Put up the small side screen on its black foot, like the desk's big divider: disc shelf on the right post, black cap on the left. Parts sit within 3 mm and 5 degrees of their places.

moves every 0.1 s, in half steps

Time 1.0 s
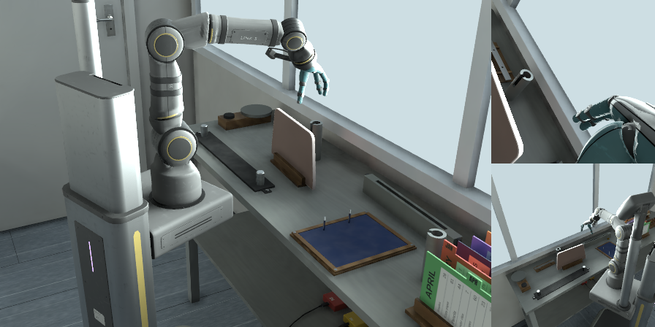C525 R545628641500600500568500573081t513490603i518589604m503590605e453581604

R502500500
R505508515500508500500t500506501i500494501m500494500
R509522541500520500500t500511501i500489501m500488500
R515540574500536500500t500511501i500487501m500488500
R521554600500550500500t500508500i500493500m500493500
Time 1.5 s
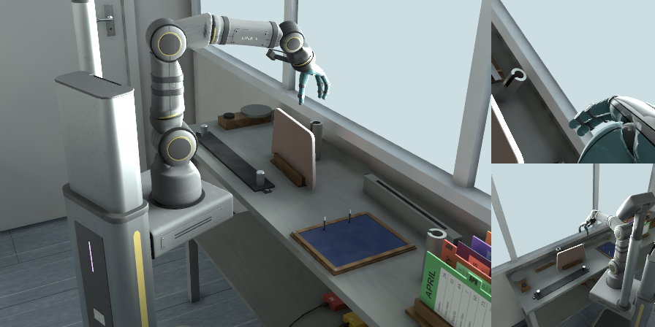C525 R547633650500600500579500562064t513500605i518577606m503578605e454581605

R526562617500560500500t500505500i500498500m500499500
R526564623500562500500t500501500i500499500m500498500
R526564625500562498500t500502500m500499500
R526566625500562498500t500509500i500495500m500496500
R526566623501562496500t500502500i500499500
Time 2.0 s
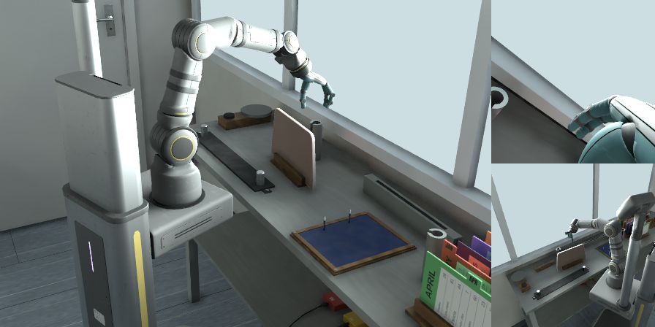C525 R552646675499600499597501523057t513505605i518574606m503576605e470583616

R527564621501562496500t500504500i500498500
R525562613501558496500t500498500i500501500
R524560605500554498500t500498500
R519556585500544498500
R512554561500532498500
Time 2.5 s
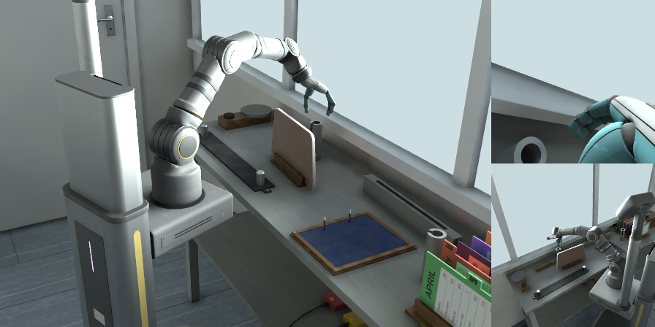C525 R558661701500600500597500476055t513506605i518573606m503573605e486599640

R507540532500518498500
R503522513
hold
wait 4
R502498499
hold
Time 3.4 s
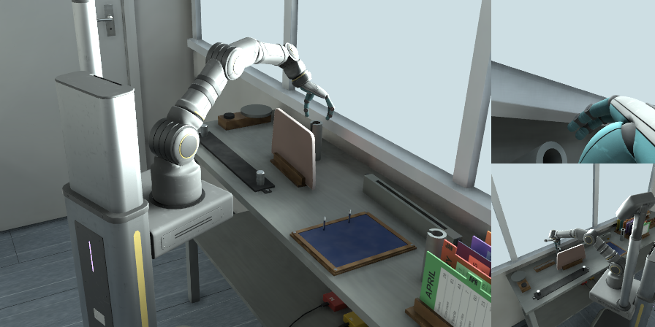C525 R558665704500600500596499471055t513506605i518573606m503573605e487605645

hold
hold
R500524498
R500548498501500502500
R500566498
R500562498
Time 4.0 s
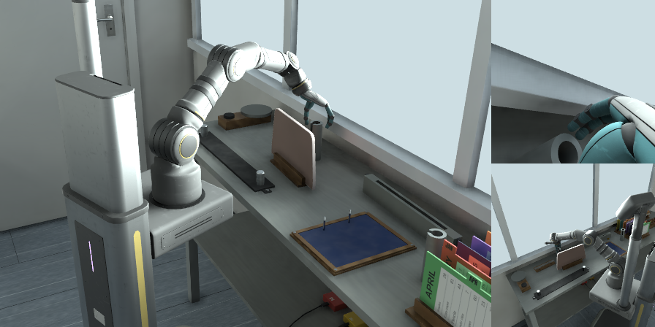C525 R558674704499600500596501471055t513506605i518573606m503573605e488607646

R500540498
R500518498
hold
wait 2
Rt500504500i500496500m500495500
hold
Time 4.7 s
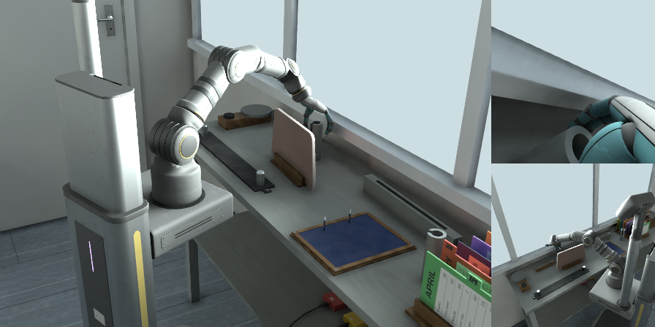C525 R558678704499600500596501471054t513506605i518573606m503572605e489608647

Rt500504500m500495500
Rt500504500i500496500m500495500
Rt500504500i500496500m500495500
Rt500504500i500495500m500495500
Rt500499500i500495500m500495500
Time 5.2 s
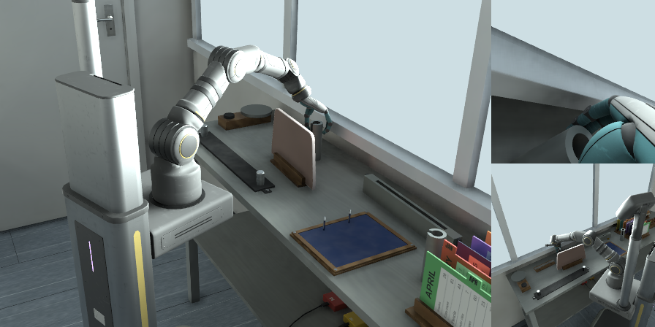C525 R558678704499600500596501471041t513512605i518566606m504564605e489608647

Ri500494500m500495500
Ri500494500m500495500
Ri500494500m500495500
Ri500493500m500500499
Rt500505499i500497499m500499499
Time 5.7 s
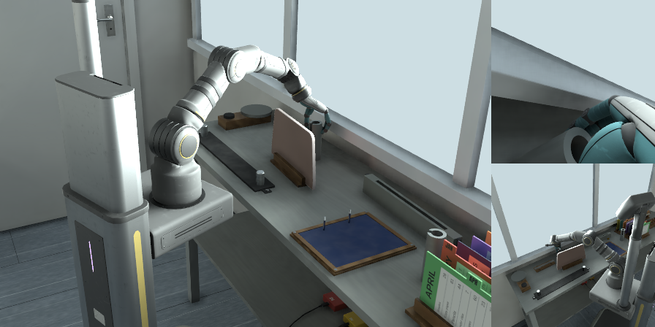C525 R558678704499600500596501471037t513509605i518559606m504559606e489608647

Rt501513498i500494498m500497499
Rt501519497i500491497m500495499
R500482502t501513499i500492498m500496499
R498452501500498500500t500514499i499491498m500494499
R485422511500492500500t501514498
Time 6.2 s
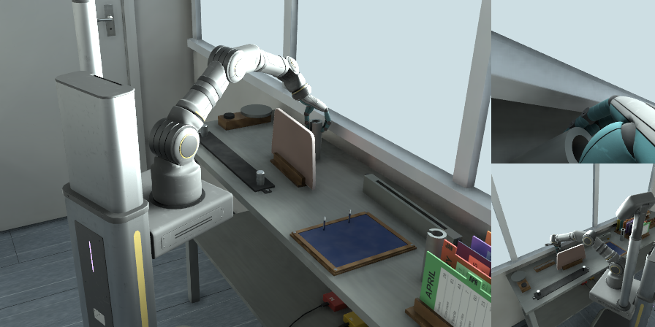C525 R558675704499600500596501472034t513512605i518558605m503558605e488607647

R467404525500484500500t501515498i499490498
R444410546500472500500t501517497i500489497m500494498
R421430565500460500500t501518497i500488497m500493498
R401456577500450500500t501519496m501493497
R389480587500444500500
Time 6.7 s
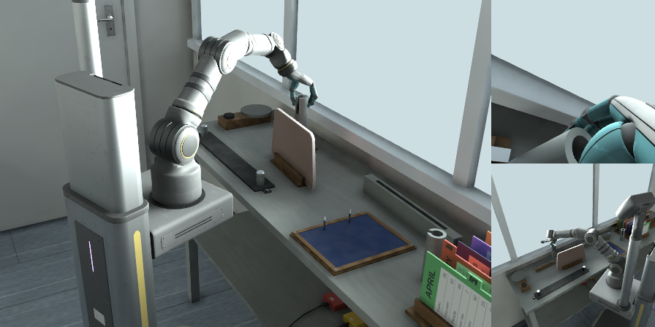C525 R544658715500600500600500495033t513512605i518558606m503558605e481600645

R381494587500442500500
R375502585500440500500
R370504578500438500500
R368504571502438500500e480492499
R362504562501438502500e482492498
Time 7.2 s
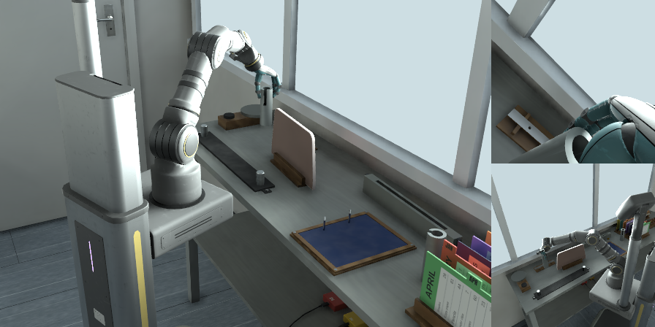C525 R515658734500600500591500542033t513512604i519558606m504558605e474598645

R358504552500438502500e482492498
R356504544500440502500
R355504537500440502500
R359506530500442502500
R366504528500446502500
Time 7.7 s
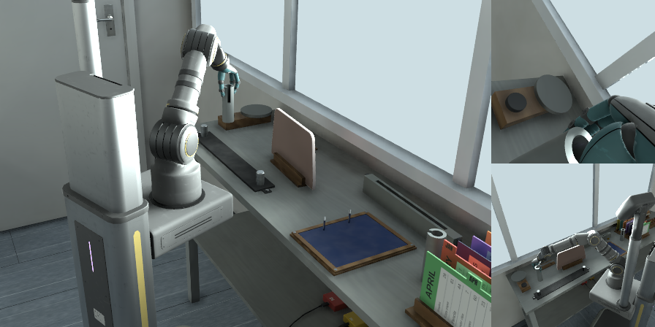C525 R482660745500600499561501579033t513512604i519558606m504558605e470596646

R386510522501454502500
R414518516502464500500
R446520510502478500500
Rt502519497
R494502501500496502500
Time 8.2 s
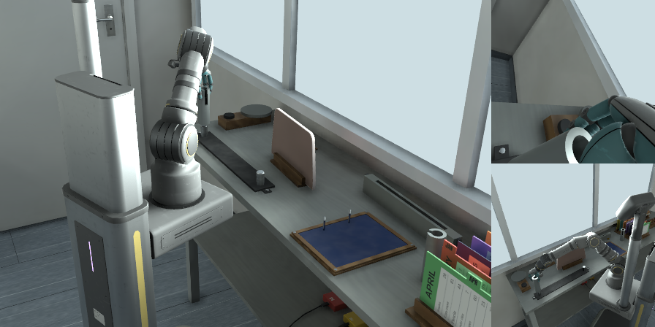C525 R464663749500600500539500592033t513512604i519558606m504558605e467597648

hold
hold
hold
R502500499500502500500
R502502500500506498500
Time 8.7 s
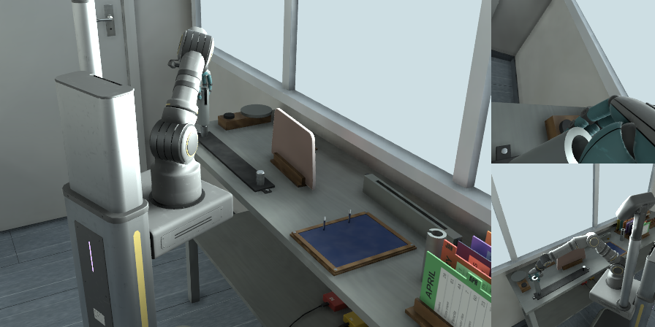C525 R464664749500600499538501592033t513512605i519558606m504558605e467597648

R500506500500508498500
R500508500
R502510499
R502510499
R500510498
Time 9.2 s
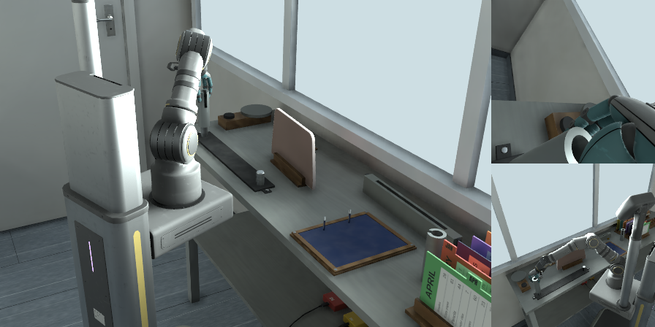C525 R464666749500600499542500591033t513512605i519558606m504558605e466598649

R500510498
R502512499
R502512499
R502510499
R500510498
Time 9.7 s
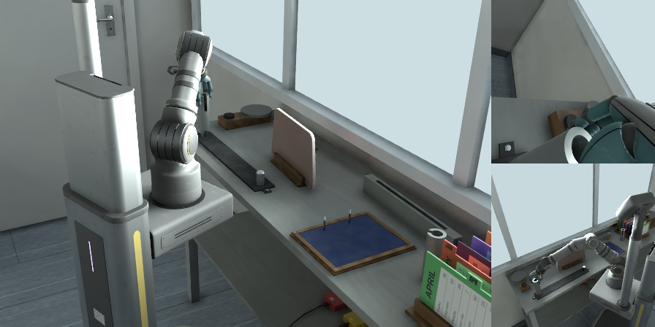C525 R463669749500600499542500591033t513512605i519558606m504558605e466599650

R502510499
R502512499
R502512499
R500512498
R500510498
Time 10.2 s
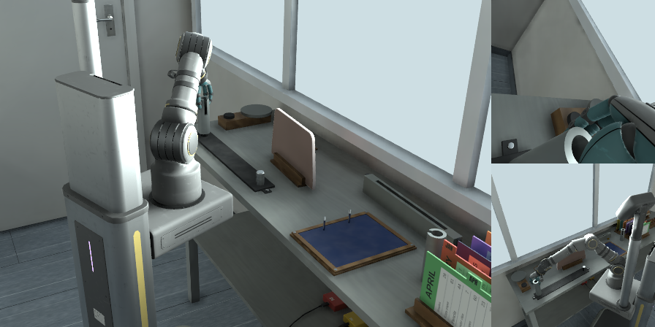C525 R464673749500600499542500591033t513512605i519558606m504558605e466599650

R500510498
R502510499
R502510499
hold
Rt503519496i498488496m500492497
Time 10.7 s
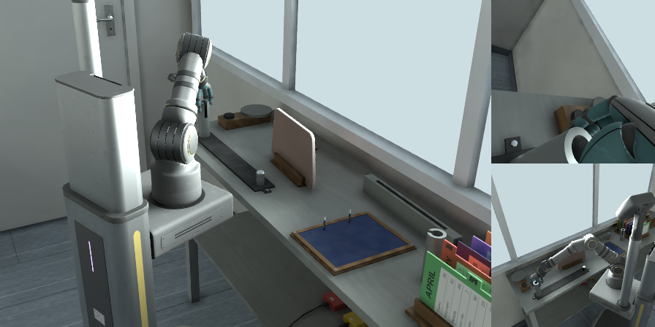C525 R464675749500600499542500591033t513512605i519558606m504558605e466600651

R500498498
hold
hold
R502496499500494500500
R502496499500488500500t500519497i500488497
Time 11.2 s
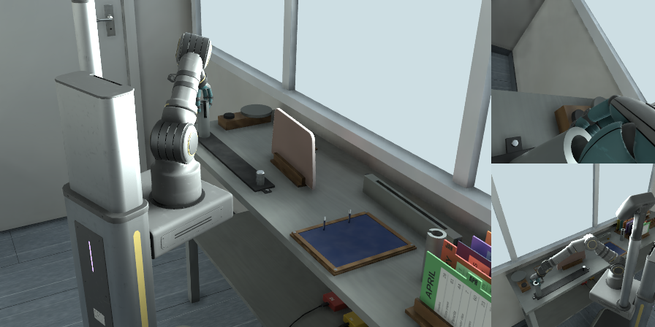C525 R463675749501600499541500591033t515512604i517558605m503557605e466600651

R502496499500488500500
hold
hold
hold
R502500499t500510499i500494499m500497499
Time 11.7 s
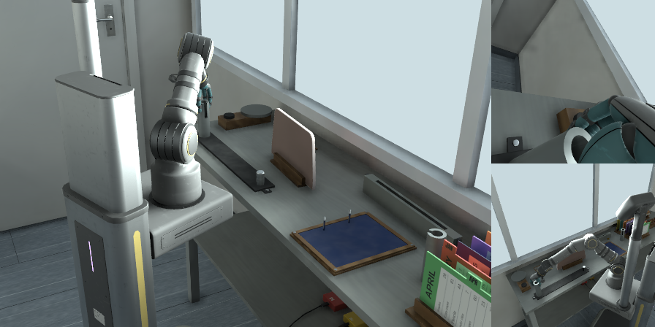C525 R463675749501600499536500593033t514512605i517558605m503557605e467600651

R502502499t501500500i499500500m500499500
Rt500499500i500501500m500501500
R500500498t500499500i500502500m500502500
Rt500498500i500502500m500502500
R500496498t500497500i500502500m500503500
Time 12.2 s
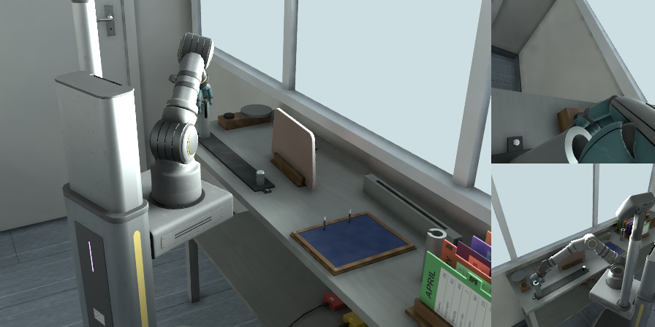C525 R463676749501600499536500593039t515509605i517561606m503560605e467600651

R500476498t499493500i500511500m500512500
R502456499t499495500i500512500m500512500
R502442499t498498500
R502444500t499501500
R502462500
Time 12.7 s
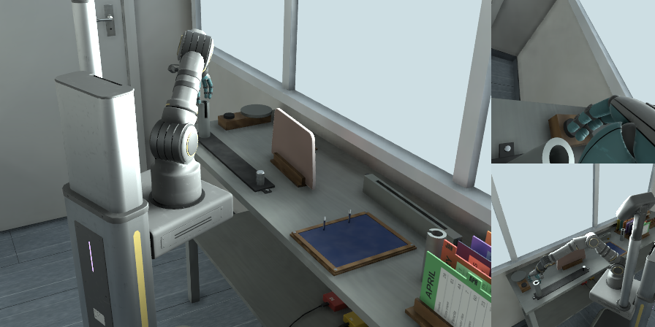C525 R463666749501600499536500593055t513505605i517573606m503572605e467598649

hold
hold
hold
R524486477500502500500m500501500
R548472452500506500500
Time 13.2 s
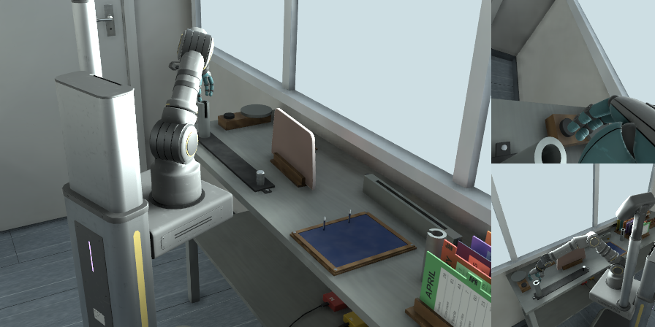C525 R466664747501600499537500593055t513505605i517573606m503573605e467597647

R577456426500508500500
R594450409500510500500e515450413
R604448401500512500500
R607450396500512502500
R607452396498512501500
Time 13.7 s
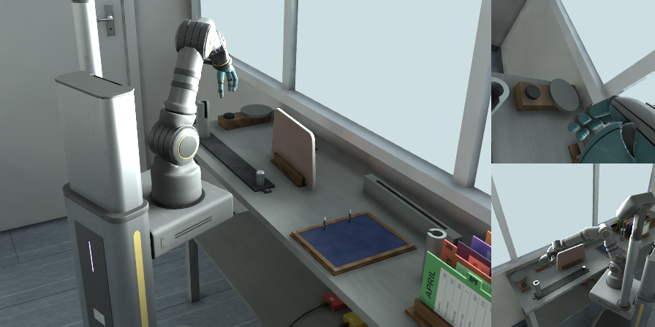C525 R485654728500600500543500590055t513505605i517573606m503573605e469586628

R607456396498512500500
R608462394498512500500
R609468395500512500500
R612476393500512500500
R611484395500512500500
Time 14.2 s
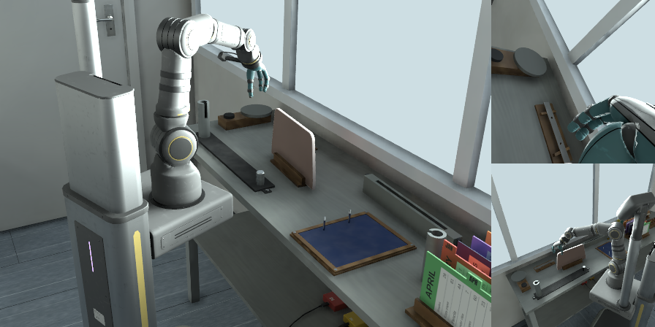C525 R512645702500600500553500585055t513505605i517573606m503573605e460581614

R607492396498510500500
R601498403498510500500
R586500416498508500500
R569500434500508500500
R540500460
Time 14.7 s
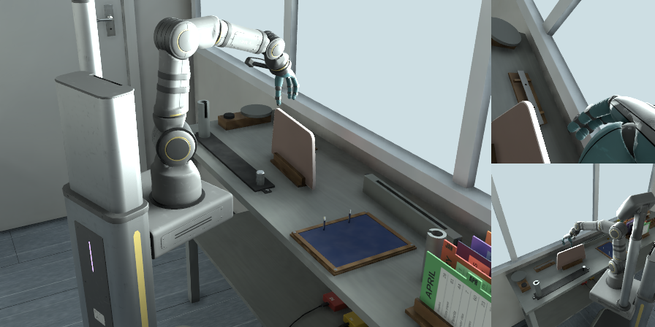C525 R531645682500600500559500581055t513505605i517573606m503573605e459581611

hold
R505500497
hold
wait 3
R500500502
hold
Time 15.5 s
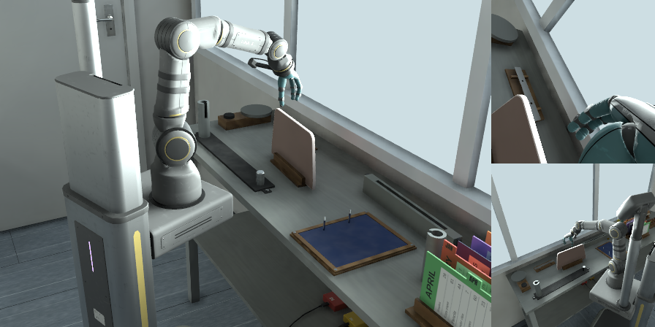C525 R533645681500600500559500581055t513505605i517573606m503573605e460581611

hold
R502500500
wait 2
B499498496
B497492484
B494484466
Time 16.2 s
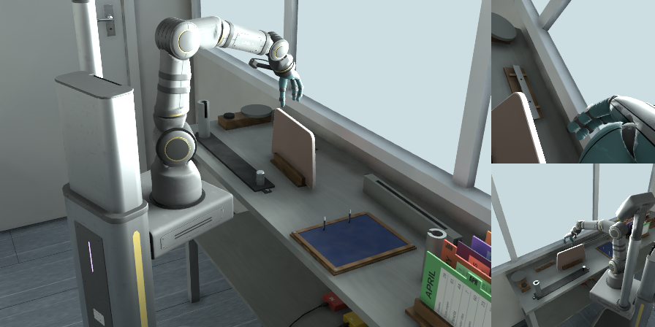C525 R534645679501600500560500580055t513505605i517573606m503573605e461581609

B492476450
B489470439
B488467434
B488468434
B489471440
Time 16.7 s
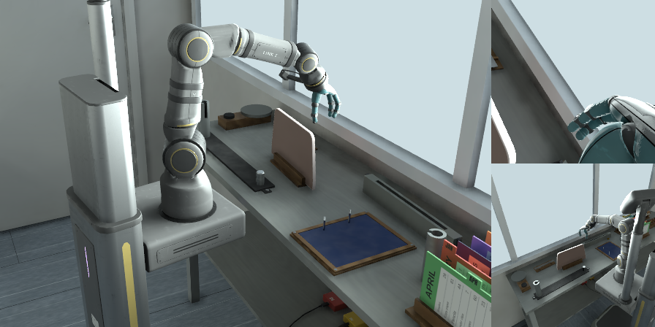C525 R557645643500600500576500565055t513505605i517573606m503573605e470581591

B491476450
B494483465
B497492483
hold
hold
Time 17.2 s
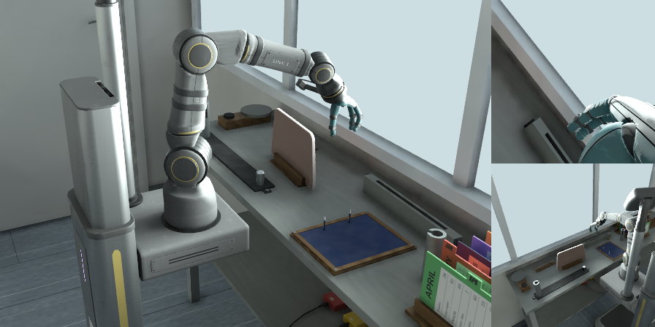C525 R565645623500600500583500556055t513505605i517573606m503573605e473581581

hold
hold
R513504474500502500500
R528510445500504500500
R545518411500508500500
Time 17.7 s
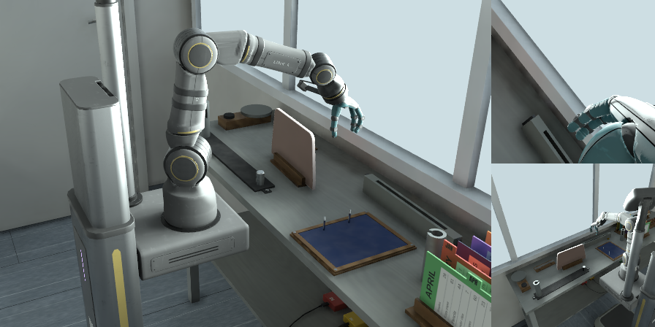C525 R567646619500600500583500555055t513505605i517573606m503573605e474581580

R557522391500510500500
R561524379500512500500
R563524374500510500500
R563524374500510500500
R563524374500510500500
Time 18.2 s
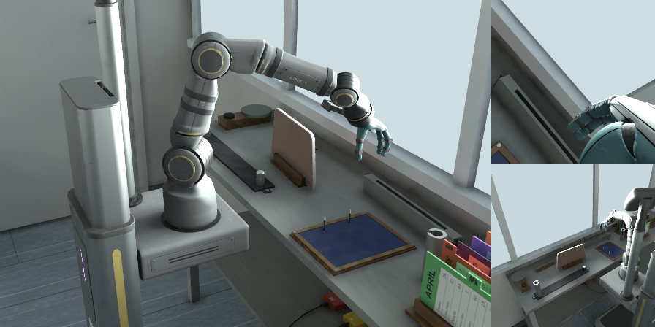C525 R580651593500600500587500549055t513505605i517573606m503573605e484583576

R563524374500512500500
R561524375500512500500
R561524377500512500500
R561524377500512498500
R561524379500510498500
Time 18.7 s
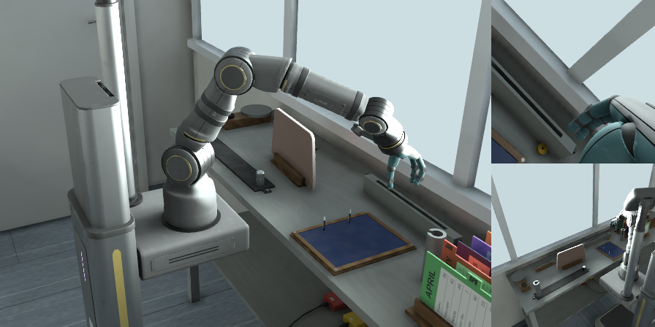C525 R594656564500600501591500541055t513505605i517573606m503573605e498590567

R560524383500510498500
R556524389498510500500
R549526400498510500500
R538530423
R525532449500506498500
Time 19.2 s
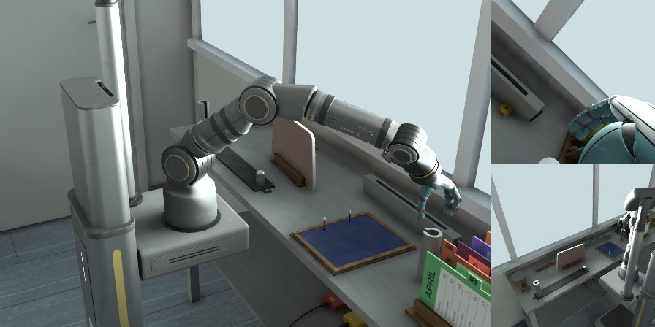C525 R606662540499600500594501534055t513505605i517573606m503573605e511603557

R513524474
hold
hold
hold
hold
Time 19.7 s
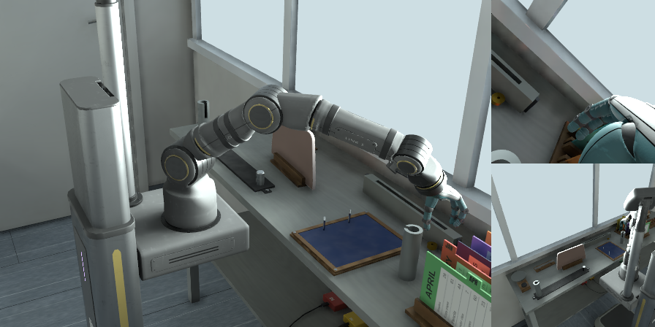C525 R608666537500600500595500533055t513505605i517573606m503573605e513606555

R500500500
hold
hold
hold
R483486508
R462478516
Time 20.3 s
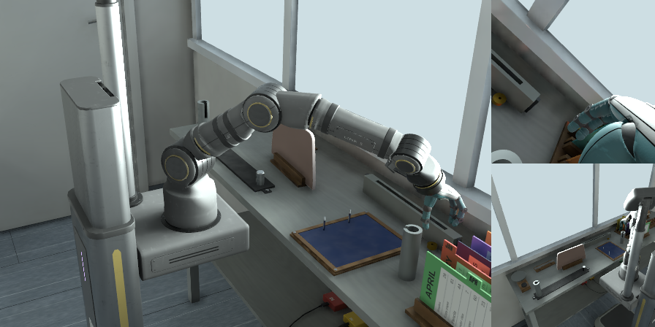C525 R606665537500600500594500533055t513505605i517573606m503573605e512605555

R436492525
R427520528500498500500
R444546520
R473558511
R494562503500500502500
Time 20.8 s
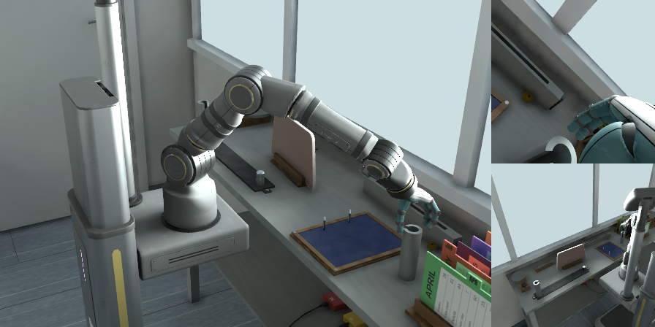C525 R595671541501600500594499533055t513505605i517573606m503573605e503596557

R500556500
R500536500
hold
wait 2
Rt500502500i500499500m500497501
Rt500504500i500497500m500495501
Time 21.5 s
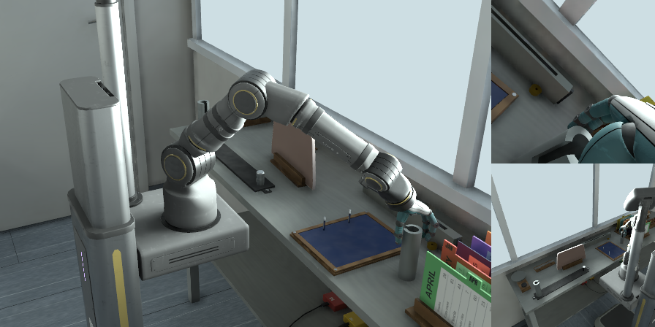C525 R595677541500600500594500533055t513506605i517573606m503573605e505598556

Rm500495500
Rt499504500i500496500m500495500
Rt499504500i500496500m500494500
Rt500504500i500496500m500494500
Rt500504500i500495500m500494500
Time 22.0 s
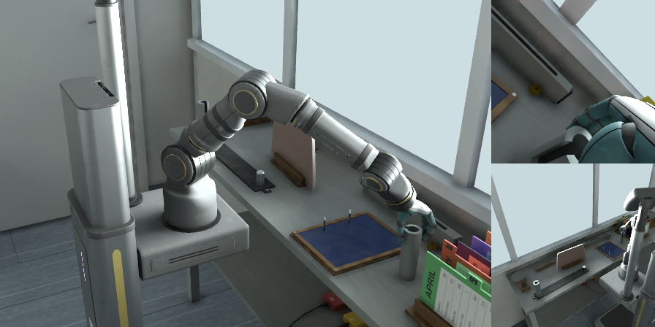C525 R595677541500600500594500533042t513511605i517567606m503564606e505598556

Rt500504500i500495500m500494500
Rt500499500i500494500m500494500
Ri500494500m500499500
Ri500493500m500500499
Ri500496500
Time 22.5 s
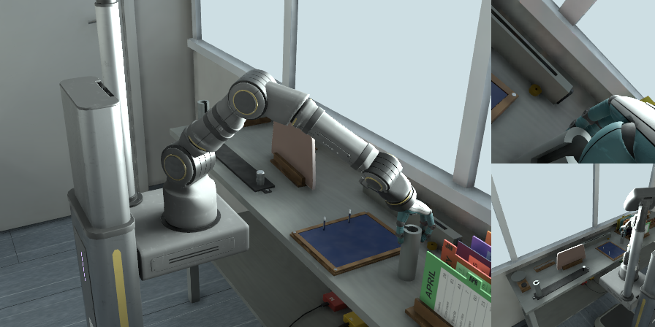C525 R595677541500600500594500533037t513510605i517560606m503560606e505598556

Rt500509499i500495499m500495499
Rt501515498i500493498m500493499
Rt501510499i500495498m500496499
Rt501511499i500494499m500496499
Rt501513498i500493498e508500515
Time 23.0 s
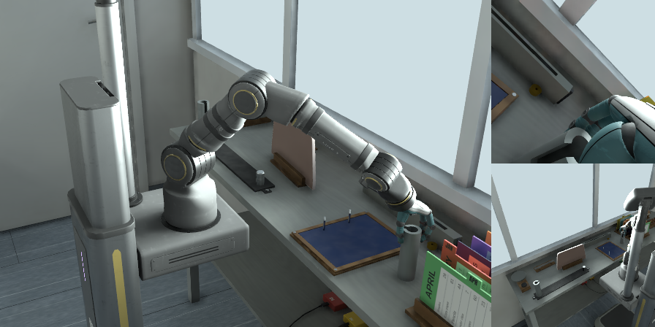C525 R595677541500600500594500533034t513512605i518558605m503558605e505598556

Rt500514498i500492498m501495499e511498525
R500496502t500514498e511496531
R495476509m501494498
R486452522500502500500
R467434546500506500500t501516498i499491498
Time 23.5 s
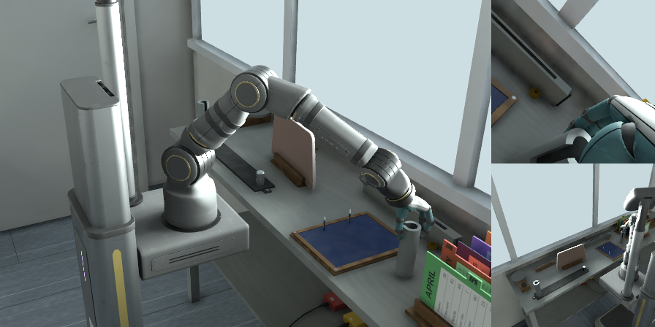C525 R594674543500600500594500533034t513512605i518558605m504558606e505596562

R449430568500510500500t501518497i499490497m500493498
R437434587500512500500t501519496i499489497
R430440598500514500500
R425444603500516500500m500493497
R421448607500516502500
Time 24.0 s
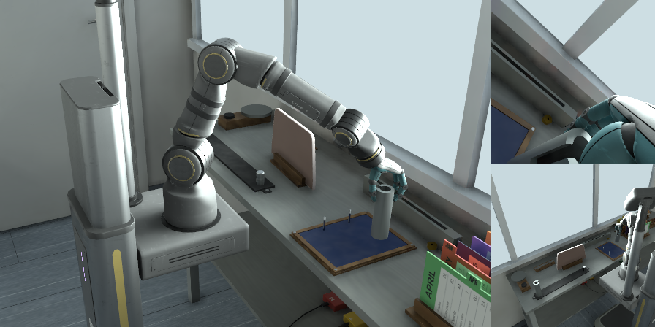C525 R580660562501600500597499524033t513513604i518558605m503558606e486583573

R419452609500516502500
R420458611500514502500
R420462611500514500500
R418466614500516500500
R418474614500516500500
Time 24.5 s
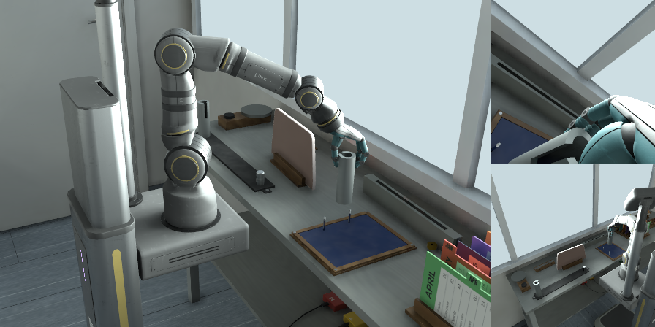C525 R561651587501600500599499512033t513512604i518558605m503558605e460581579

R418482614500516502500
R418490616500516502500e423522535
R416496616500518502500e433524531
R416506616500518502500
R418514616502516502500e461516512
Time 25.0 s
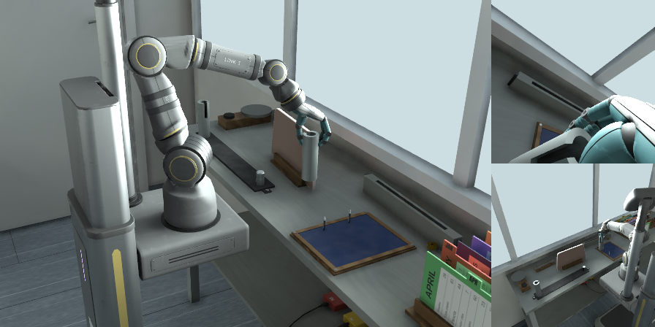C525 R544649611501600499600499499033t513513604i518558605m503558605e443586586

R418524614502516502500e480508504
R420528613502516502500e496502502
R421530609502516502500e515496506
R423532607502514502500e522494518
R427530603502514500500
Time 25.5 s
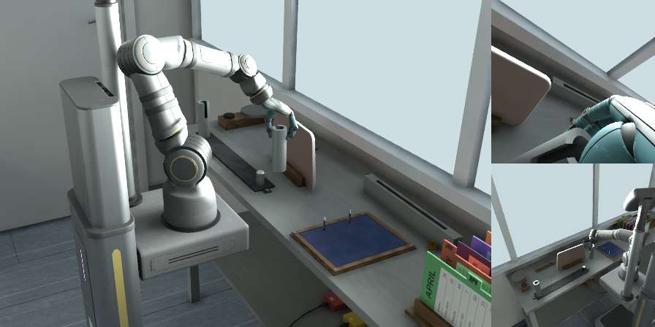C525 R523655639501600500599499486033t513513604i518558605m503558605e442586588

R434530594502512500500
R450534572502510502500
R465534550500506502500e514504535
R481524526500504502500e510502521
hold
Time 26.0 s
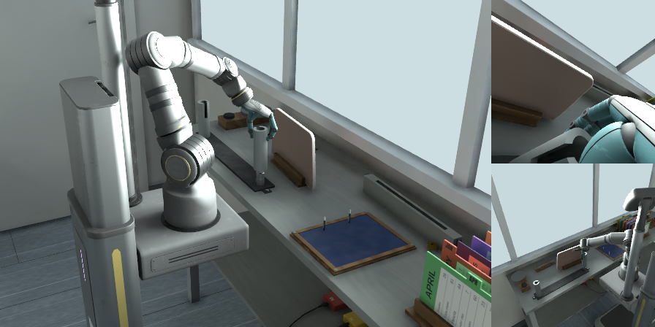C525 R512663654501600499598499478033t513513604i518558605m503558605e445587597

hold
hold
hold
hold
hold
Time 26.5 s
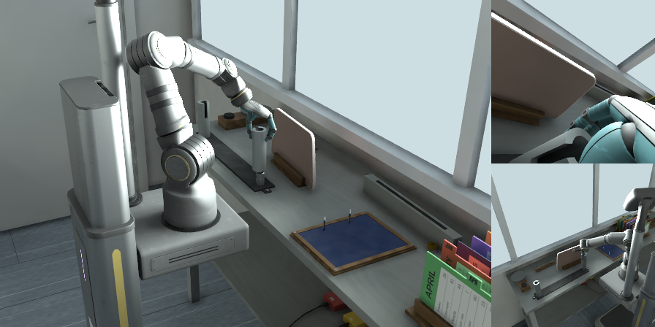C525 R512663654500600500598500478033t513513604i518558605m503558605e445587597

R504498498
hold
hold
hold
hold
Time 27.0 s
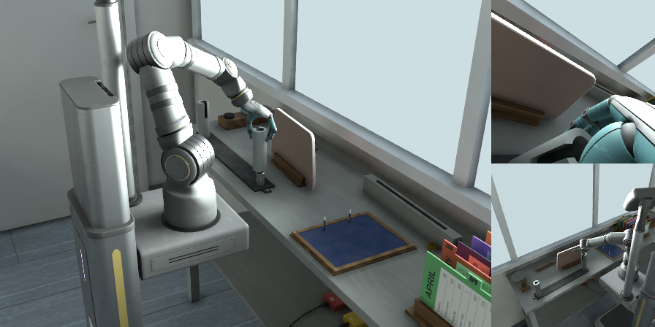C525 R512663654500600500598500478033t513513604i518558605m503558605e445587597

R504500502498502502500
R508504501496504502500
R508508501
R506510499
R502512500
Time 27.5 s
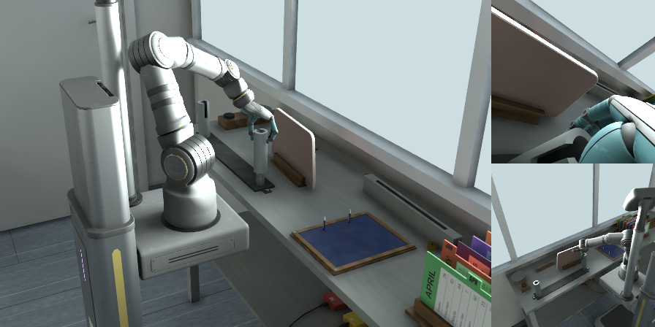C525 R513665655499600498597500476033t513513604i518558605m503558605e446588599

R502512500
R502512498
R502510498
R502510498
R502510500
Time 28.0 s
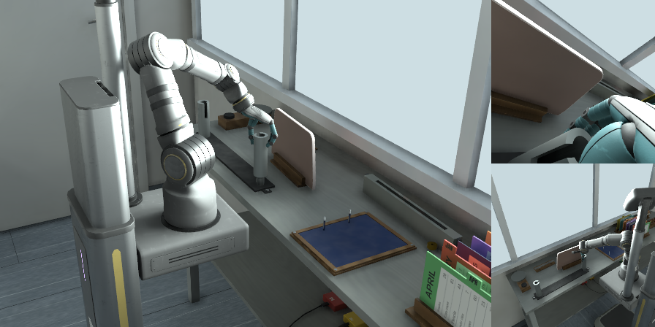C525 R513668655499600498597500477033t513513604i518558605m503558605e445588601

R502512500
R502512500
R502512498
R502512498
R502512498
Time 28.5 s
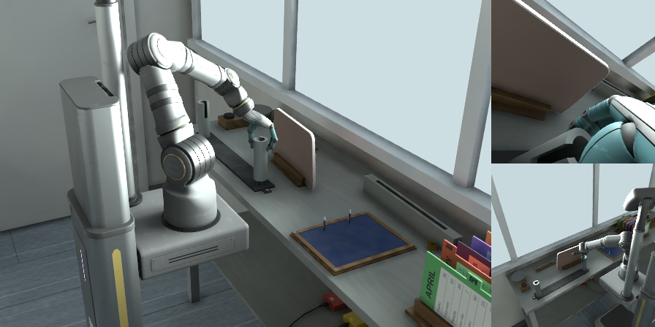C525 R513671655499600498597500477033t513513604i518558605m503558605e444589602

R502512500
R502510500
R502510500
R502510498
R502512498
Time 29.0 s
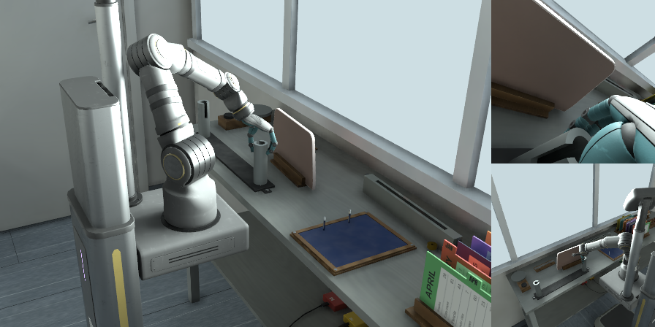C525 R513674655499600498597500477033t513513604i518558605m503558605e444590604

hold
R502504500
hold
hold
hold
R502500498t501512498i499493498m500495498e510496497
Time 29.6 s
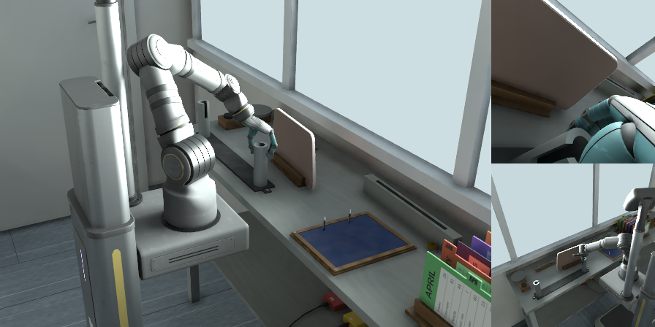C525 R513675655499600498597500476033t513513604i518558605m503558605e444591605

Rt500503500i500498500m500499500e512494497
Rt500499500i500501500m500501500
R502500500t500499500i500501500m500502500
Rt500499500i500502500m500502500
R502496500t500498500i500503500m500503500
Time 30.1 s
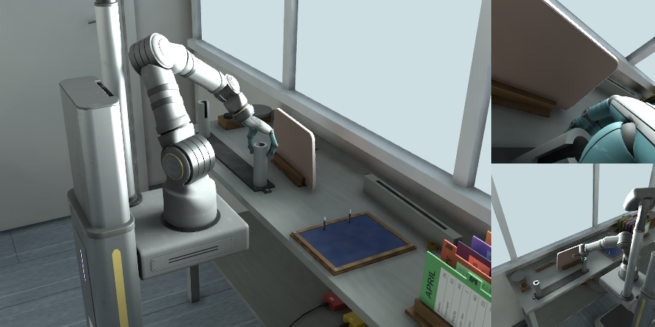C525 R513676655499600498597500476038t513510605i518560606m503561605e445590605

R502478498t500494500i500509500m500509500
R502456498t500492500i500512500m500512500
R502444498t500496500
R502446498t499500500e515484470
R502466500t500502500e512488481
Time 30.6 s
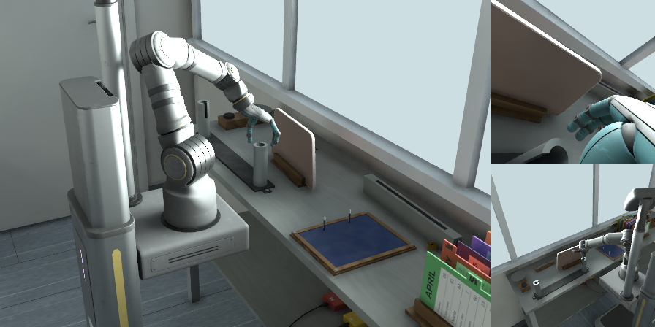C525 R512666655499600498597500477056t513504605i518573606m503573605e447588600

R502484500
Rt500501500
hold
hold
R523484487500496498500t500501500
R548472475502492498500t500508500i500496500m500497500
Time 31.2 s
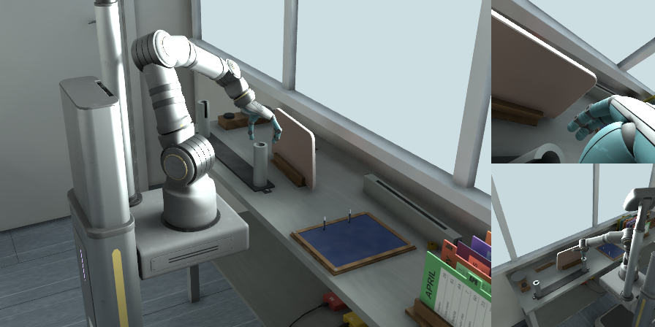C525 R513664654500600498597500477054t513506605i518573606m503573605e448586598

R584468457504484496500t500502500i500498500m500498500
R608478442503478494500t500505500i500497500m500498500
R623488432503476490500t500499500i500499500m500499500
R625494430503476490500
R627500432505476489500
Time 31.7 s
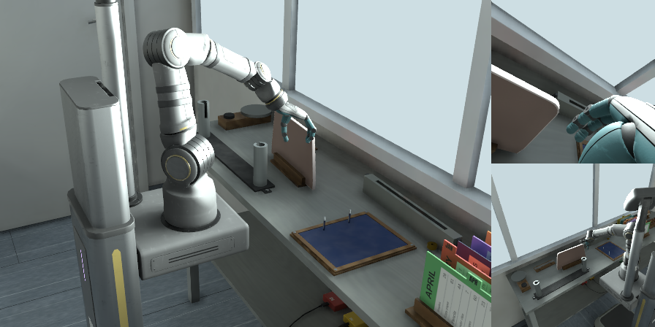C525 R539660641505600501600495494048t513509605i518570606m503570605e456583591

R627506432503474490500
R629512430503474488500
R627516432503474488500
R627522432503476488500
R626528434503476488500
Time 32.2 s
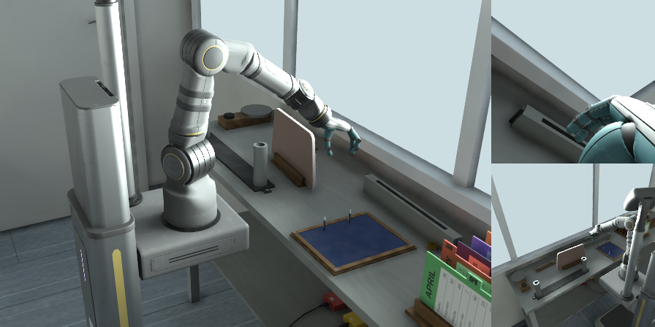C525 R568663625513599505598487514048t513509605i518570606m503570605e478581580

R626536434503476488500
R622540434503476488500
R620542437501476488500
R616542437501478488500
R610542442501480488500
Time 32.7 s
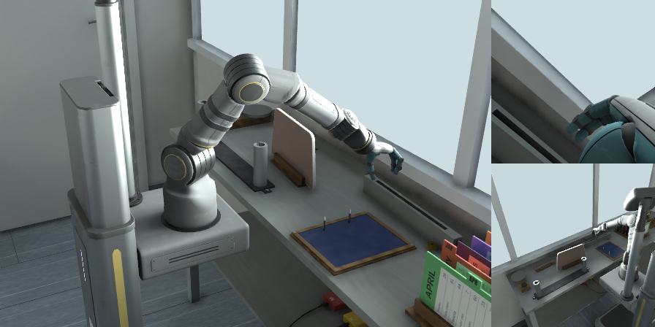C525 R595673611520598509592479532048t513509605i518570606m503570605e502592564

R601540445501482490500
R578542457499486492500
R555540470499492494500
R529526485500496496500
R513510495
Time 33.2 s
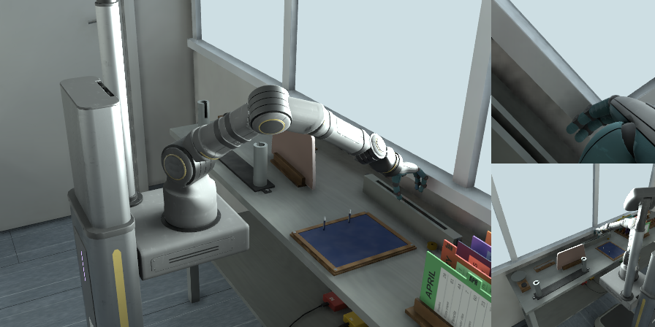C525 R609682604523597510588475540048t513509605i518570606m503570605e514607555

hold
hold
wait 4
R498498502
hold
hold
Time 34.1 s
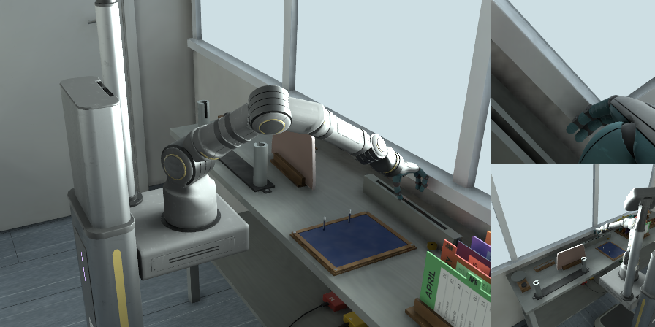C525 R609682604523597510588474540048t513509605i518570606m503570605e514607555

hold
R502524500e508510503
R502550500e519532490
R502568500500498500500e525556469
R502564498e523566457
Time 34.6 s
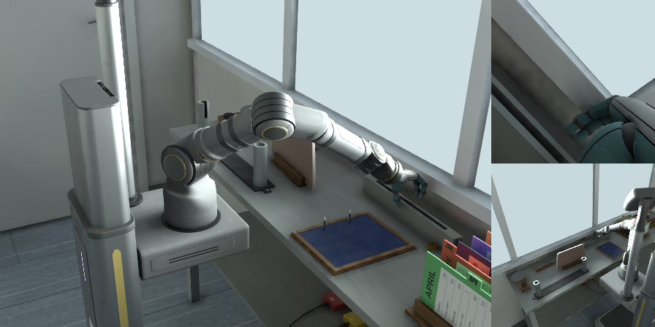C525 R609689604523597510588475540048t513509605i518570606m503570605e517611554

R502542500502500498500e515550468
Re506524485
R500504500
hold
hold
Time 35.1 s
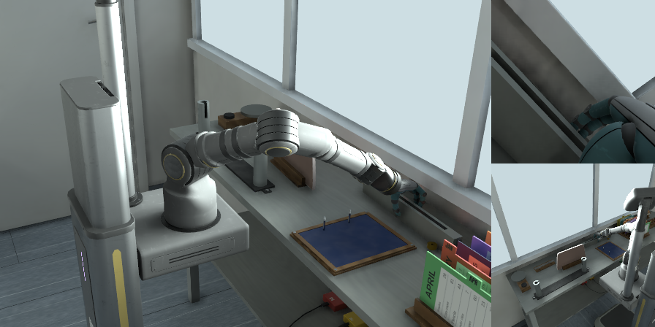C525 R609694604524596511588473540048t513509605i518570606m503570605e518618549

hold
hold
Rt500511500i500489500m500490500
Rt500516500i500491501m500492501
Ri500491500m500492501
Ri500491500m500491500
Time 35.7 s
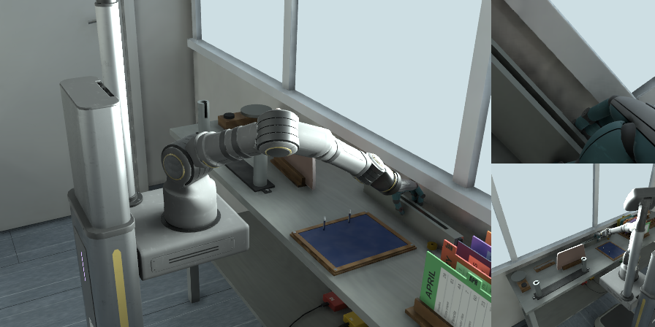C525 R609694604524596511588473540027t513521605i518560606m503561606e518618549

Rt500510499i500491499m500491499
Rt500513497i500488498m501490498
Rt500514497i500489497m501490498
Rt500515497
Rt499516496
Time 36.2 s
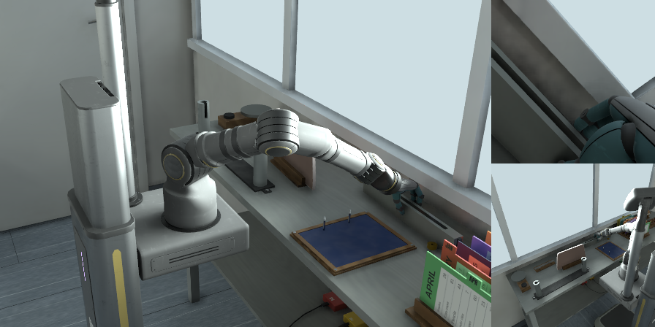C525 R609694604524596511588473540024t513521606i519557606m504557607e518617549

Rm500492497
Rt499518496
hold
hold
R500480500
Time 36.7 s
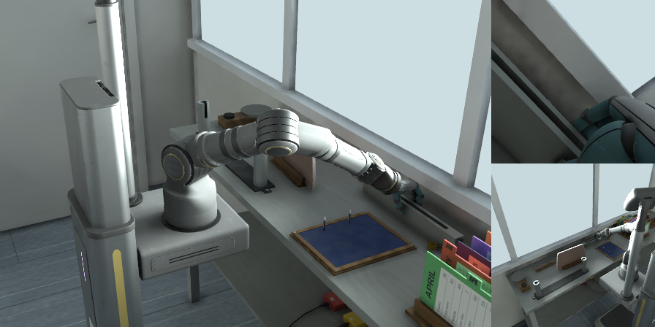C525 R609694604524596511588473540024t512521606i519557606m503558607e518617549

R500460500
R500444502e481434550
R500444500e480436555
R500456500500500500500e484458538
Re492482517
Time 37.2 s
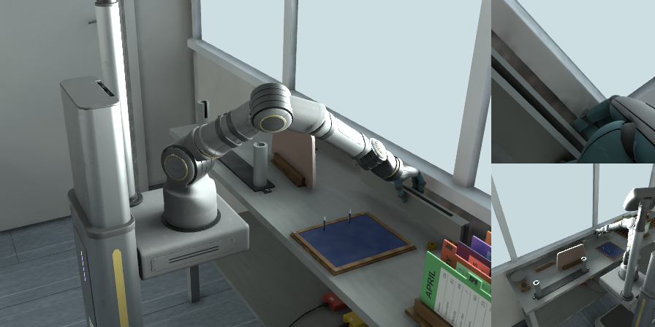C525 R609684604524596511588474540024t510521606i519556606m503557607e515606558

R500492500
hold
hold
hold
hold
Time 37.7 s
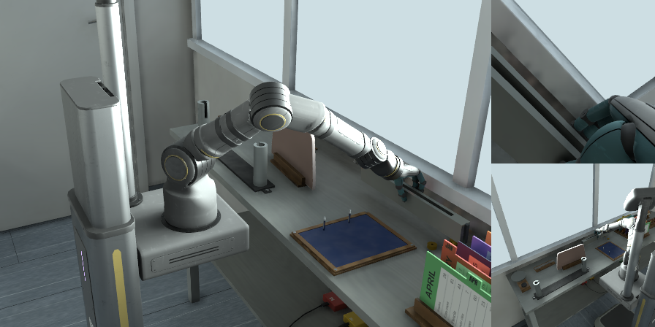C525 R609684604524596511588474540024t510521606i519556606m503557607e514606558

hold
R498500500
hold
hold
hold
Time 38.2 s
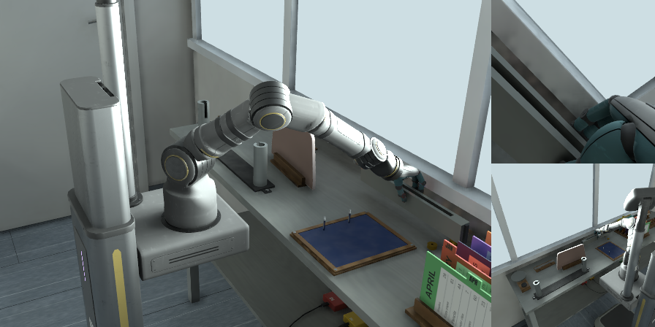C525 R609684604524597511588474540024t510521606i519556606m503557607e515606559

R496468502
R489436507
R474406519
R456398535
R435402551498500502500
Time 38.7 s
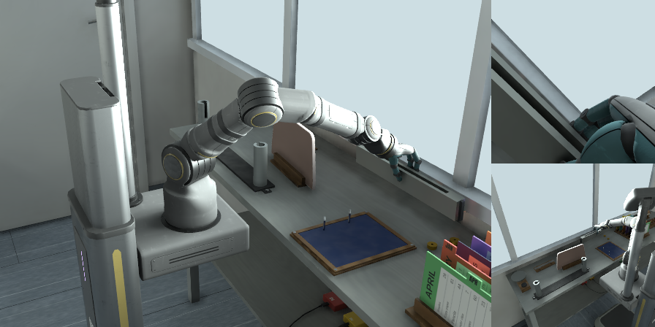C525 R604668608524596511588474540024t510521606i519556606m503557607e509602554

R418412563e436436525
R406424577e428436540
R396436584500500502500e421438551
R391444588e414442560
R387450591498500502500e412452562
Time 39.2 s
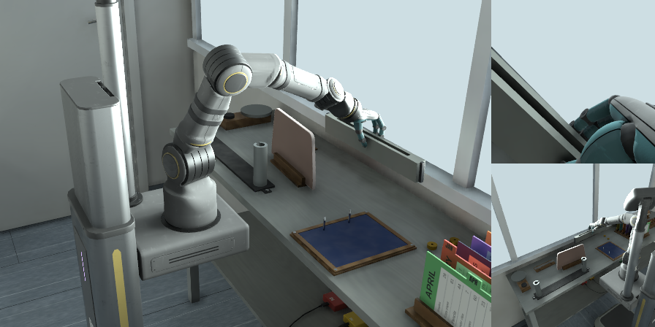C525 R582652626523597510588475540024t510521606i519556606m503557607e491587564

R385456591498502502500e414462558
R383464593498502504500e430478538
R383468593
R381470593498500504500
R381472593
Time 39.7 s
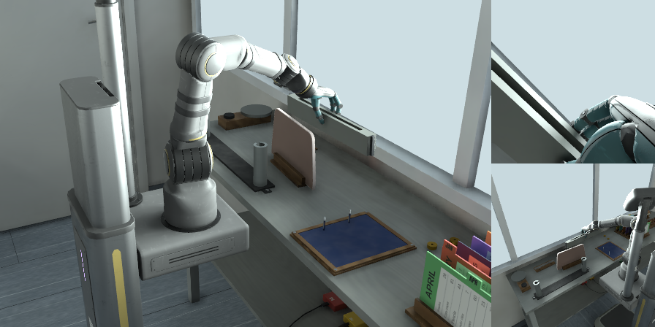C525 R555645647521597508589478540024t510521606i519556606m504557607e477582571

R380478596
R382486595500500502500e499498528
R382494595e493496545
R381502593500500504500e478496561
R381510593
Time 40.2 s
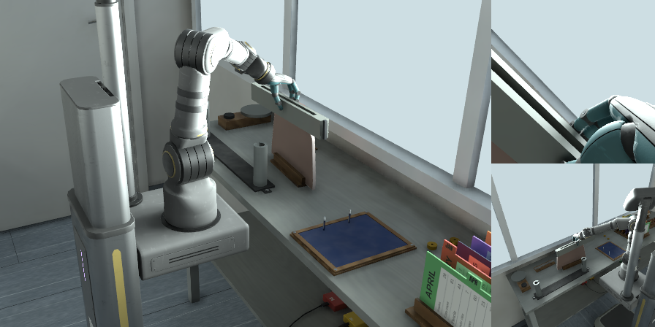C525 R527643669520598508589479539024t510521606i519556606m504557607e474581579

R381518593498502502500
R383522593498502502500
R385526591e401528589
R389526589
R394526584500500502500
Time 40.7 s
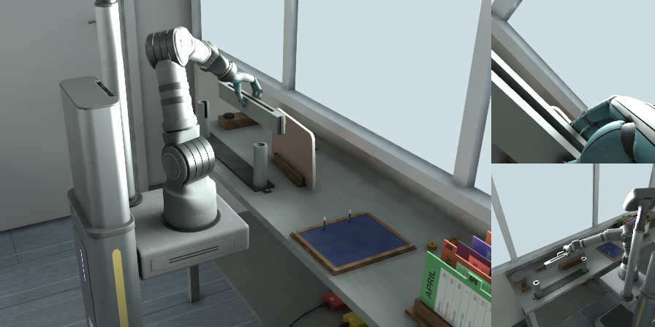C525 R500649690519598506590480539024t510521606i519556606m504557607e455585599

R404526577e427548568
R424532561e440546555
R446532542500498502500e456538539
R472524521
hold
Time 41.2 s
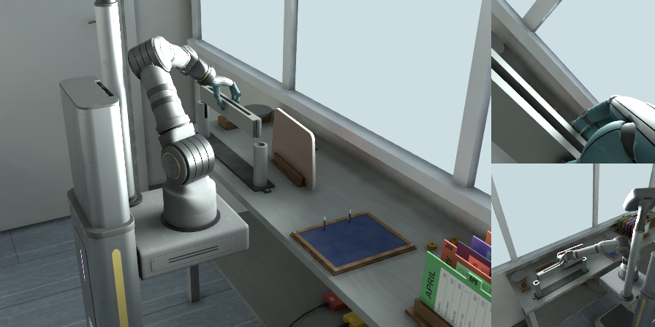C525 R486656701517598506590482539024t510521606i519556606m504557607e443595611

hold
hold
hold
hold
R504494498
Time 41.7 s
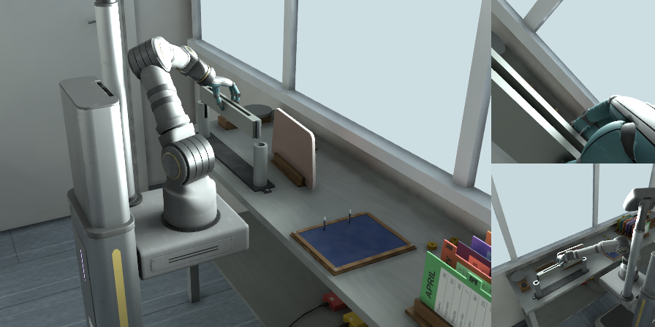C525 R486656701517598506590482539024t510521606i519556606m504557607e442595611

R506494497
R506494497
hold
hold
R504506500500502500500
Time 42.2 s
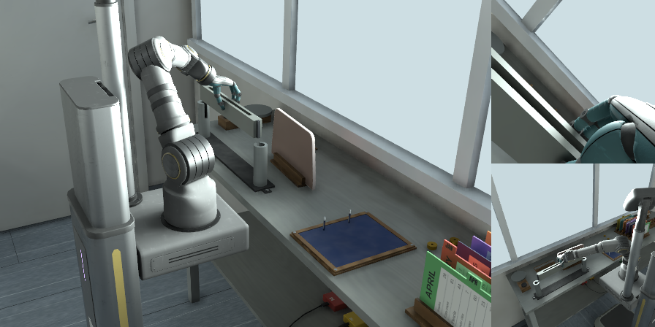C525 R487656701517598506590482539024t510521606i519556606m504557607e443595611

R506514501498504502500
hold
R504506502
hold
hold
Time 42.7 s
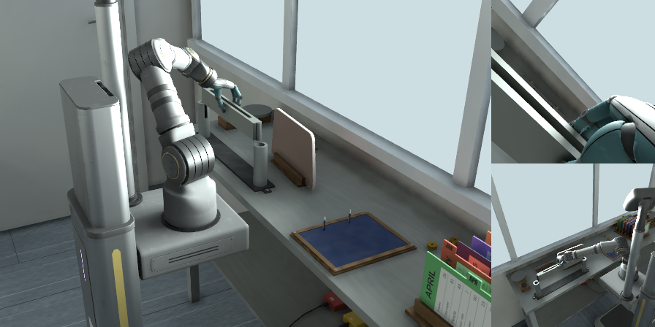C525 R487658702517599505591483538024t510521606i519556606m504557607e442596612

R502496498
hold
R502498498
R500502498500500498500
R500506498
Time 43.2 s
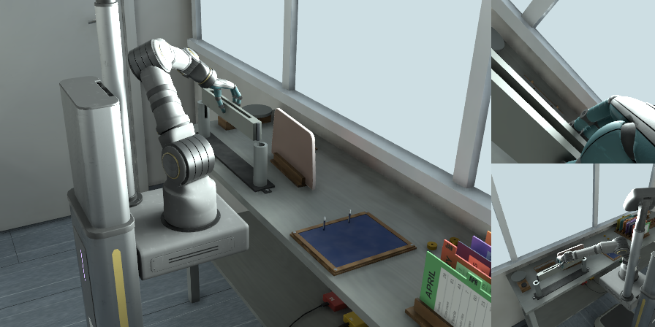C525 R487658702517598505591483538024t510521606i519556606m504557607e442596612

R500508498
R502510498
R502510500
R502510500
R502508500
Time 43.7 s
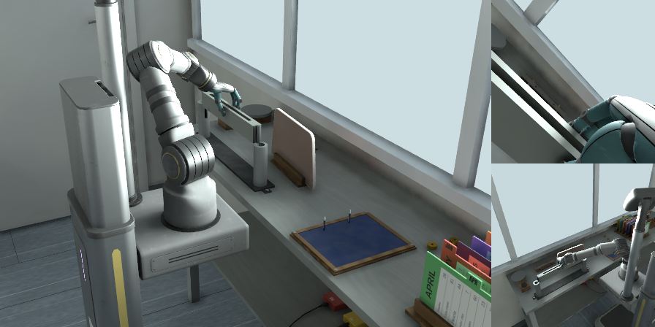C525 R487661702517598505591482538024t510521606i519556606m504557607e441597613

hold
hold
hold
R502514498
R502534498
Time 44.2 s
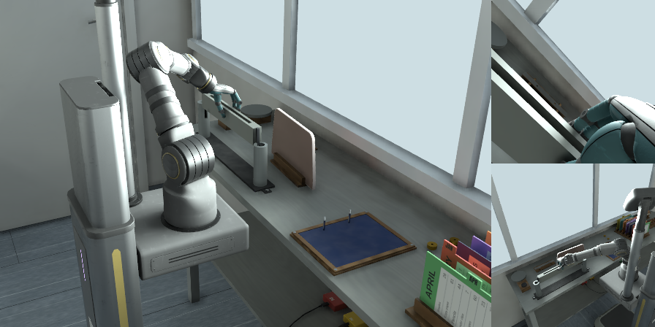C525 R487664702517598505591482538024t510521606i519556606m504557607e441597613

R502548498500502502500
R502548498
R502540498
R502530498
R502516498
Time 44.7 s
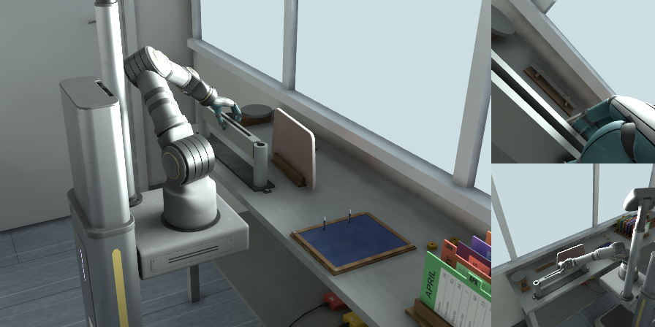C525 R487673702517598505591483537024t510521606i519556606m504557607e438601616

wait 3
R502500500t501503499i500496499m500496499
Rt501500500i500499500m500499500
Rt500499500i500501500m500501500
Ri500502500m500502500
Rt500499500i500503500m500503500
R502496498t500498500i500503500m500503500
R502476498t501493499i500507500m500507499
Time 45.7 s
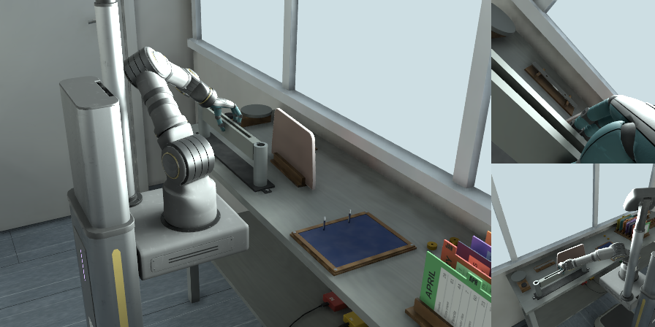C525 R487674702517598505591483537030t510518606i519559606m503561607e438602617

R504454498t502491499i499511500m500510499
R502440500t502494499i499507500m500506499
R502444500i499503499
R502462500t501500499
hold
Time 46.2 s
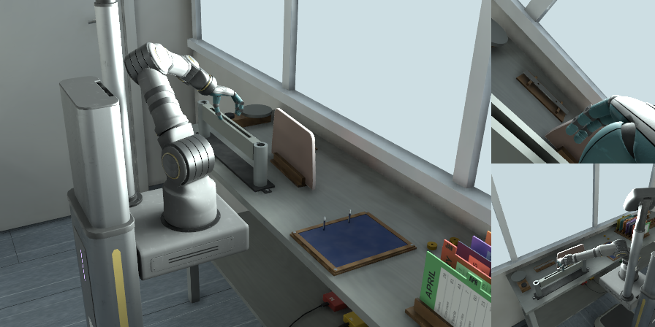C525 R487663702517598505591483537045t512510605i518568605m503568606e440598614

Rm500499500
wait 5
R500500500
hold
hold
hold
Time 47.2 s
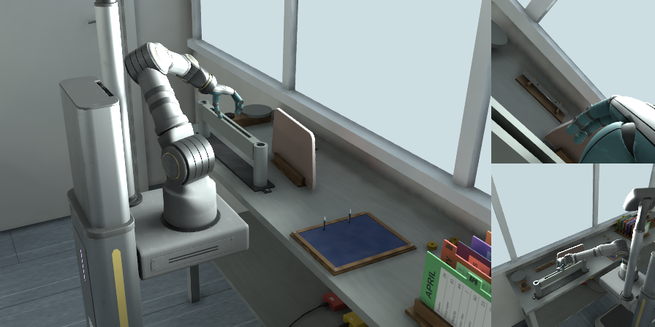C525 R487663702517598505591483537044t512511604i518568605m503567606e440598614

R510488495508508503500
R519478492519518508500e515484488
R529478489532532517500e518480484
R537488488541542524500
R541500486545548529500
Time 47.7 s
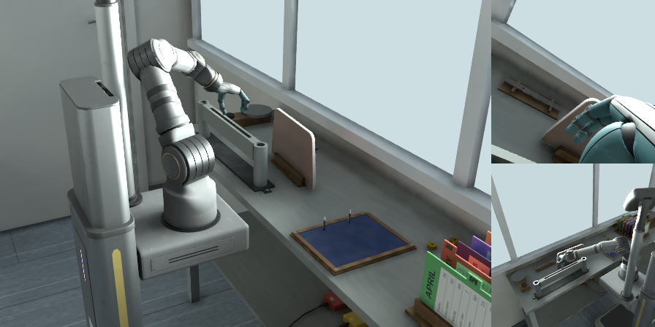C525 R492660701509597522598488514044t512511604i518568605m503567606e442595611

R543506485544550531500
R543510485542548536500
R541510486540546538500
R539510486538542538500
R537510486534538537500
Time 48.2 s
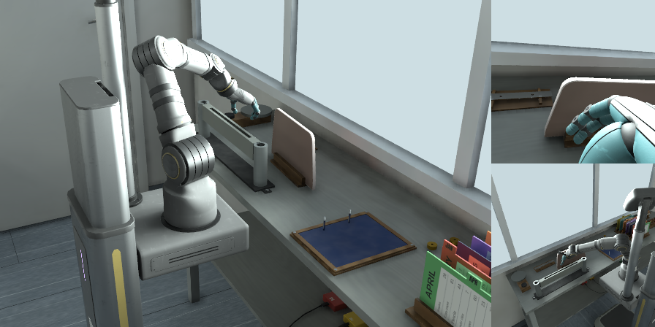C525 R500662698496585552596518478044t512511604i518568605m503567606e446593610

R531510489528530533500
R525508491521522528500e534486494
R516504496512514517500
R508500497505506508500
hold
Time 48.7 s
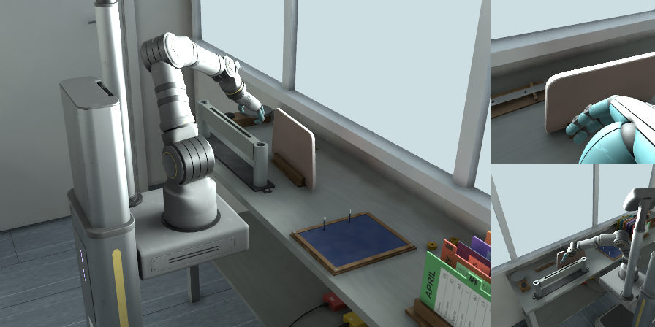C525 R504663698491577563588536468044t512511604i518568605m503567606e451591609

hold
hold
B500503500
B500511500
B500523500
B500536499
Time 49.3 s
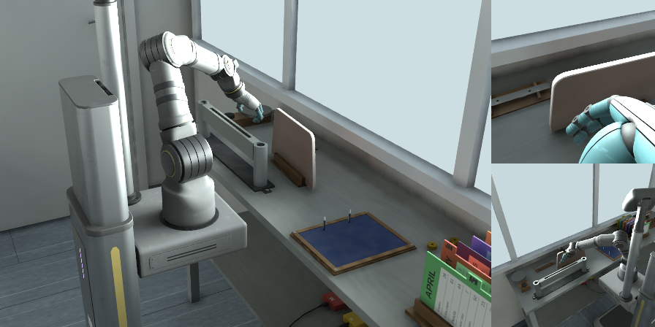C525 R502663701491577563588536469044t512511604i518568605m503567606e449590613

B500547499
B500555499
B501561499
B501565499
B500566500
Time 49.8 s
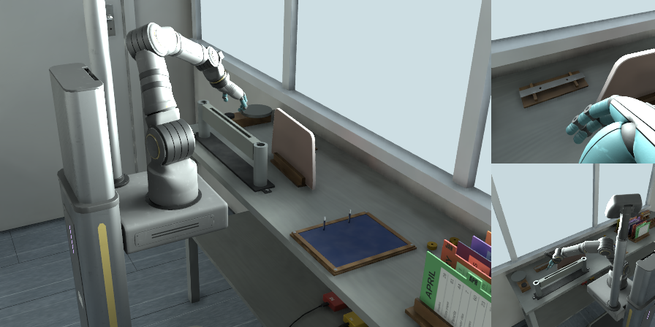C525 R491663724491577563588536468044t512511604i518568605m503567606e436590639

B500565500
B500561499
B500554499
B500546499
B501535500
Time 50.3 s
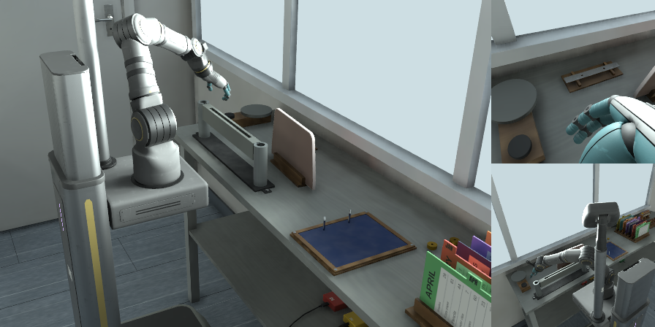C525 R475663755492577563588536468044t512511604i518568605m503567606e422590666

B500524500
B500511500
hold
hold
hold
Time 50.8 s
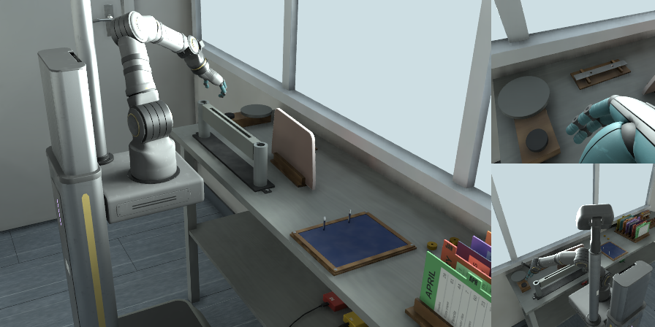C525 R473663760491577563588536468044t512511604i518568605m503567606e420590672

hold
hold
hold
hold
R502490500502502502500
R504474502509504505500
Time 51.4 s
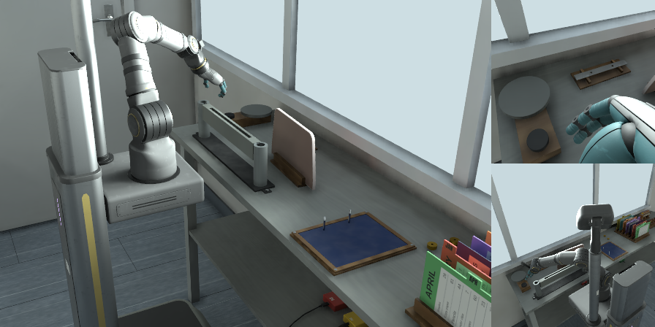C525 R473662761492577563587536468044t512511604i518568605m503567606e419590672

R506452503515506508500e504488479
R510430503524508513500e506482469
R512412501530512519500e511478458
R518398496535516526500e520474449
R525388491540518532500e530474444
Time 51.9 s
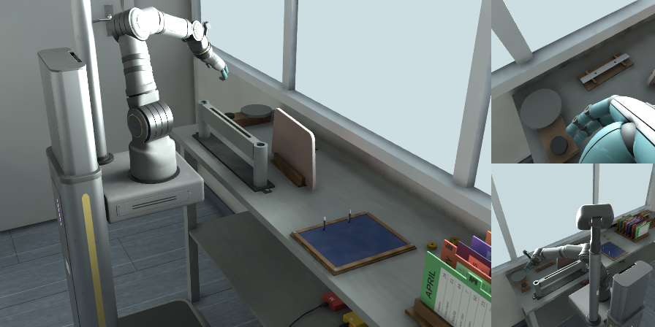C525 R474646762489563577580552469044t512511604i518568605m503567606e422586664

R535386486545520539500e541474439
R546392479546520549500e553478437
R559406471547522557500e566482440
R573428467546522563500e578488445
R585456468542524570500e589494453
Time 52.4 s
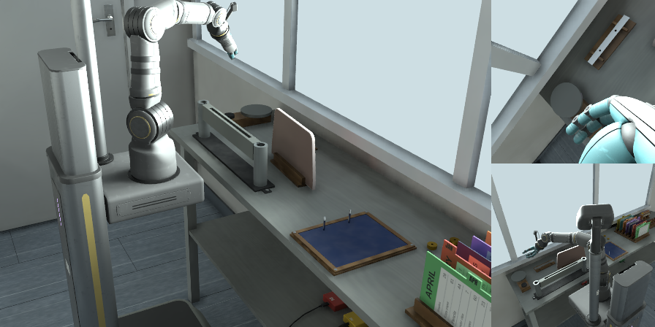C525 R487621757487522597543589485045t512510604i518568605m503567606e434581651

R597492471537524572500e599504466
R604522478530524571500e605514482
R602546490525518562500e607526500
R596564509517508546500e605536522
R586584526507498527500e598546545
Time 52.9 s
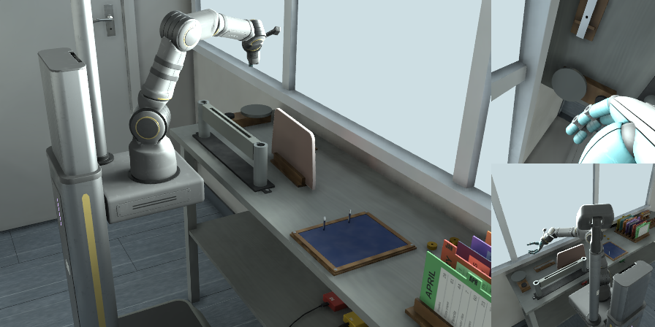C525 R509627755495497600495600503045t512510604i518568605m503567606e458585648

R573606538499492512500e586554565
R555624542490488503500e569560575
R537634542486486498500e552562581
R521634540481486492500e534560583
R508626535481484488500e517556581
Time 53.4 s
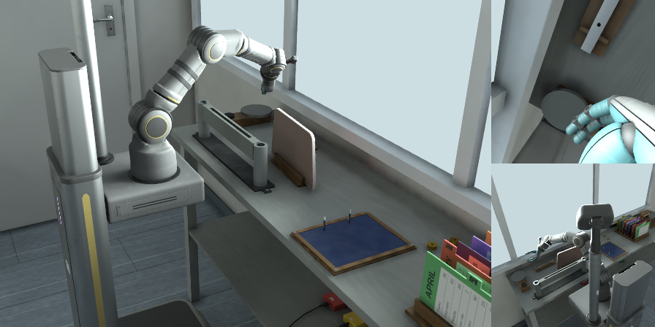C525 R519657765484506599494600493045t512510604i518568605m503567606e474599664

R499612528481484488500e506550572
R493596523483484488500e499544563
R492576517484488488500e496536549
R491554513489490489500e492526537
R495534507493494493500
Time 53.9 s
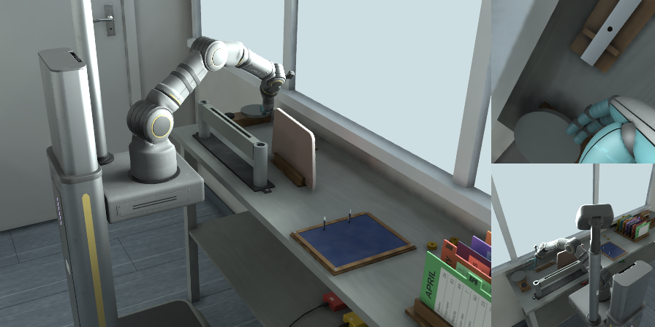C525 R517676769475520595505598481045t512510604i518568605m503567606e474609678

hold
hold
R500498498
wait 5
R500498498
hold
hold
hold
R500522498t500505500i500495500m500495499
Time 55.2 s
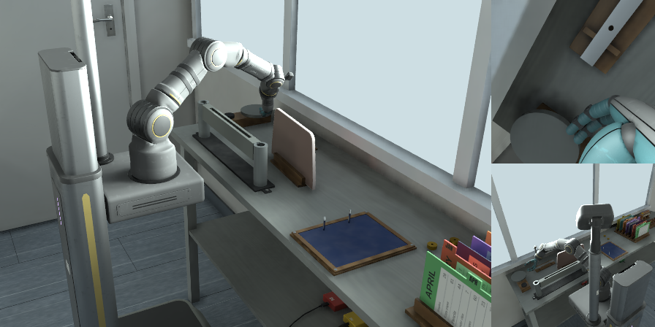C525 R516677769474521594506598480045t512510604i518568605m503567606e474609679

R500546498
R500566498t500505500i500495500m500495500
R500570500t500504500i500496500m500496500
R495558513t500504500i500497500
R491540527498498500500t500501500i500499500m500499500
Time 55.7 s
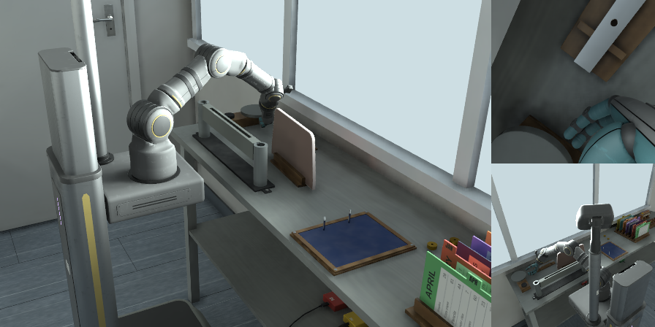C525 R516690770474520594505598480031t513517604i518561605m503561605e477615681

R488520538t501506499i500496499m500498499
R488508540500500500500t500501500i500500501m500500501
R493500529t500506499i500496500m500498500
R497500512t500499500i500501500m500500501
Rt500499501
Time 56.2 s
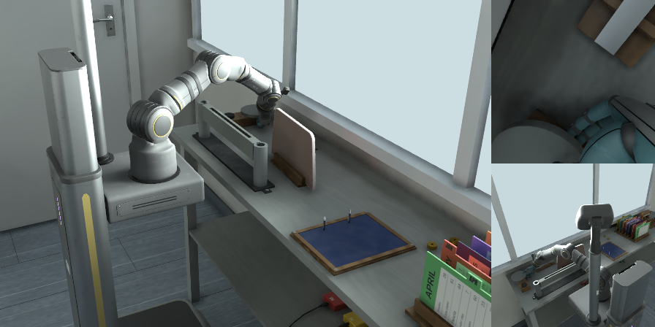C525 R514693777474521594505598480024t513521604i518558605m503559605e476621685

R500498498i500502500m500501500
hold
Rt500503500i500498501m500496500
Rt500506500i500496500m500495500
R500500500504500502500t500506500i500495500m500494500
R502500500506500503500t500505500i500494500m500494500
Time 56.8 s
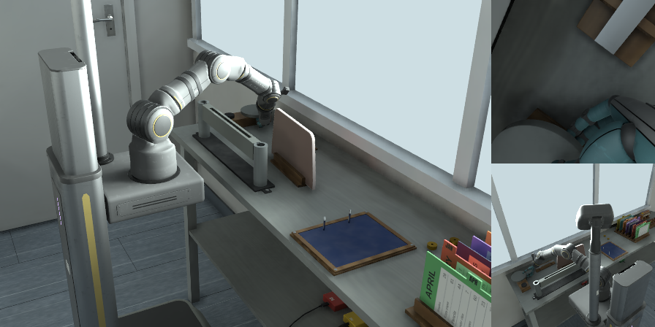C525 R514693777474520594505598481019t513524605i518556605m504555606e476621685

R502502498510500503500t500505500i500495500m500494500
R502502498512500503500t500505500i500494500m500494500
R500504498515500504500t500505500i500494500m500500499
R500504498515500504500t500502500i500494500
R500502498517500504500t500505499i500497499m500497499
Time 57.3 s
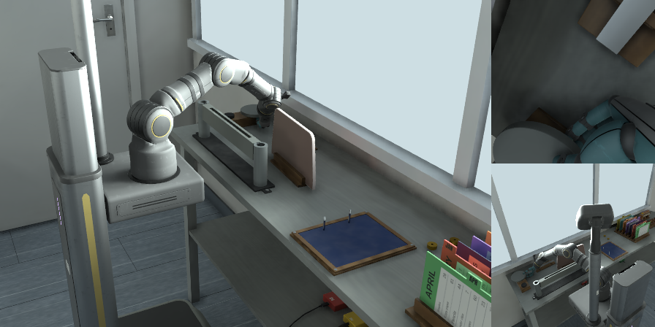C525 R514694777474512596503599489010t513528605i518550606m503551606e479622683

R500502498519500504500t501512496i500493497m500494499
R500500498519500506500t502518493i499490495m500492498
R502498498519500506500t502519492i499489495
R502496498519500506500
R502492498
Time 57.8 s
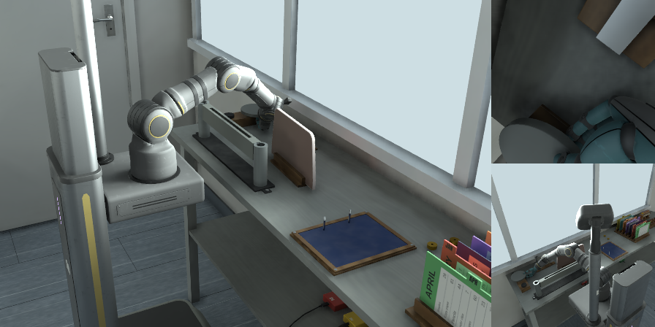C525 R514693777473496596499600504007t513530604i517549605m503549605e484625679

R500488498506500501500t501517493
R500476500
R500468498
R500462498
R500464498
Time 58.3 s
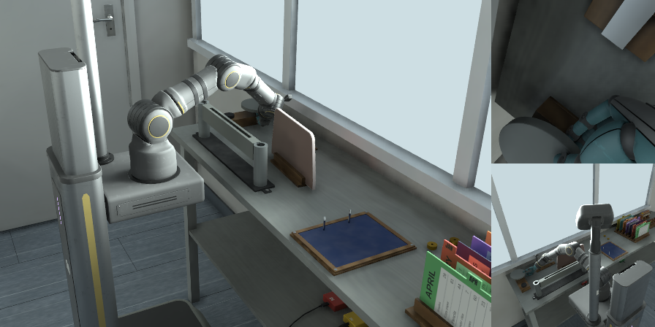C525 R514688777474493596498600507007t513530604i517549605m503549605e484622677

R500476500
R500488500
hold
hold
hold
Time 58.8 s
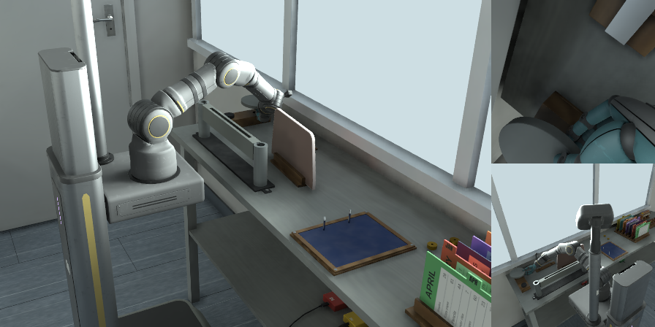C525 R514685777473493596498600507007t513530604i517549605m503549605e483620677

R498472484
R494446466500502500500
R486426435500504500500m501493497
R481424408498506498500
R477426386498506498500
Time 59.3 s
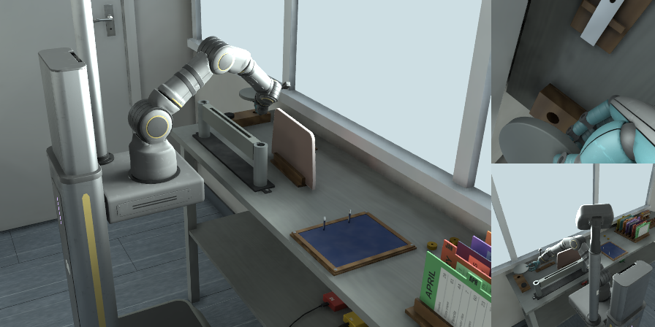C525 R511673765477494597499600506007t513530604i517549605m504549605e480607669

R473428374496506498500
R473434368496506498500
R474438362496506498500
R478442360498506498500
R482446357498506498500
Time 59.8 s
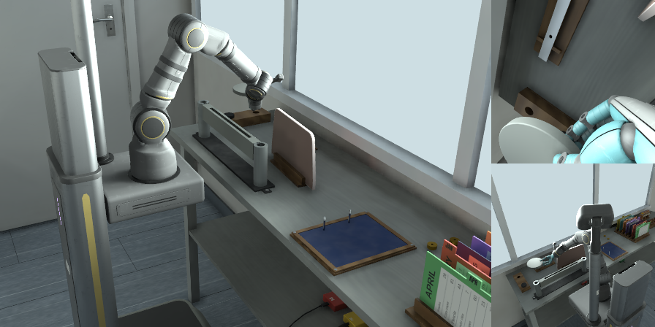C525 R506659734482497598501600503007t513530604i517549605m504549605e462588652

R483452355498506500500
R487458353498506500500
R491466350498508500500
R497472349498508498500
R503484349498508498500
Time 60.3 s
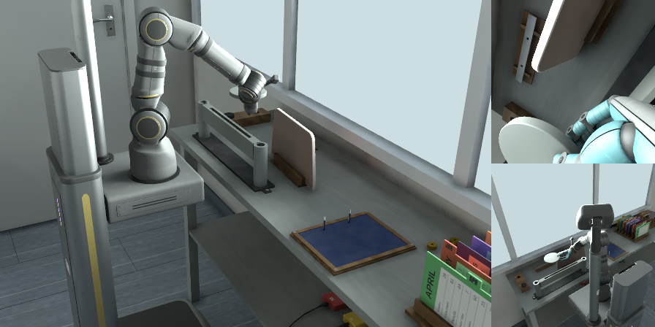C525 R503651701489499599502600501007t513530604i517549605m504549605e442581643

R509492348498508498500
R515506347498508498500
R519514349498508498500
R521522351498506500500
R523524354498506500500
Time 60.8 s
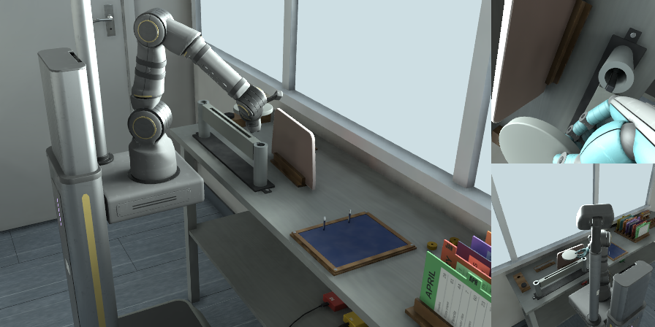C525 R507653667496501600503600499007t513530604i517549605m504549605e442581639

R522526361498508500500
R522526373498508498500
R517530399498506498500
R514532428
R508524461
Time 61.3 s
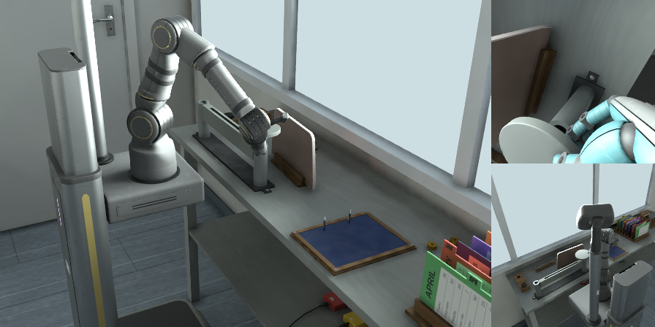C525 R511659643500502600504600498007t513530604i517549605m504549605e454584632

hold
hold
R500500500
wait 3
R502500502
Rt500517493i500490496m500492496
hold
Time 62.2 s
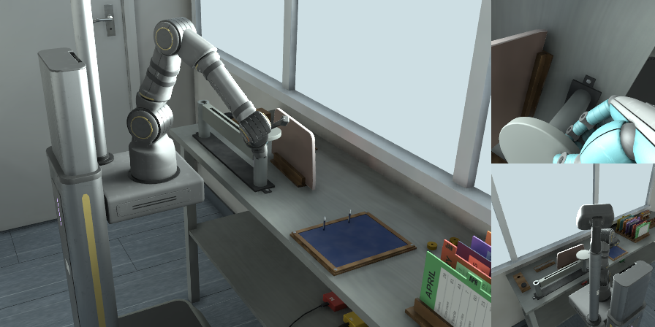C525 R511660642500502600504600498007t513529604i518549605m504549605e456585631

hold
Rt500518493i499491497m500493497
R502504502502502502500
R502510500
R502514500502500502500
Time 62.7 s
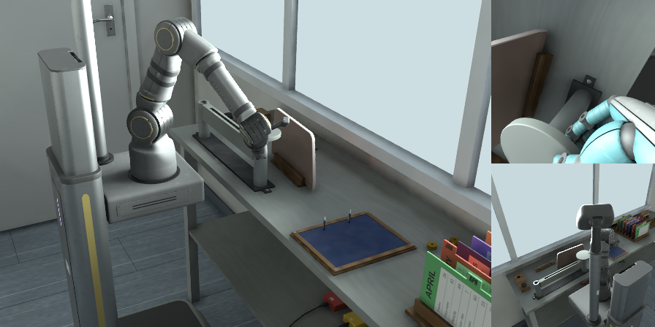C525 R511661642501502600504600498007t513529604i518549605m503548605e457585631

R502514500
R502512500
R500512500
R500512500502500500500
R500514502
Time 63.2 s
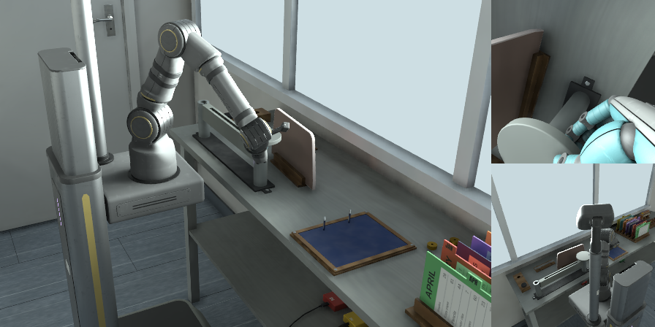C525 R511664642500501600503600499007t513529604i518549605m503548605e459586630

R502514502504500502500
R500514500504500502500
R500512500504500500500
R500512500
R500514500
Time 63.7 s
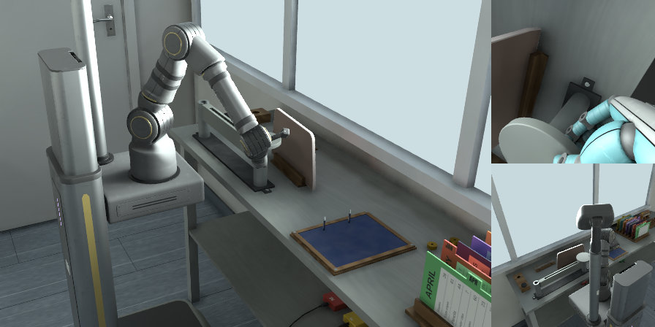C525 R511667642500498600503600502007t513529604i518549605m503548605e462588629

R502512500
hold
hold
R500500502
hold
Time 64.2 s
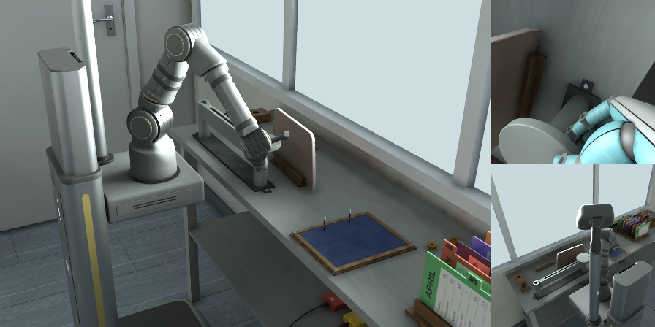C525 R511669642500498600503600502007t513529604i518549605m503548605e463588629

hold
R500502500t500512496i500494498m500495498
Rt500503499i500499499m500499499
R502502500t500499500i500501500m500501500
R502502498t500499500i500502500m500502500
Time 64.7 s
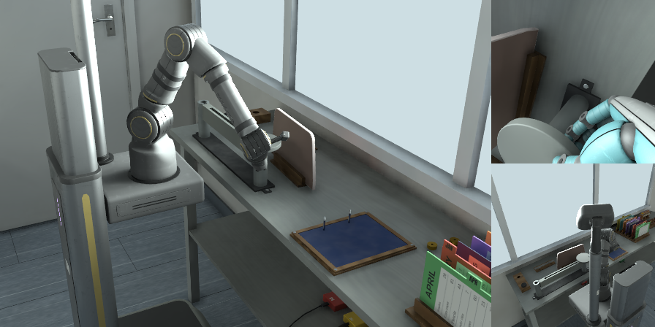C525 R511669642500498600503600502009t513527605i518549605m503549605e463588629

R502500482t500499499i500502500m500502500
R500496466t500499499i500503500m500503500
R501486454t500494499i500507500m500507500
R501474456t500491500i500509500m500510500
R501464470t500493500
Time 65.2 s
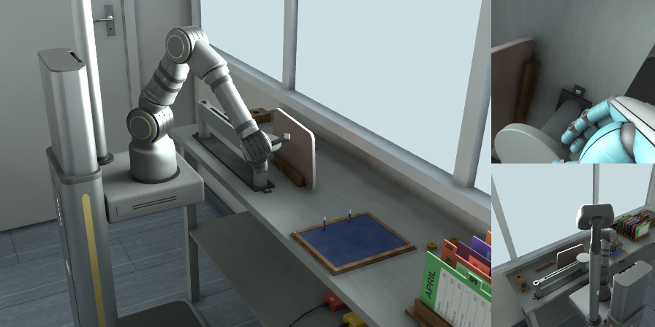C525 R511667635500498600503600502022t513521604i518556605m503556605e464589627

R500458486
R500468496
hold
Rt500500501
R502500502
hold
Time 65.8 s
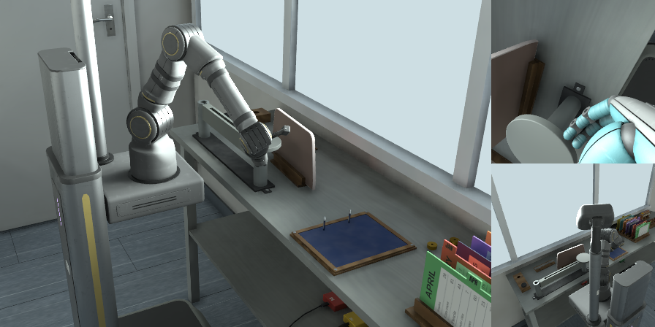C525 R511661633500498600503600502030t512518604i518560605m503561605e461588627

hold
hold
R501468506498500498500t500495500i500506501m501505501
R500436520493500493500t500489500i500512501m501511501
R500416556481500478500t500488499i500512500m500511500
R499420595472498463500t500492500
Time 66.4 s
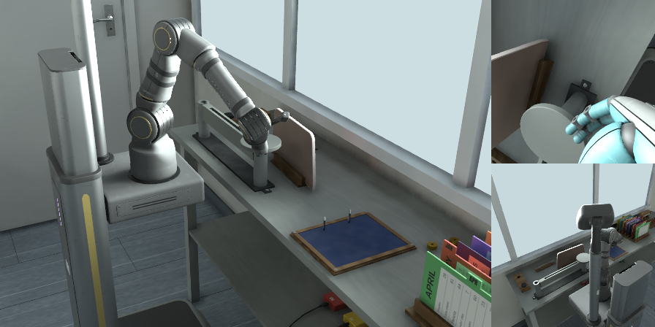C525 R511653637501503600508600497048t512509605i518570606m504570606e453584632

R499444627462494452500t500496500
R498472641458490446500
R499496649455486445500
R497508649453482443500
R495516650453478445500
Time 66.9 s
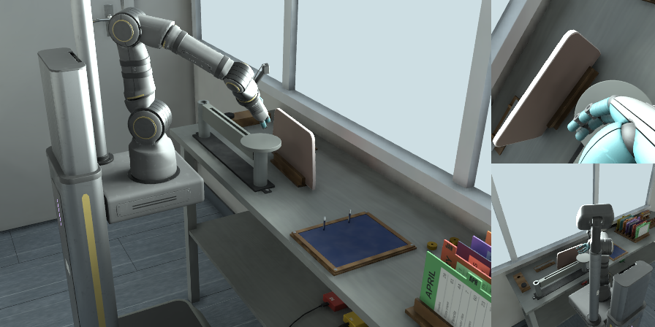C525 R511647665500532595544585471055t512505605i518573605m503573605e423582642

R491520650454474447500
R489524650454470449500
R487528650454466451500
R483530649455462455500
R479534647457460459500
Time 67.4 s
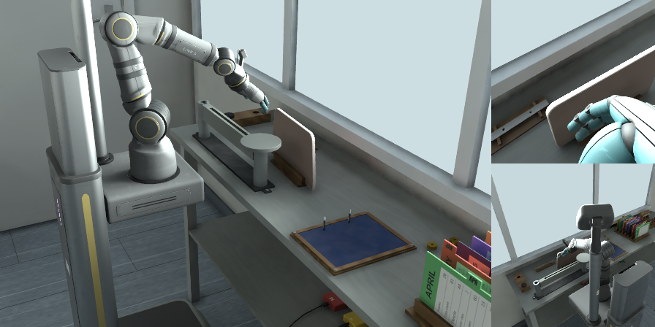C525 R508653698500565576580545461055t512505605i518573605m503573605e419583646

R476532640459458462500
R475532632464460468500
R472534628465458472500e505524592
R467540631461456474500e496536603
R461548635457452477500e494548607
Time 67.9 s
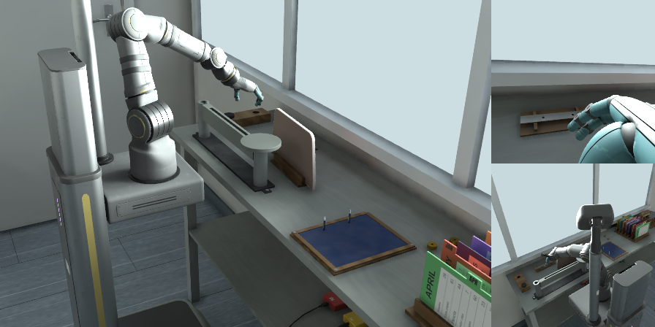C525 R501663731501587549599507485055t512505605i518573605m503573605e421587664

R457554638457450479500
R455556636458448485500
R455554634458448487500
R458550628461450490500
R461548619465452494500e527572575
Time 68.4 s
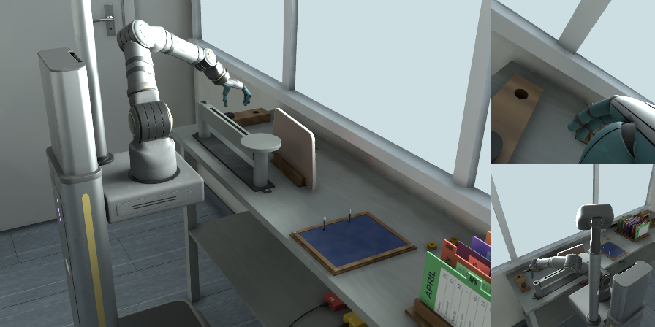C525 R490676761501599516597495524055t512505605i518573605m503573605e422601687

R469546600471458497500e524572566
R478546573478468501500e516568553
R487536544488480501500
R494518521
R499504506500498500500
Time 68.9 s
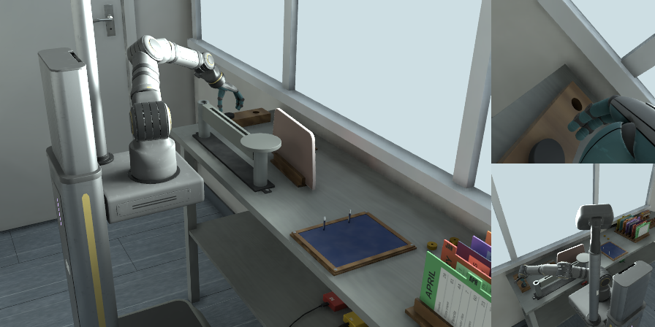C525 R485686776500600500589500546055t512505605i518573605m503573605e425614697

hold
hold
hold
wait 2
R504496498
hold
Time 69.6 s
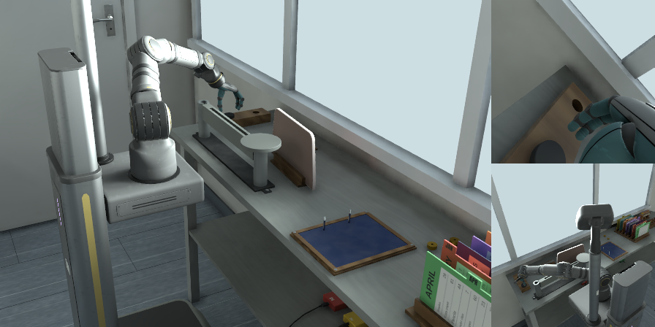C525 R485686776500600500589500546055t512505605i518573605m503573605e425614697

R502496498
hold
hold
R500522500e493518509
R500544500e489530513
R500542500
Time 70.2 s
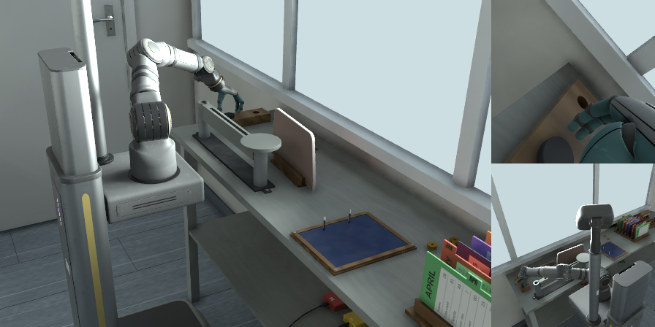C525 R485691776500600500589500546055t512505605i518573605m503573605e424616698

R502520500
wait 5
R500500498
hold
hold
hold
Rt500502500i500497500m500497500
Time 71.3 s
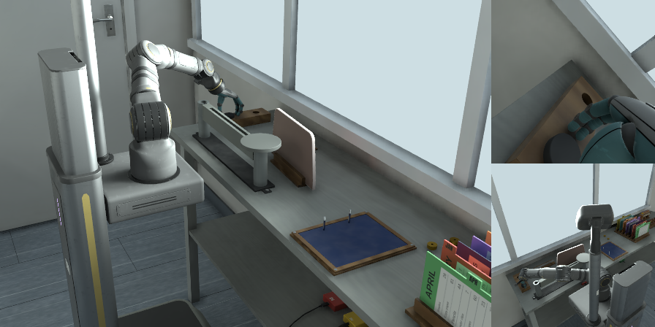C525 R485692776500600500589500546055t512505605i518573605m503573605e424618699

Rt500504500i500494500m500495500
Rm500495500
Rt500504500i500495500m500495500
Rt500503500i500495500m500495500
Rt500504500i500495500m500495500
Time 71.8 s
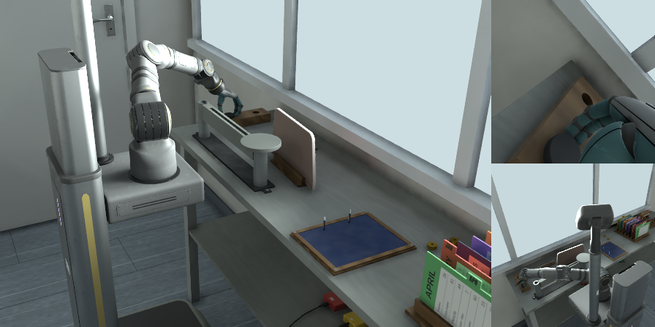C525 R485692776500600500589500546043t512510605i518566605m503566605e424618699

Rt500504500i500495500m500495500
Rt500504500i500495500m500495500
Rt500505500i500495500m500495500
Rt500503500i500499500m500499500
Rt501509498i500496499m500498499
Rt501515497i500492498m500497498
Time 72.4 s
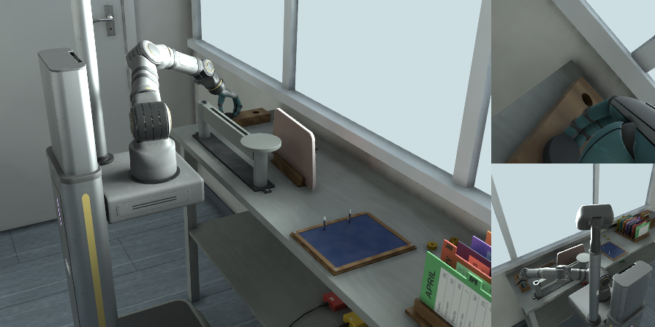C525 R485692776500600500589500546035t513514605i518561605m503561605e424618699

Rt501517497i499490498m500495499
Rt501517497i499488498m501493499
Re512490499
R502492498m501493498
R502470498
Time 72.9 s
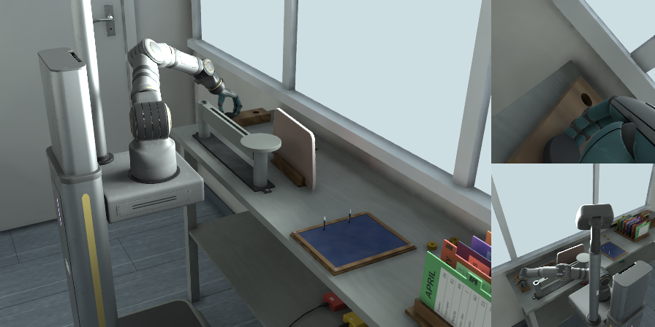C525 R485691776500600500589500546034t513514605i518561606m504561605e425617699

R502442498e495480489
R497416494e490470479
R490400485
R478394466
R464392450
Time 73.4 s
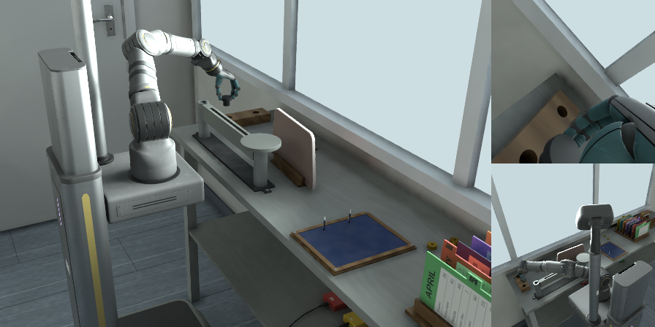C525 R482671773500600500589500546034t513514605i518560606m504560605e422608693

R450400431
R440412418
R433438405
R430466401e473438390
R442500418e490454411
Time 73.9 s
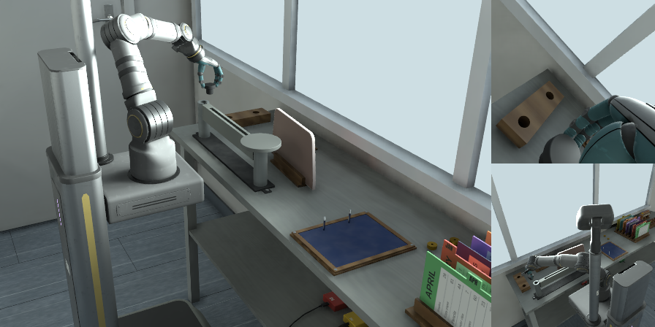C525 R468656753500600501589499546034t513514605i518560606m504560605e413593672

R461518442e498472444
R481520472
hold
hold
hold
hold
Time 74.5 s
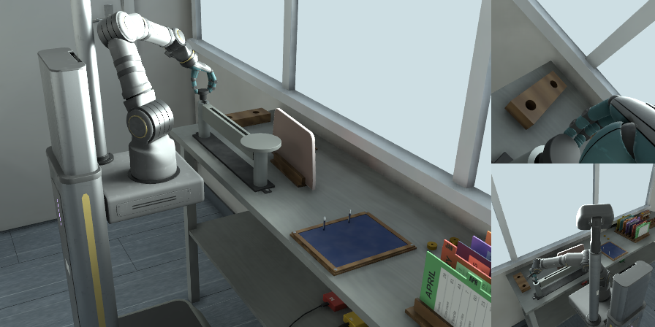C525 R464659748500600500589500546034t513514605i518560606m504560605e413589664

R504500498
R504504498
R504508498
R502512498
R502512498e504500502
R502514498e504500502
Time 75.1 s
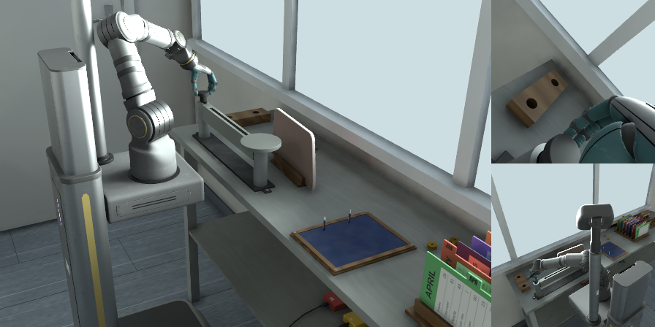C525 R464661748500600500589500546034t513514605i518560606m504560605e413589665

R502512498
R502512498
R502512500
R502514500
R502514500
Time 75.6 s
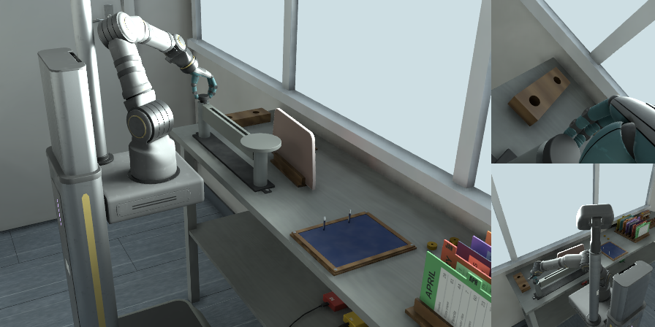C525 R464664748500600500589500546034t513514605i518560606m504560605e412590666

R502512498e502500502
R502510498e504498502
R504506498e504498500
Re502500500
hold
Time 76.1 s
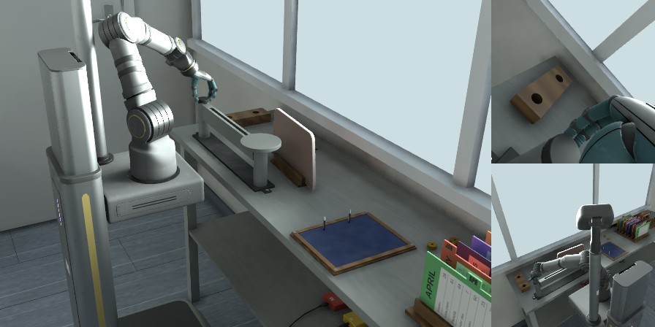C525 R464667748500600500589500546034t513514605i518560606m504560605e413590667

hold
Rt501516497i500489497m500494498
R502500500t501508499i500495499m500497499
R502502500t500499500i499500500m500501500
Ri499501500
Rt500499500i500502500m500502500
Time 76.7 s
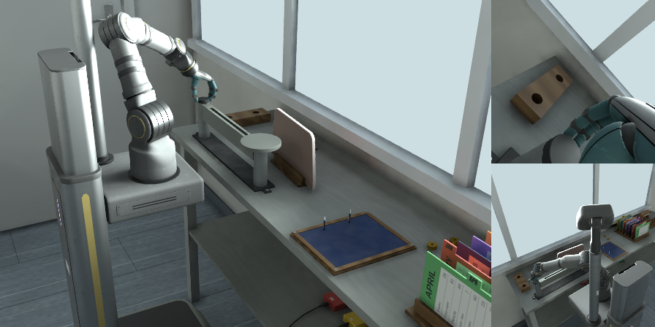C525 R464667748500600500589500546038t513512605i518562606m503562605e413590667

Rt500499500i500502500m500502500
R502496498t500497500i500503500m500504500
R502482498t500492500i500510500m500509500
R502468498t500493500m500509500
R502460498t500497500
R502462498
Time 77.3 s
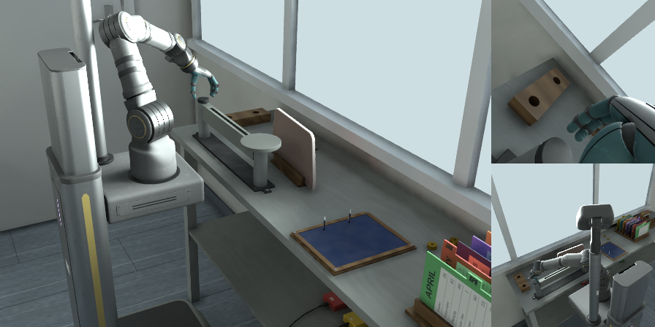C525 R464663748500600500589500546053t512505605i518571606m503571606e414589665

R502472500
hold
hold
hold
R530496484
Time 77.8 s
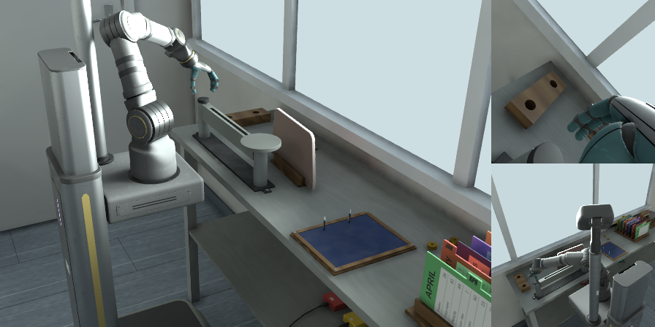C525 R464659748500600500589500546054t512506605i518573606m503572605e414588664

R563492471500502500500
R601486452
R622484444500504500500
R632482439500504500500e560480483
R628484441500504500500e559484487
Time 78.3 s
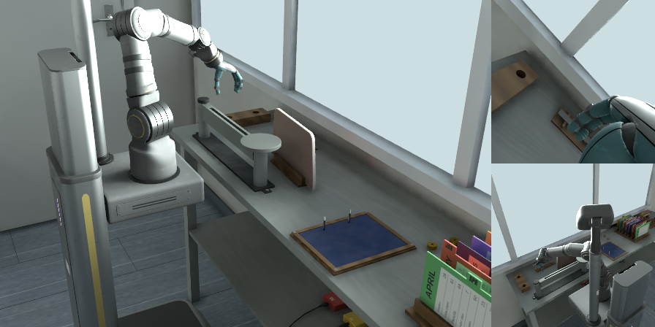C525 R488656737500600500590500544054t512506605i518573606m503572605e424585661

R611484449500504500500
R586488460
R552492476
hold
hold
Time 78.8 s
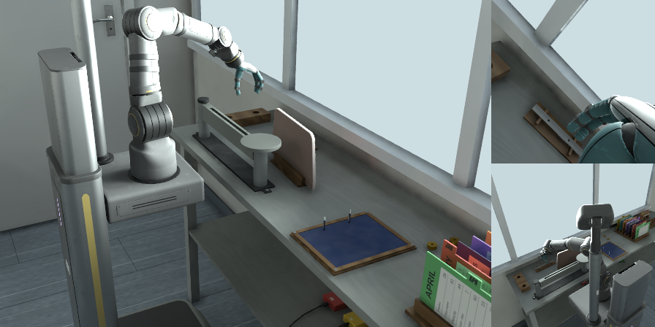C525 R502654730500600500591500542054t512506605i518573606m503572605e431583660

hold
B499499500
B495492500
B488480500
B480467500
B474458501
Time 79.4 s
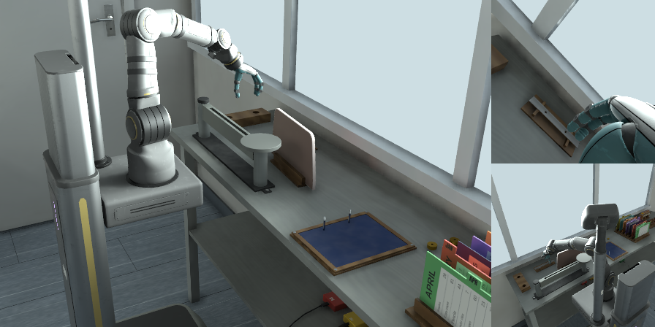C525 R502654725500600500591500542054t512506605i518573606m503572605e430583651

B471453501
B471454501
B475460500
B482471500
B490485500
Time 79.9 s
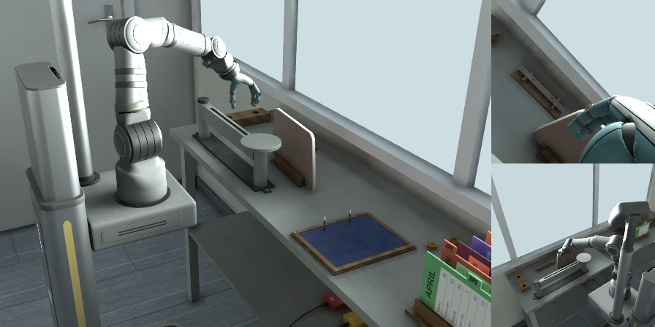C525 R499654696500600500591500542054t512506605i518573606m503572605e428583625

hold
hold
hold
hold
R506498495i500501500m500499500
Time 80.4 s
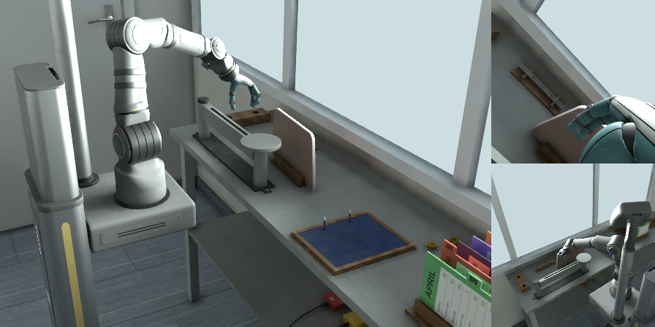C525 R499654695500600500591500542054t512506605i518573606m503572605e428583624

R525496489t500506500i500495500m500494500
R550494478500502500500t500511500i500489500m500489500
R580490463m500495500
R601488452500502500500t500504500i500496500m500495500
R615484447500502500500t500499500i500498500m500499500
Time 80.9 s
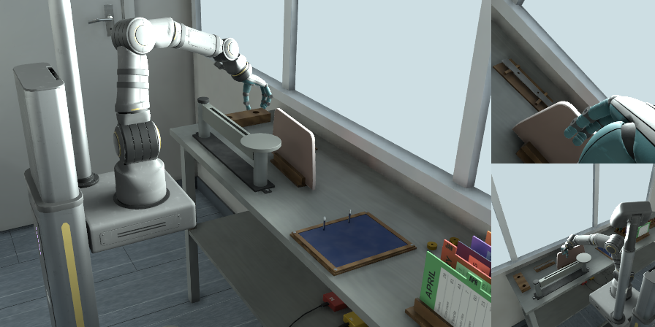C525 R508653691500600500591500542036t513515605i518563606m503564606e432584626

R617486447500504500500t500505499i500495499m500496499
R611488449t500502500i500499500m500498500
R601494452t500505499i500497499m500498499
R578506463500502500500t500499500i500501500m500501500
R551518474t500499500i500501500m500501500
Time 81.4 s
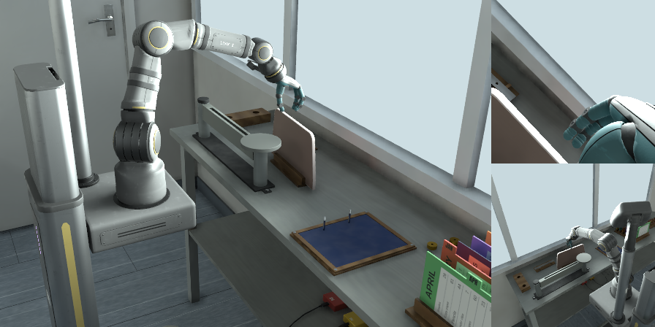C525 R534651679499600500592501540029t513518604i518560605m503561605e443587633

R524516485
R509508493
hold
R502500500
hold
R500502500
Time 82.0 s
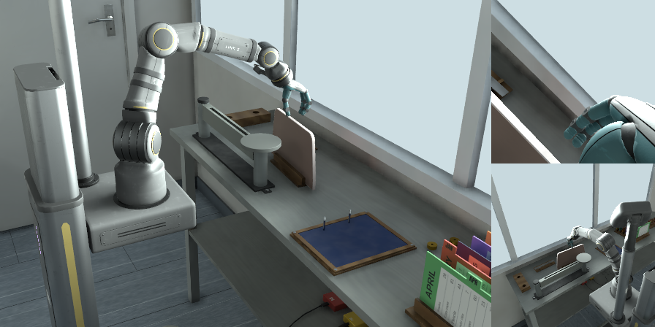C525 R538653677499600500592501539032t512517604i518561605m503562605e445588634

R498522502502502498500
R498542504
R498556504e501514524
R500554502e503516526
R500538500e500512520
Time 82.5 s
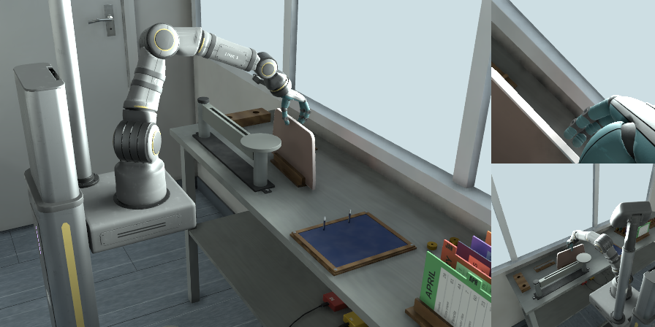C525 R537662678500600500592500539032t512517604i518561605m503562605e445590637

Re501504508
hold
hold
hold
Rt500510501i501495501m500494502
Rt499509501
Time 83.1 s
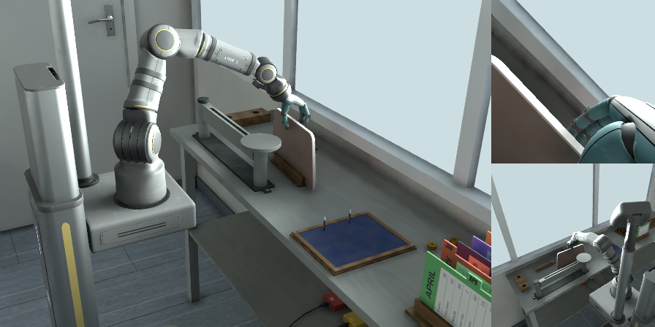C525 R537664678500600500592500538030t512519605i518560606m503561606e445591638

Rt499510500i501495500m499494501
Rt500510499i500495500m500493500
Ri499495500m500492499
Ri499495500m500492499
Ri499495500m500492498
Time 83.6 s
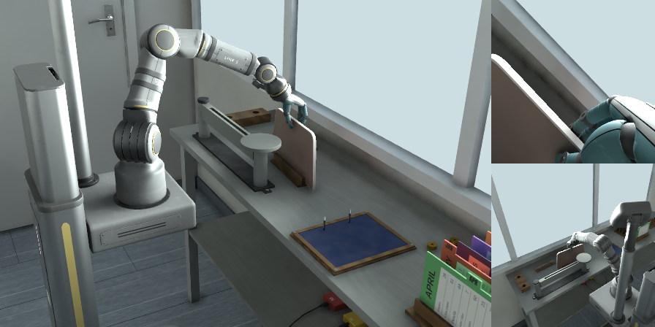C525 R537664678500600500592500538009t512531605i518553606m503551607e445591638

Rt501505499i500494499m501491497
Rt502508498i500495499m501491497
Rt503512497i500493499
Rt503515495i499493498
Rt502516495i499492498
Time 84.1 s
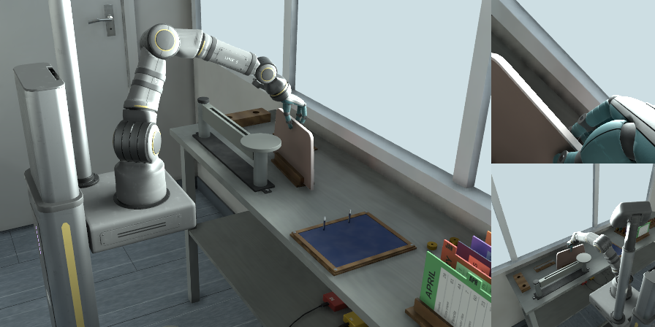C525 R537664678500600500592499539005t513530605i518548606m504548607e445591638

R502500498t501517495i499490497
R502496498
R502478498
R502458500
R500444500
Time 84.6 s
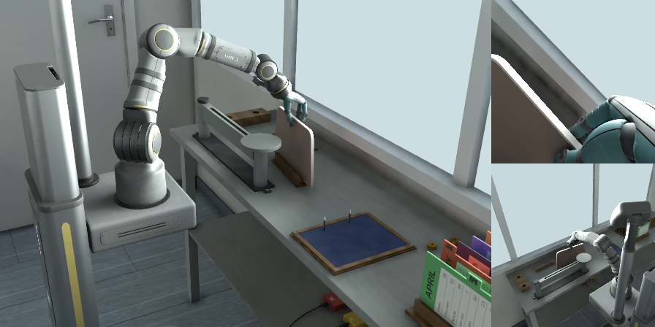C525 R537661678500600500592500539005t513531606i518549607m504548607e444590638

R500444498
R500462498
R502480498
hold
hold
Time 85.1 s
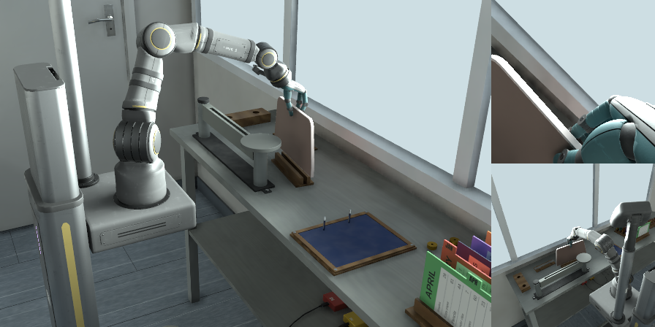C525 R537653678500600500592500538005t513531606i518549607m504548607e443589636

hold
hold
hold
R489478513
R475454527500498500500
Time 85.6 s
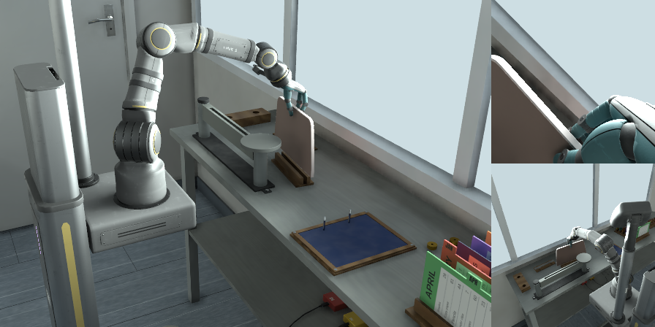C525 R537653678500600500592500538005t513531606i518549607m504548607e443589636

R459426545502496500500
R448408552502494500500
R438400559504494502500
R430402560502494502500e472488483
R422408559502494502500e473488479
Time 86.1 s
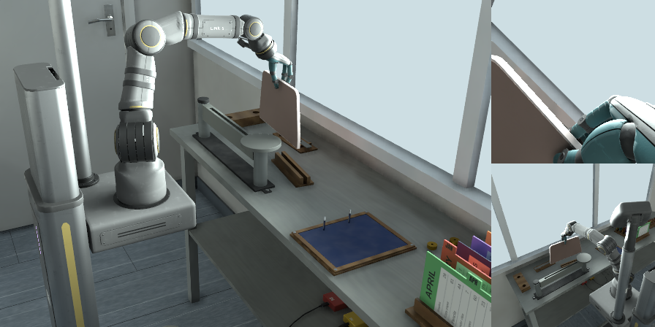C525 R524633691500600502591499542005t513531606i518549607m504548607e436587634

R414416554504492500500e471488477
R398438546504492500500e466486464
R387462535504490500500
R389488519504492502500e483476423
R398514505502492504500e531476400
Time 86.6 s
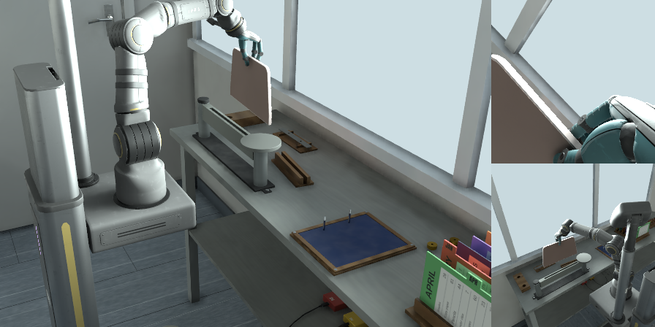C525 R501621701501600505588497548005t513531606i518549607m504548607e429583624

R416530501500494502500e571484397
R438536501500494500500e576494421
R462526500e547500456
R480514498502498500500e518500480
Re505500493
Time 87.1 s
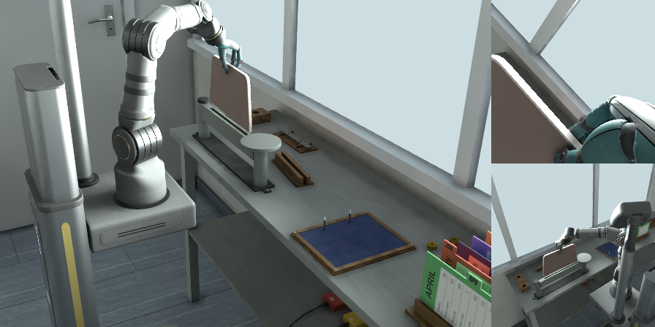C525 R488627701500600506586497551005t513531606i518549607m504548607e441581608

hold
R502498500
hold
hold
R502500498
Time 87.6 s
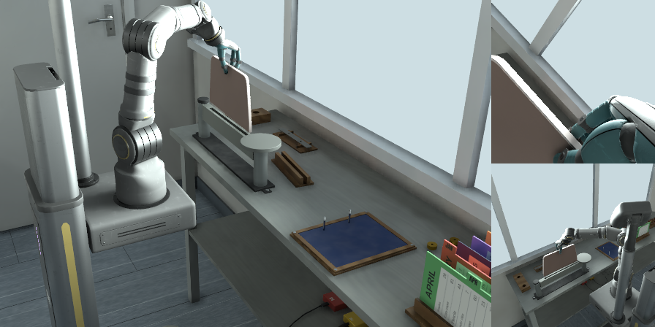C525 R488628701500600506586497551005t513531606i518549607m504548607e441581608

R502506496502500500500
R504510496504500500500
R502510496504500500500
R502510498
R502510498
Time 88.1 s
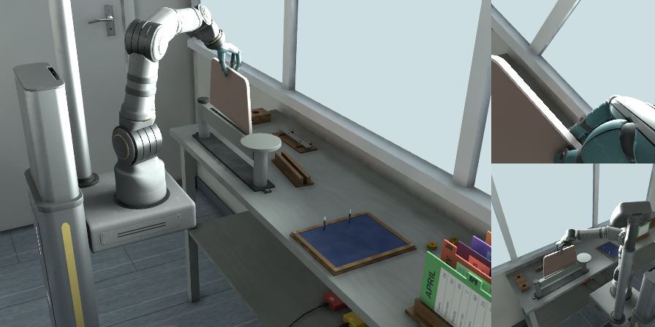C525 R488630701500600508586496551005t513531606i518549607m504548607e442581606

R502510498
R503508494
R505506491
R507504491
R504506496
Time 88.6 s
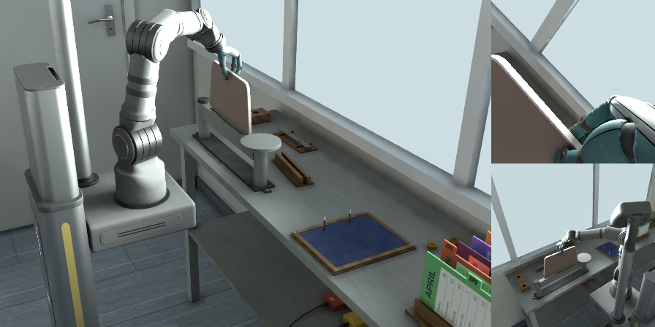C525 R488632700500600508586496551005t513531606i518549607m504548607e443582605

R500510500498500498500
R498510502
R498510504498500498500
R500510504
R500510504498500498500
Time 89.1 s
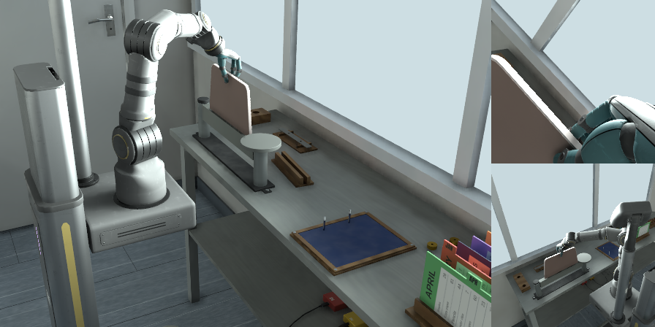C525 R488634700501600507586496551005t513531606i518549607m504548607e442581607

R498510504
R499508506498500498500
R499508506
R498506504
hold
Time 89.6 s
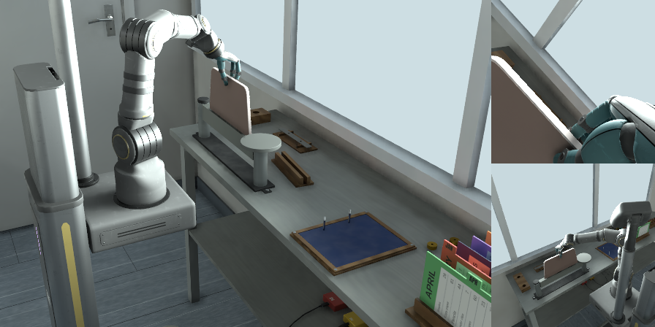C525 R487637701502600505586496551005t513531606i518549607m504548607e439581610

R500500500500500500500
R502498500
hold
Rt500502499i499491497m500494497
R502500498t500501500i500496499m500497499
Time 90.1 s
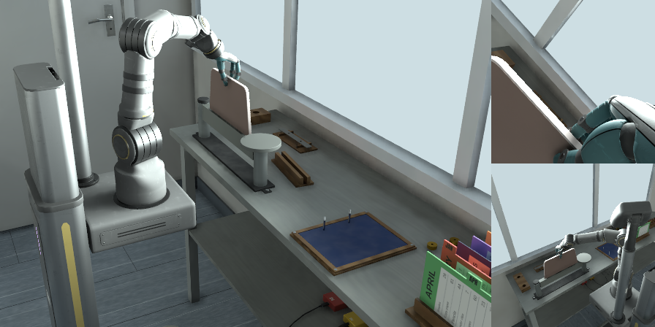C525 R487637702502600505586496551005t513531606i518549607m504548607e438581610

R502502498t500501500i500501500m500501500
Rt500501499i500503500m500503500
Rt500500499i500503500m500503500
Rt500499500i500503500m500503500
R502498500t500496500i500504500m500504500
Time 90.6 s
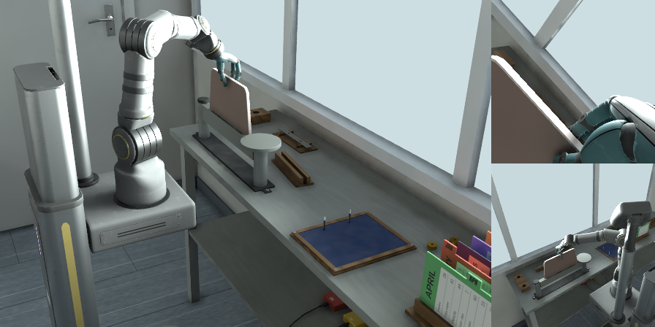C525 R487638701502600505586496551010t513528606i518551607m503550607e438581610

R502476500t500493499i500507499m500508499
R500446500t500490499i500510499m500511499
R496420496i500507499m500507499
R487408491
R463414478498500500500
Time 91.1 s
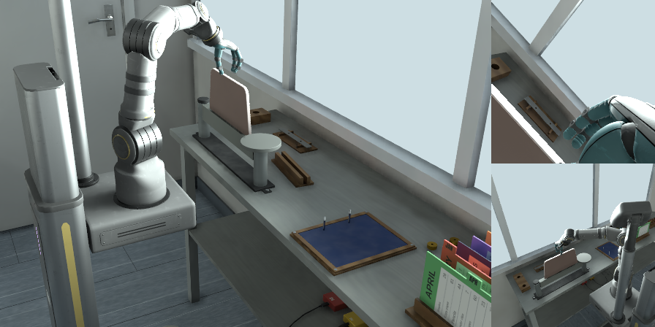C525 R486625701502600505586495551030t513518605i518561606m503561606e441581608

R438428467
R429442460
R433456461t500501500
R455472473
hold
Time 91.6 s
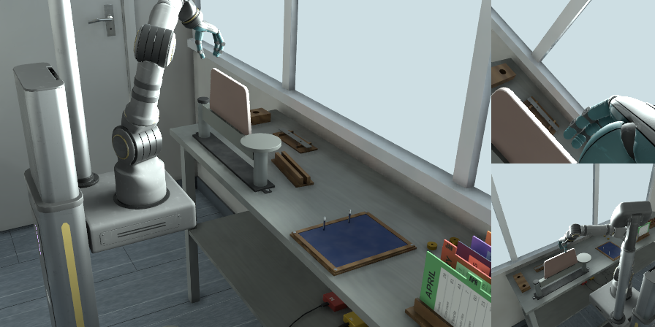C525 R472613694502600505586495551030t513518605i518561605m503561606e448583599

hold
hold
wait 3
R502502500
hold
hold
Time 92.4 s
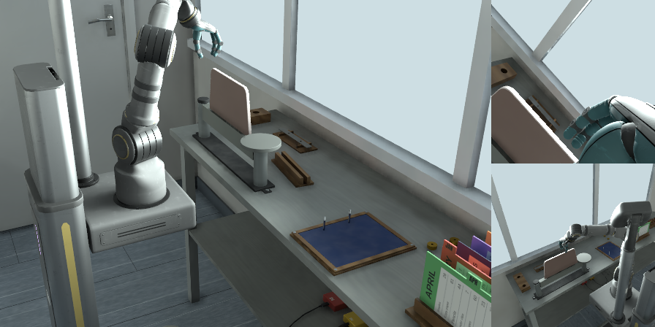C525 R472613693502600504586496551030t513518605i518561605m503561606e448583599

hold
hold
hold
hold
hold
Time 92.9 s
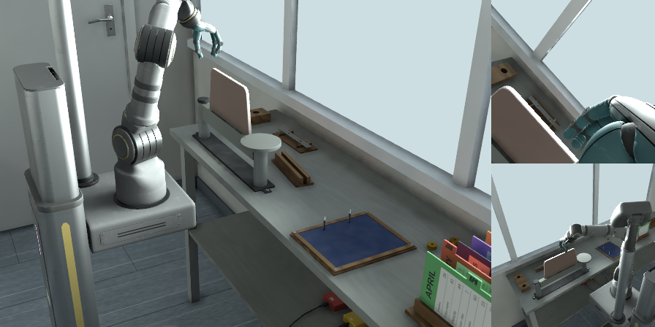C525 R472613693502600504586496551030t513518605i518561605m503561606e448583599

hold
hold
hold
hold
hold
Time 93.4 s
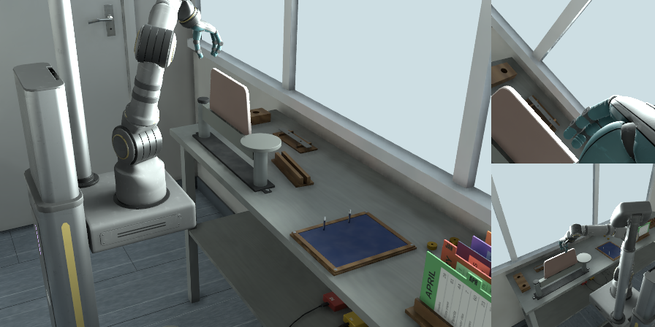C525 R472613693502600504586496551030t513518605i518561605m503561606e448583599

done
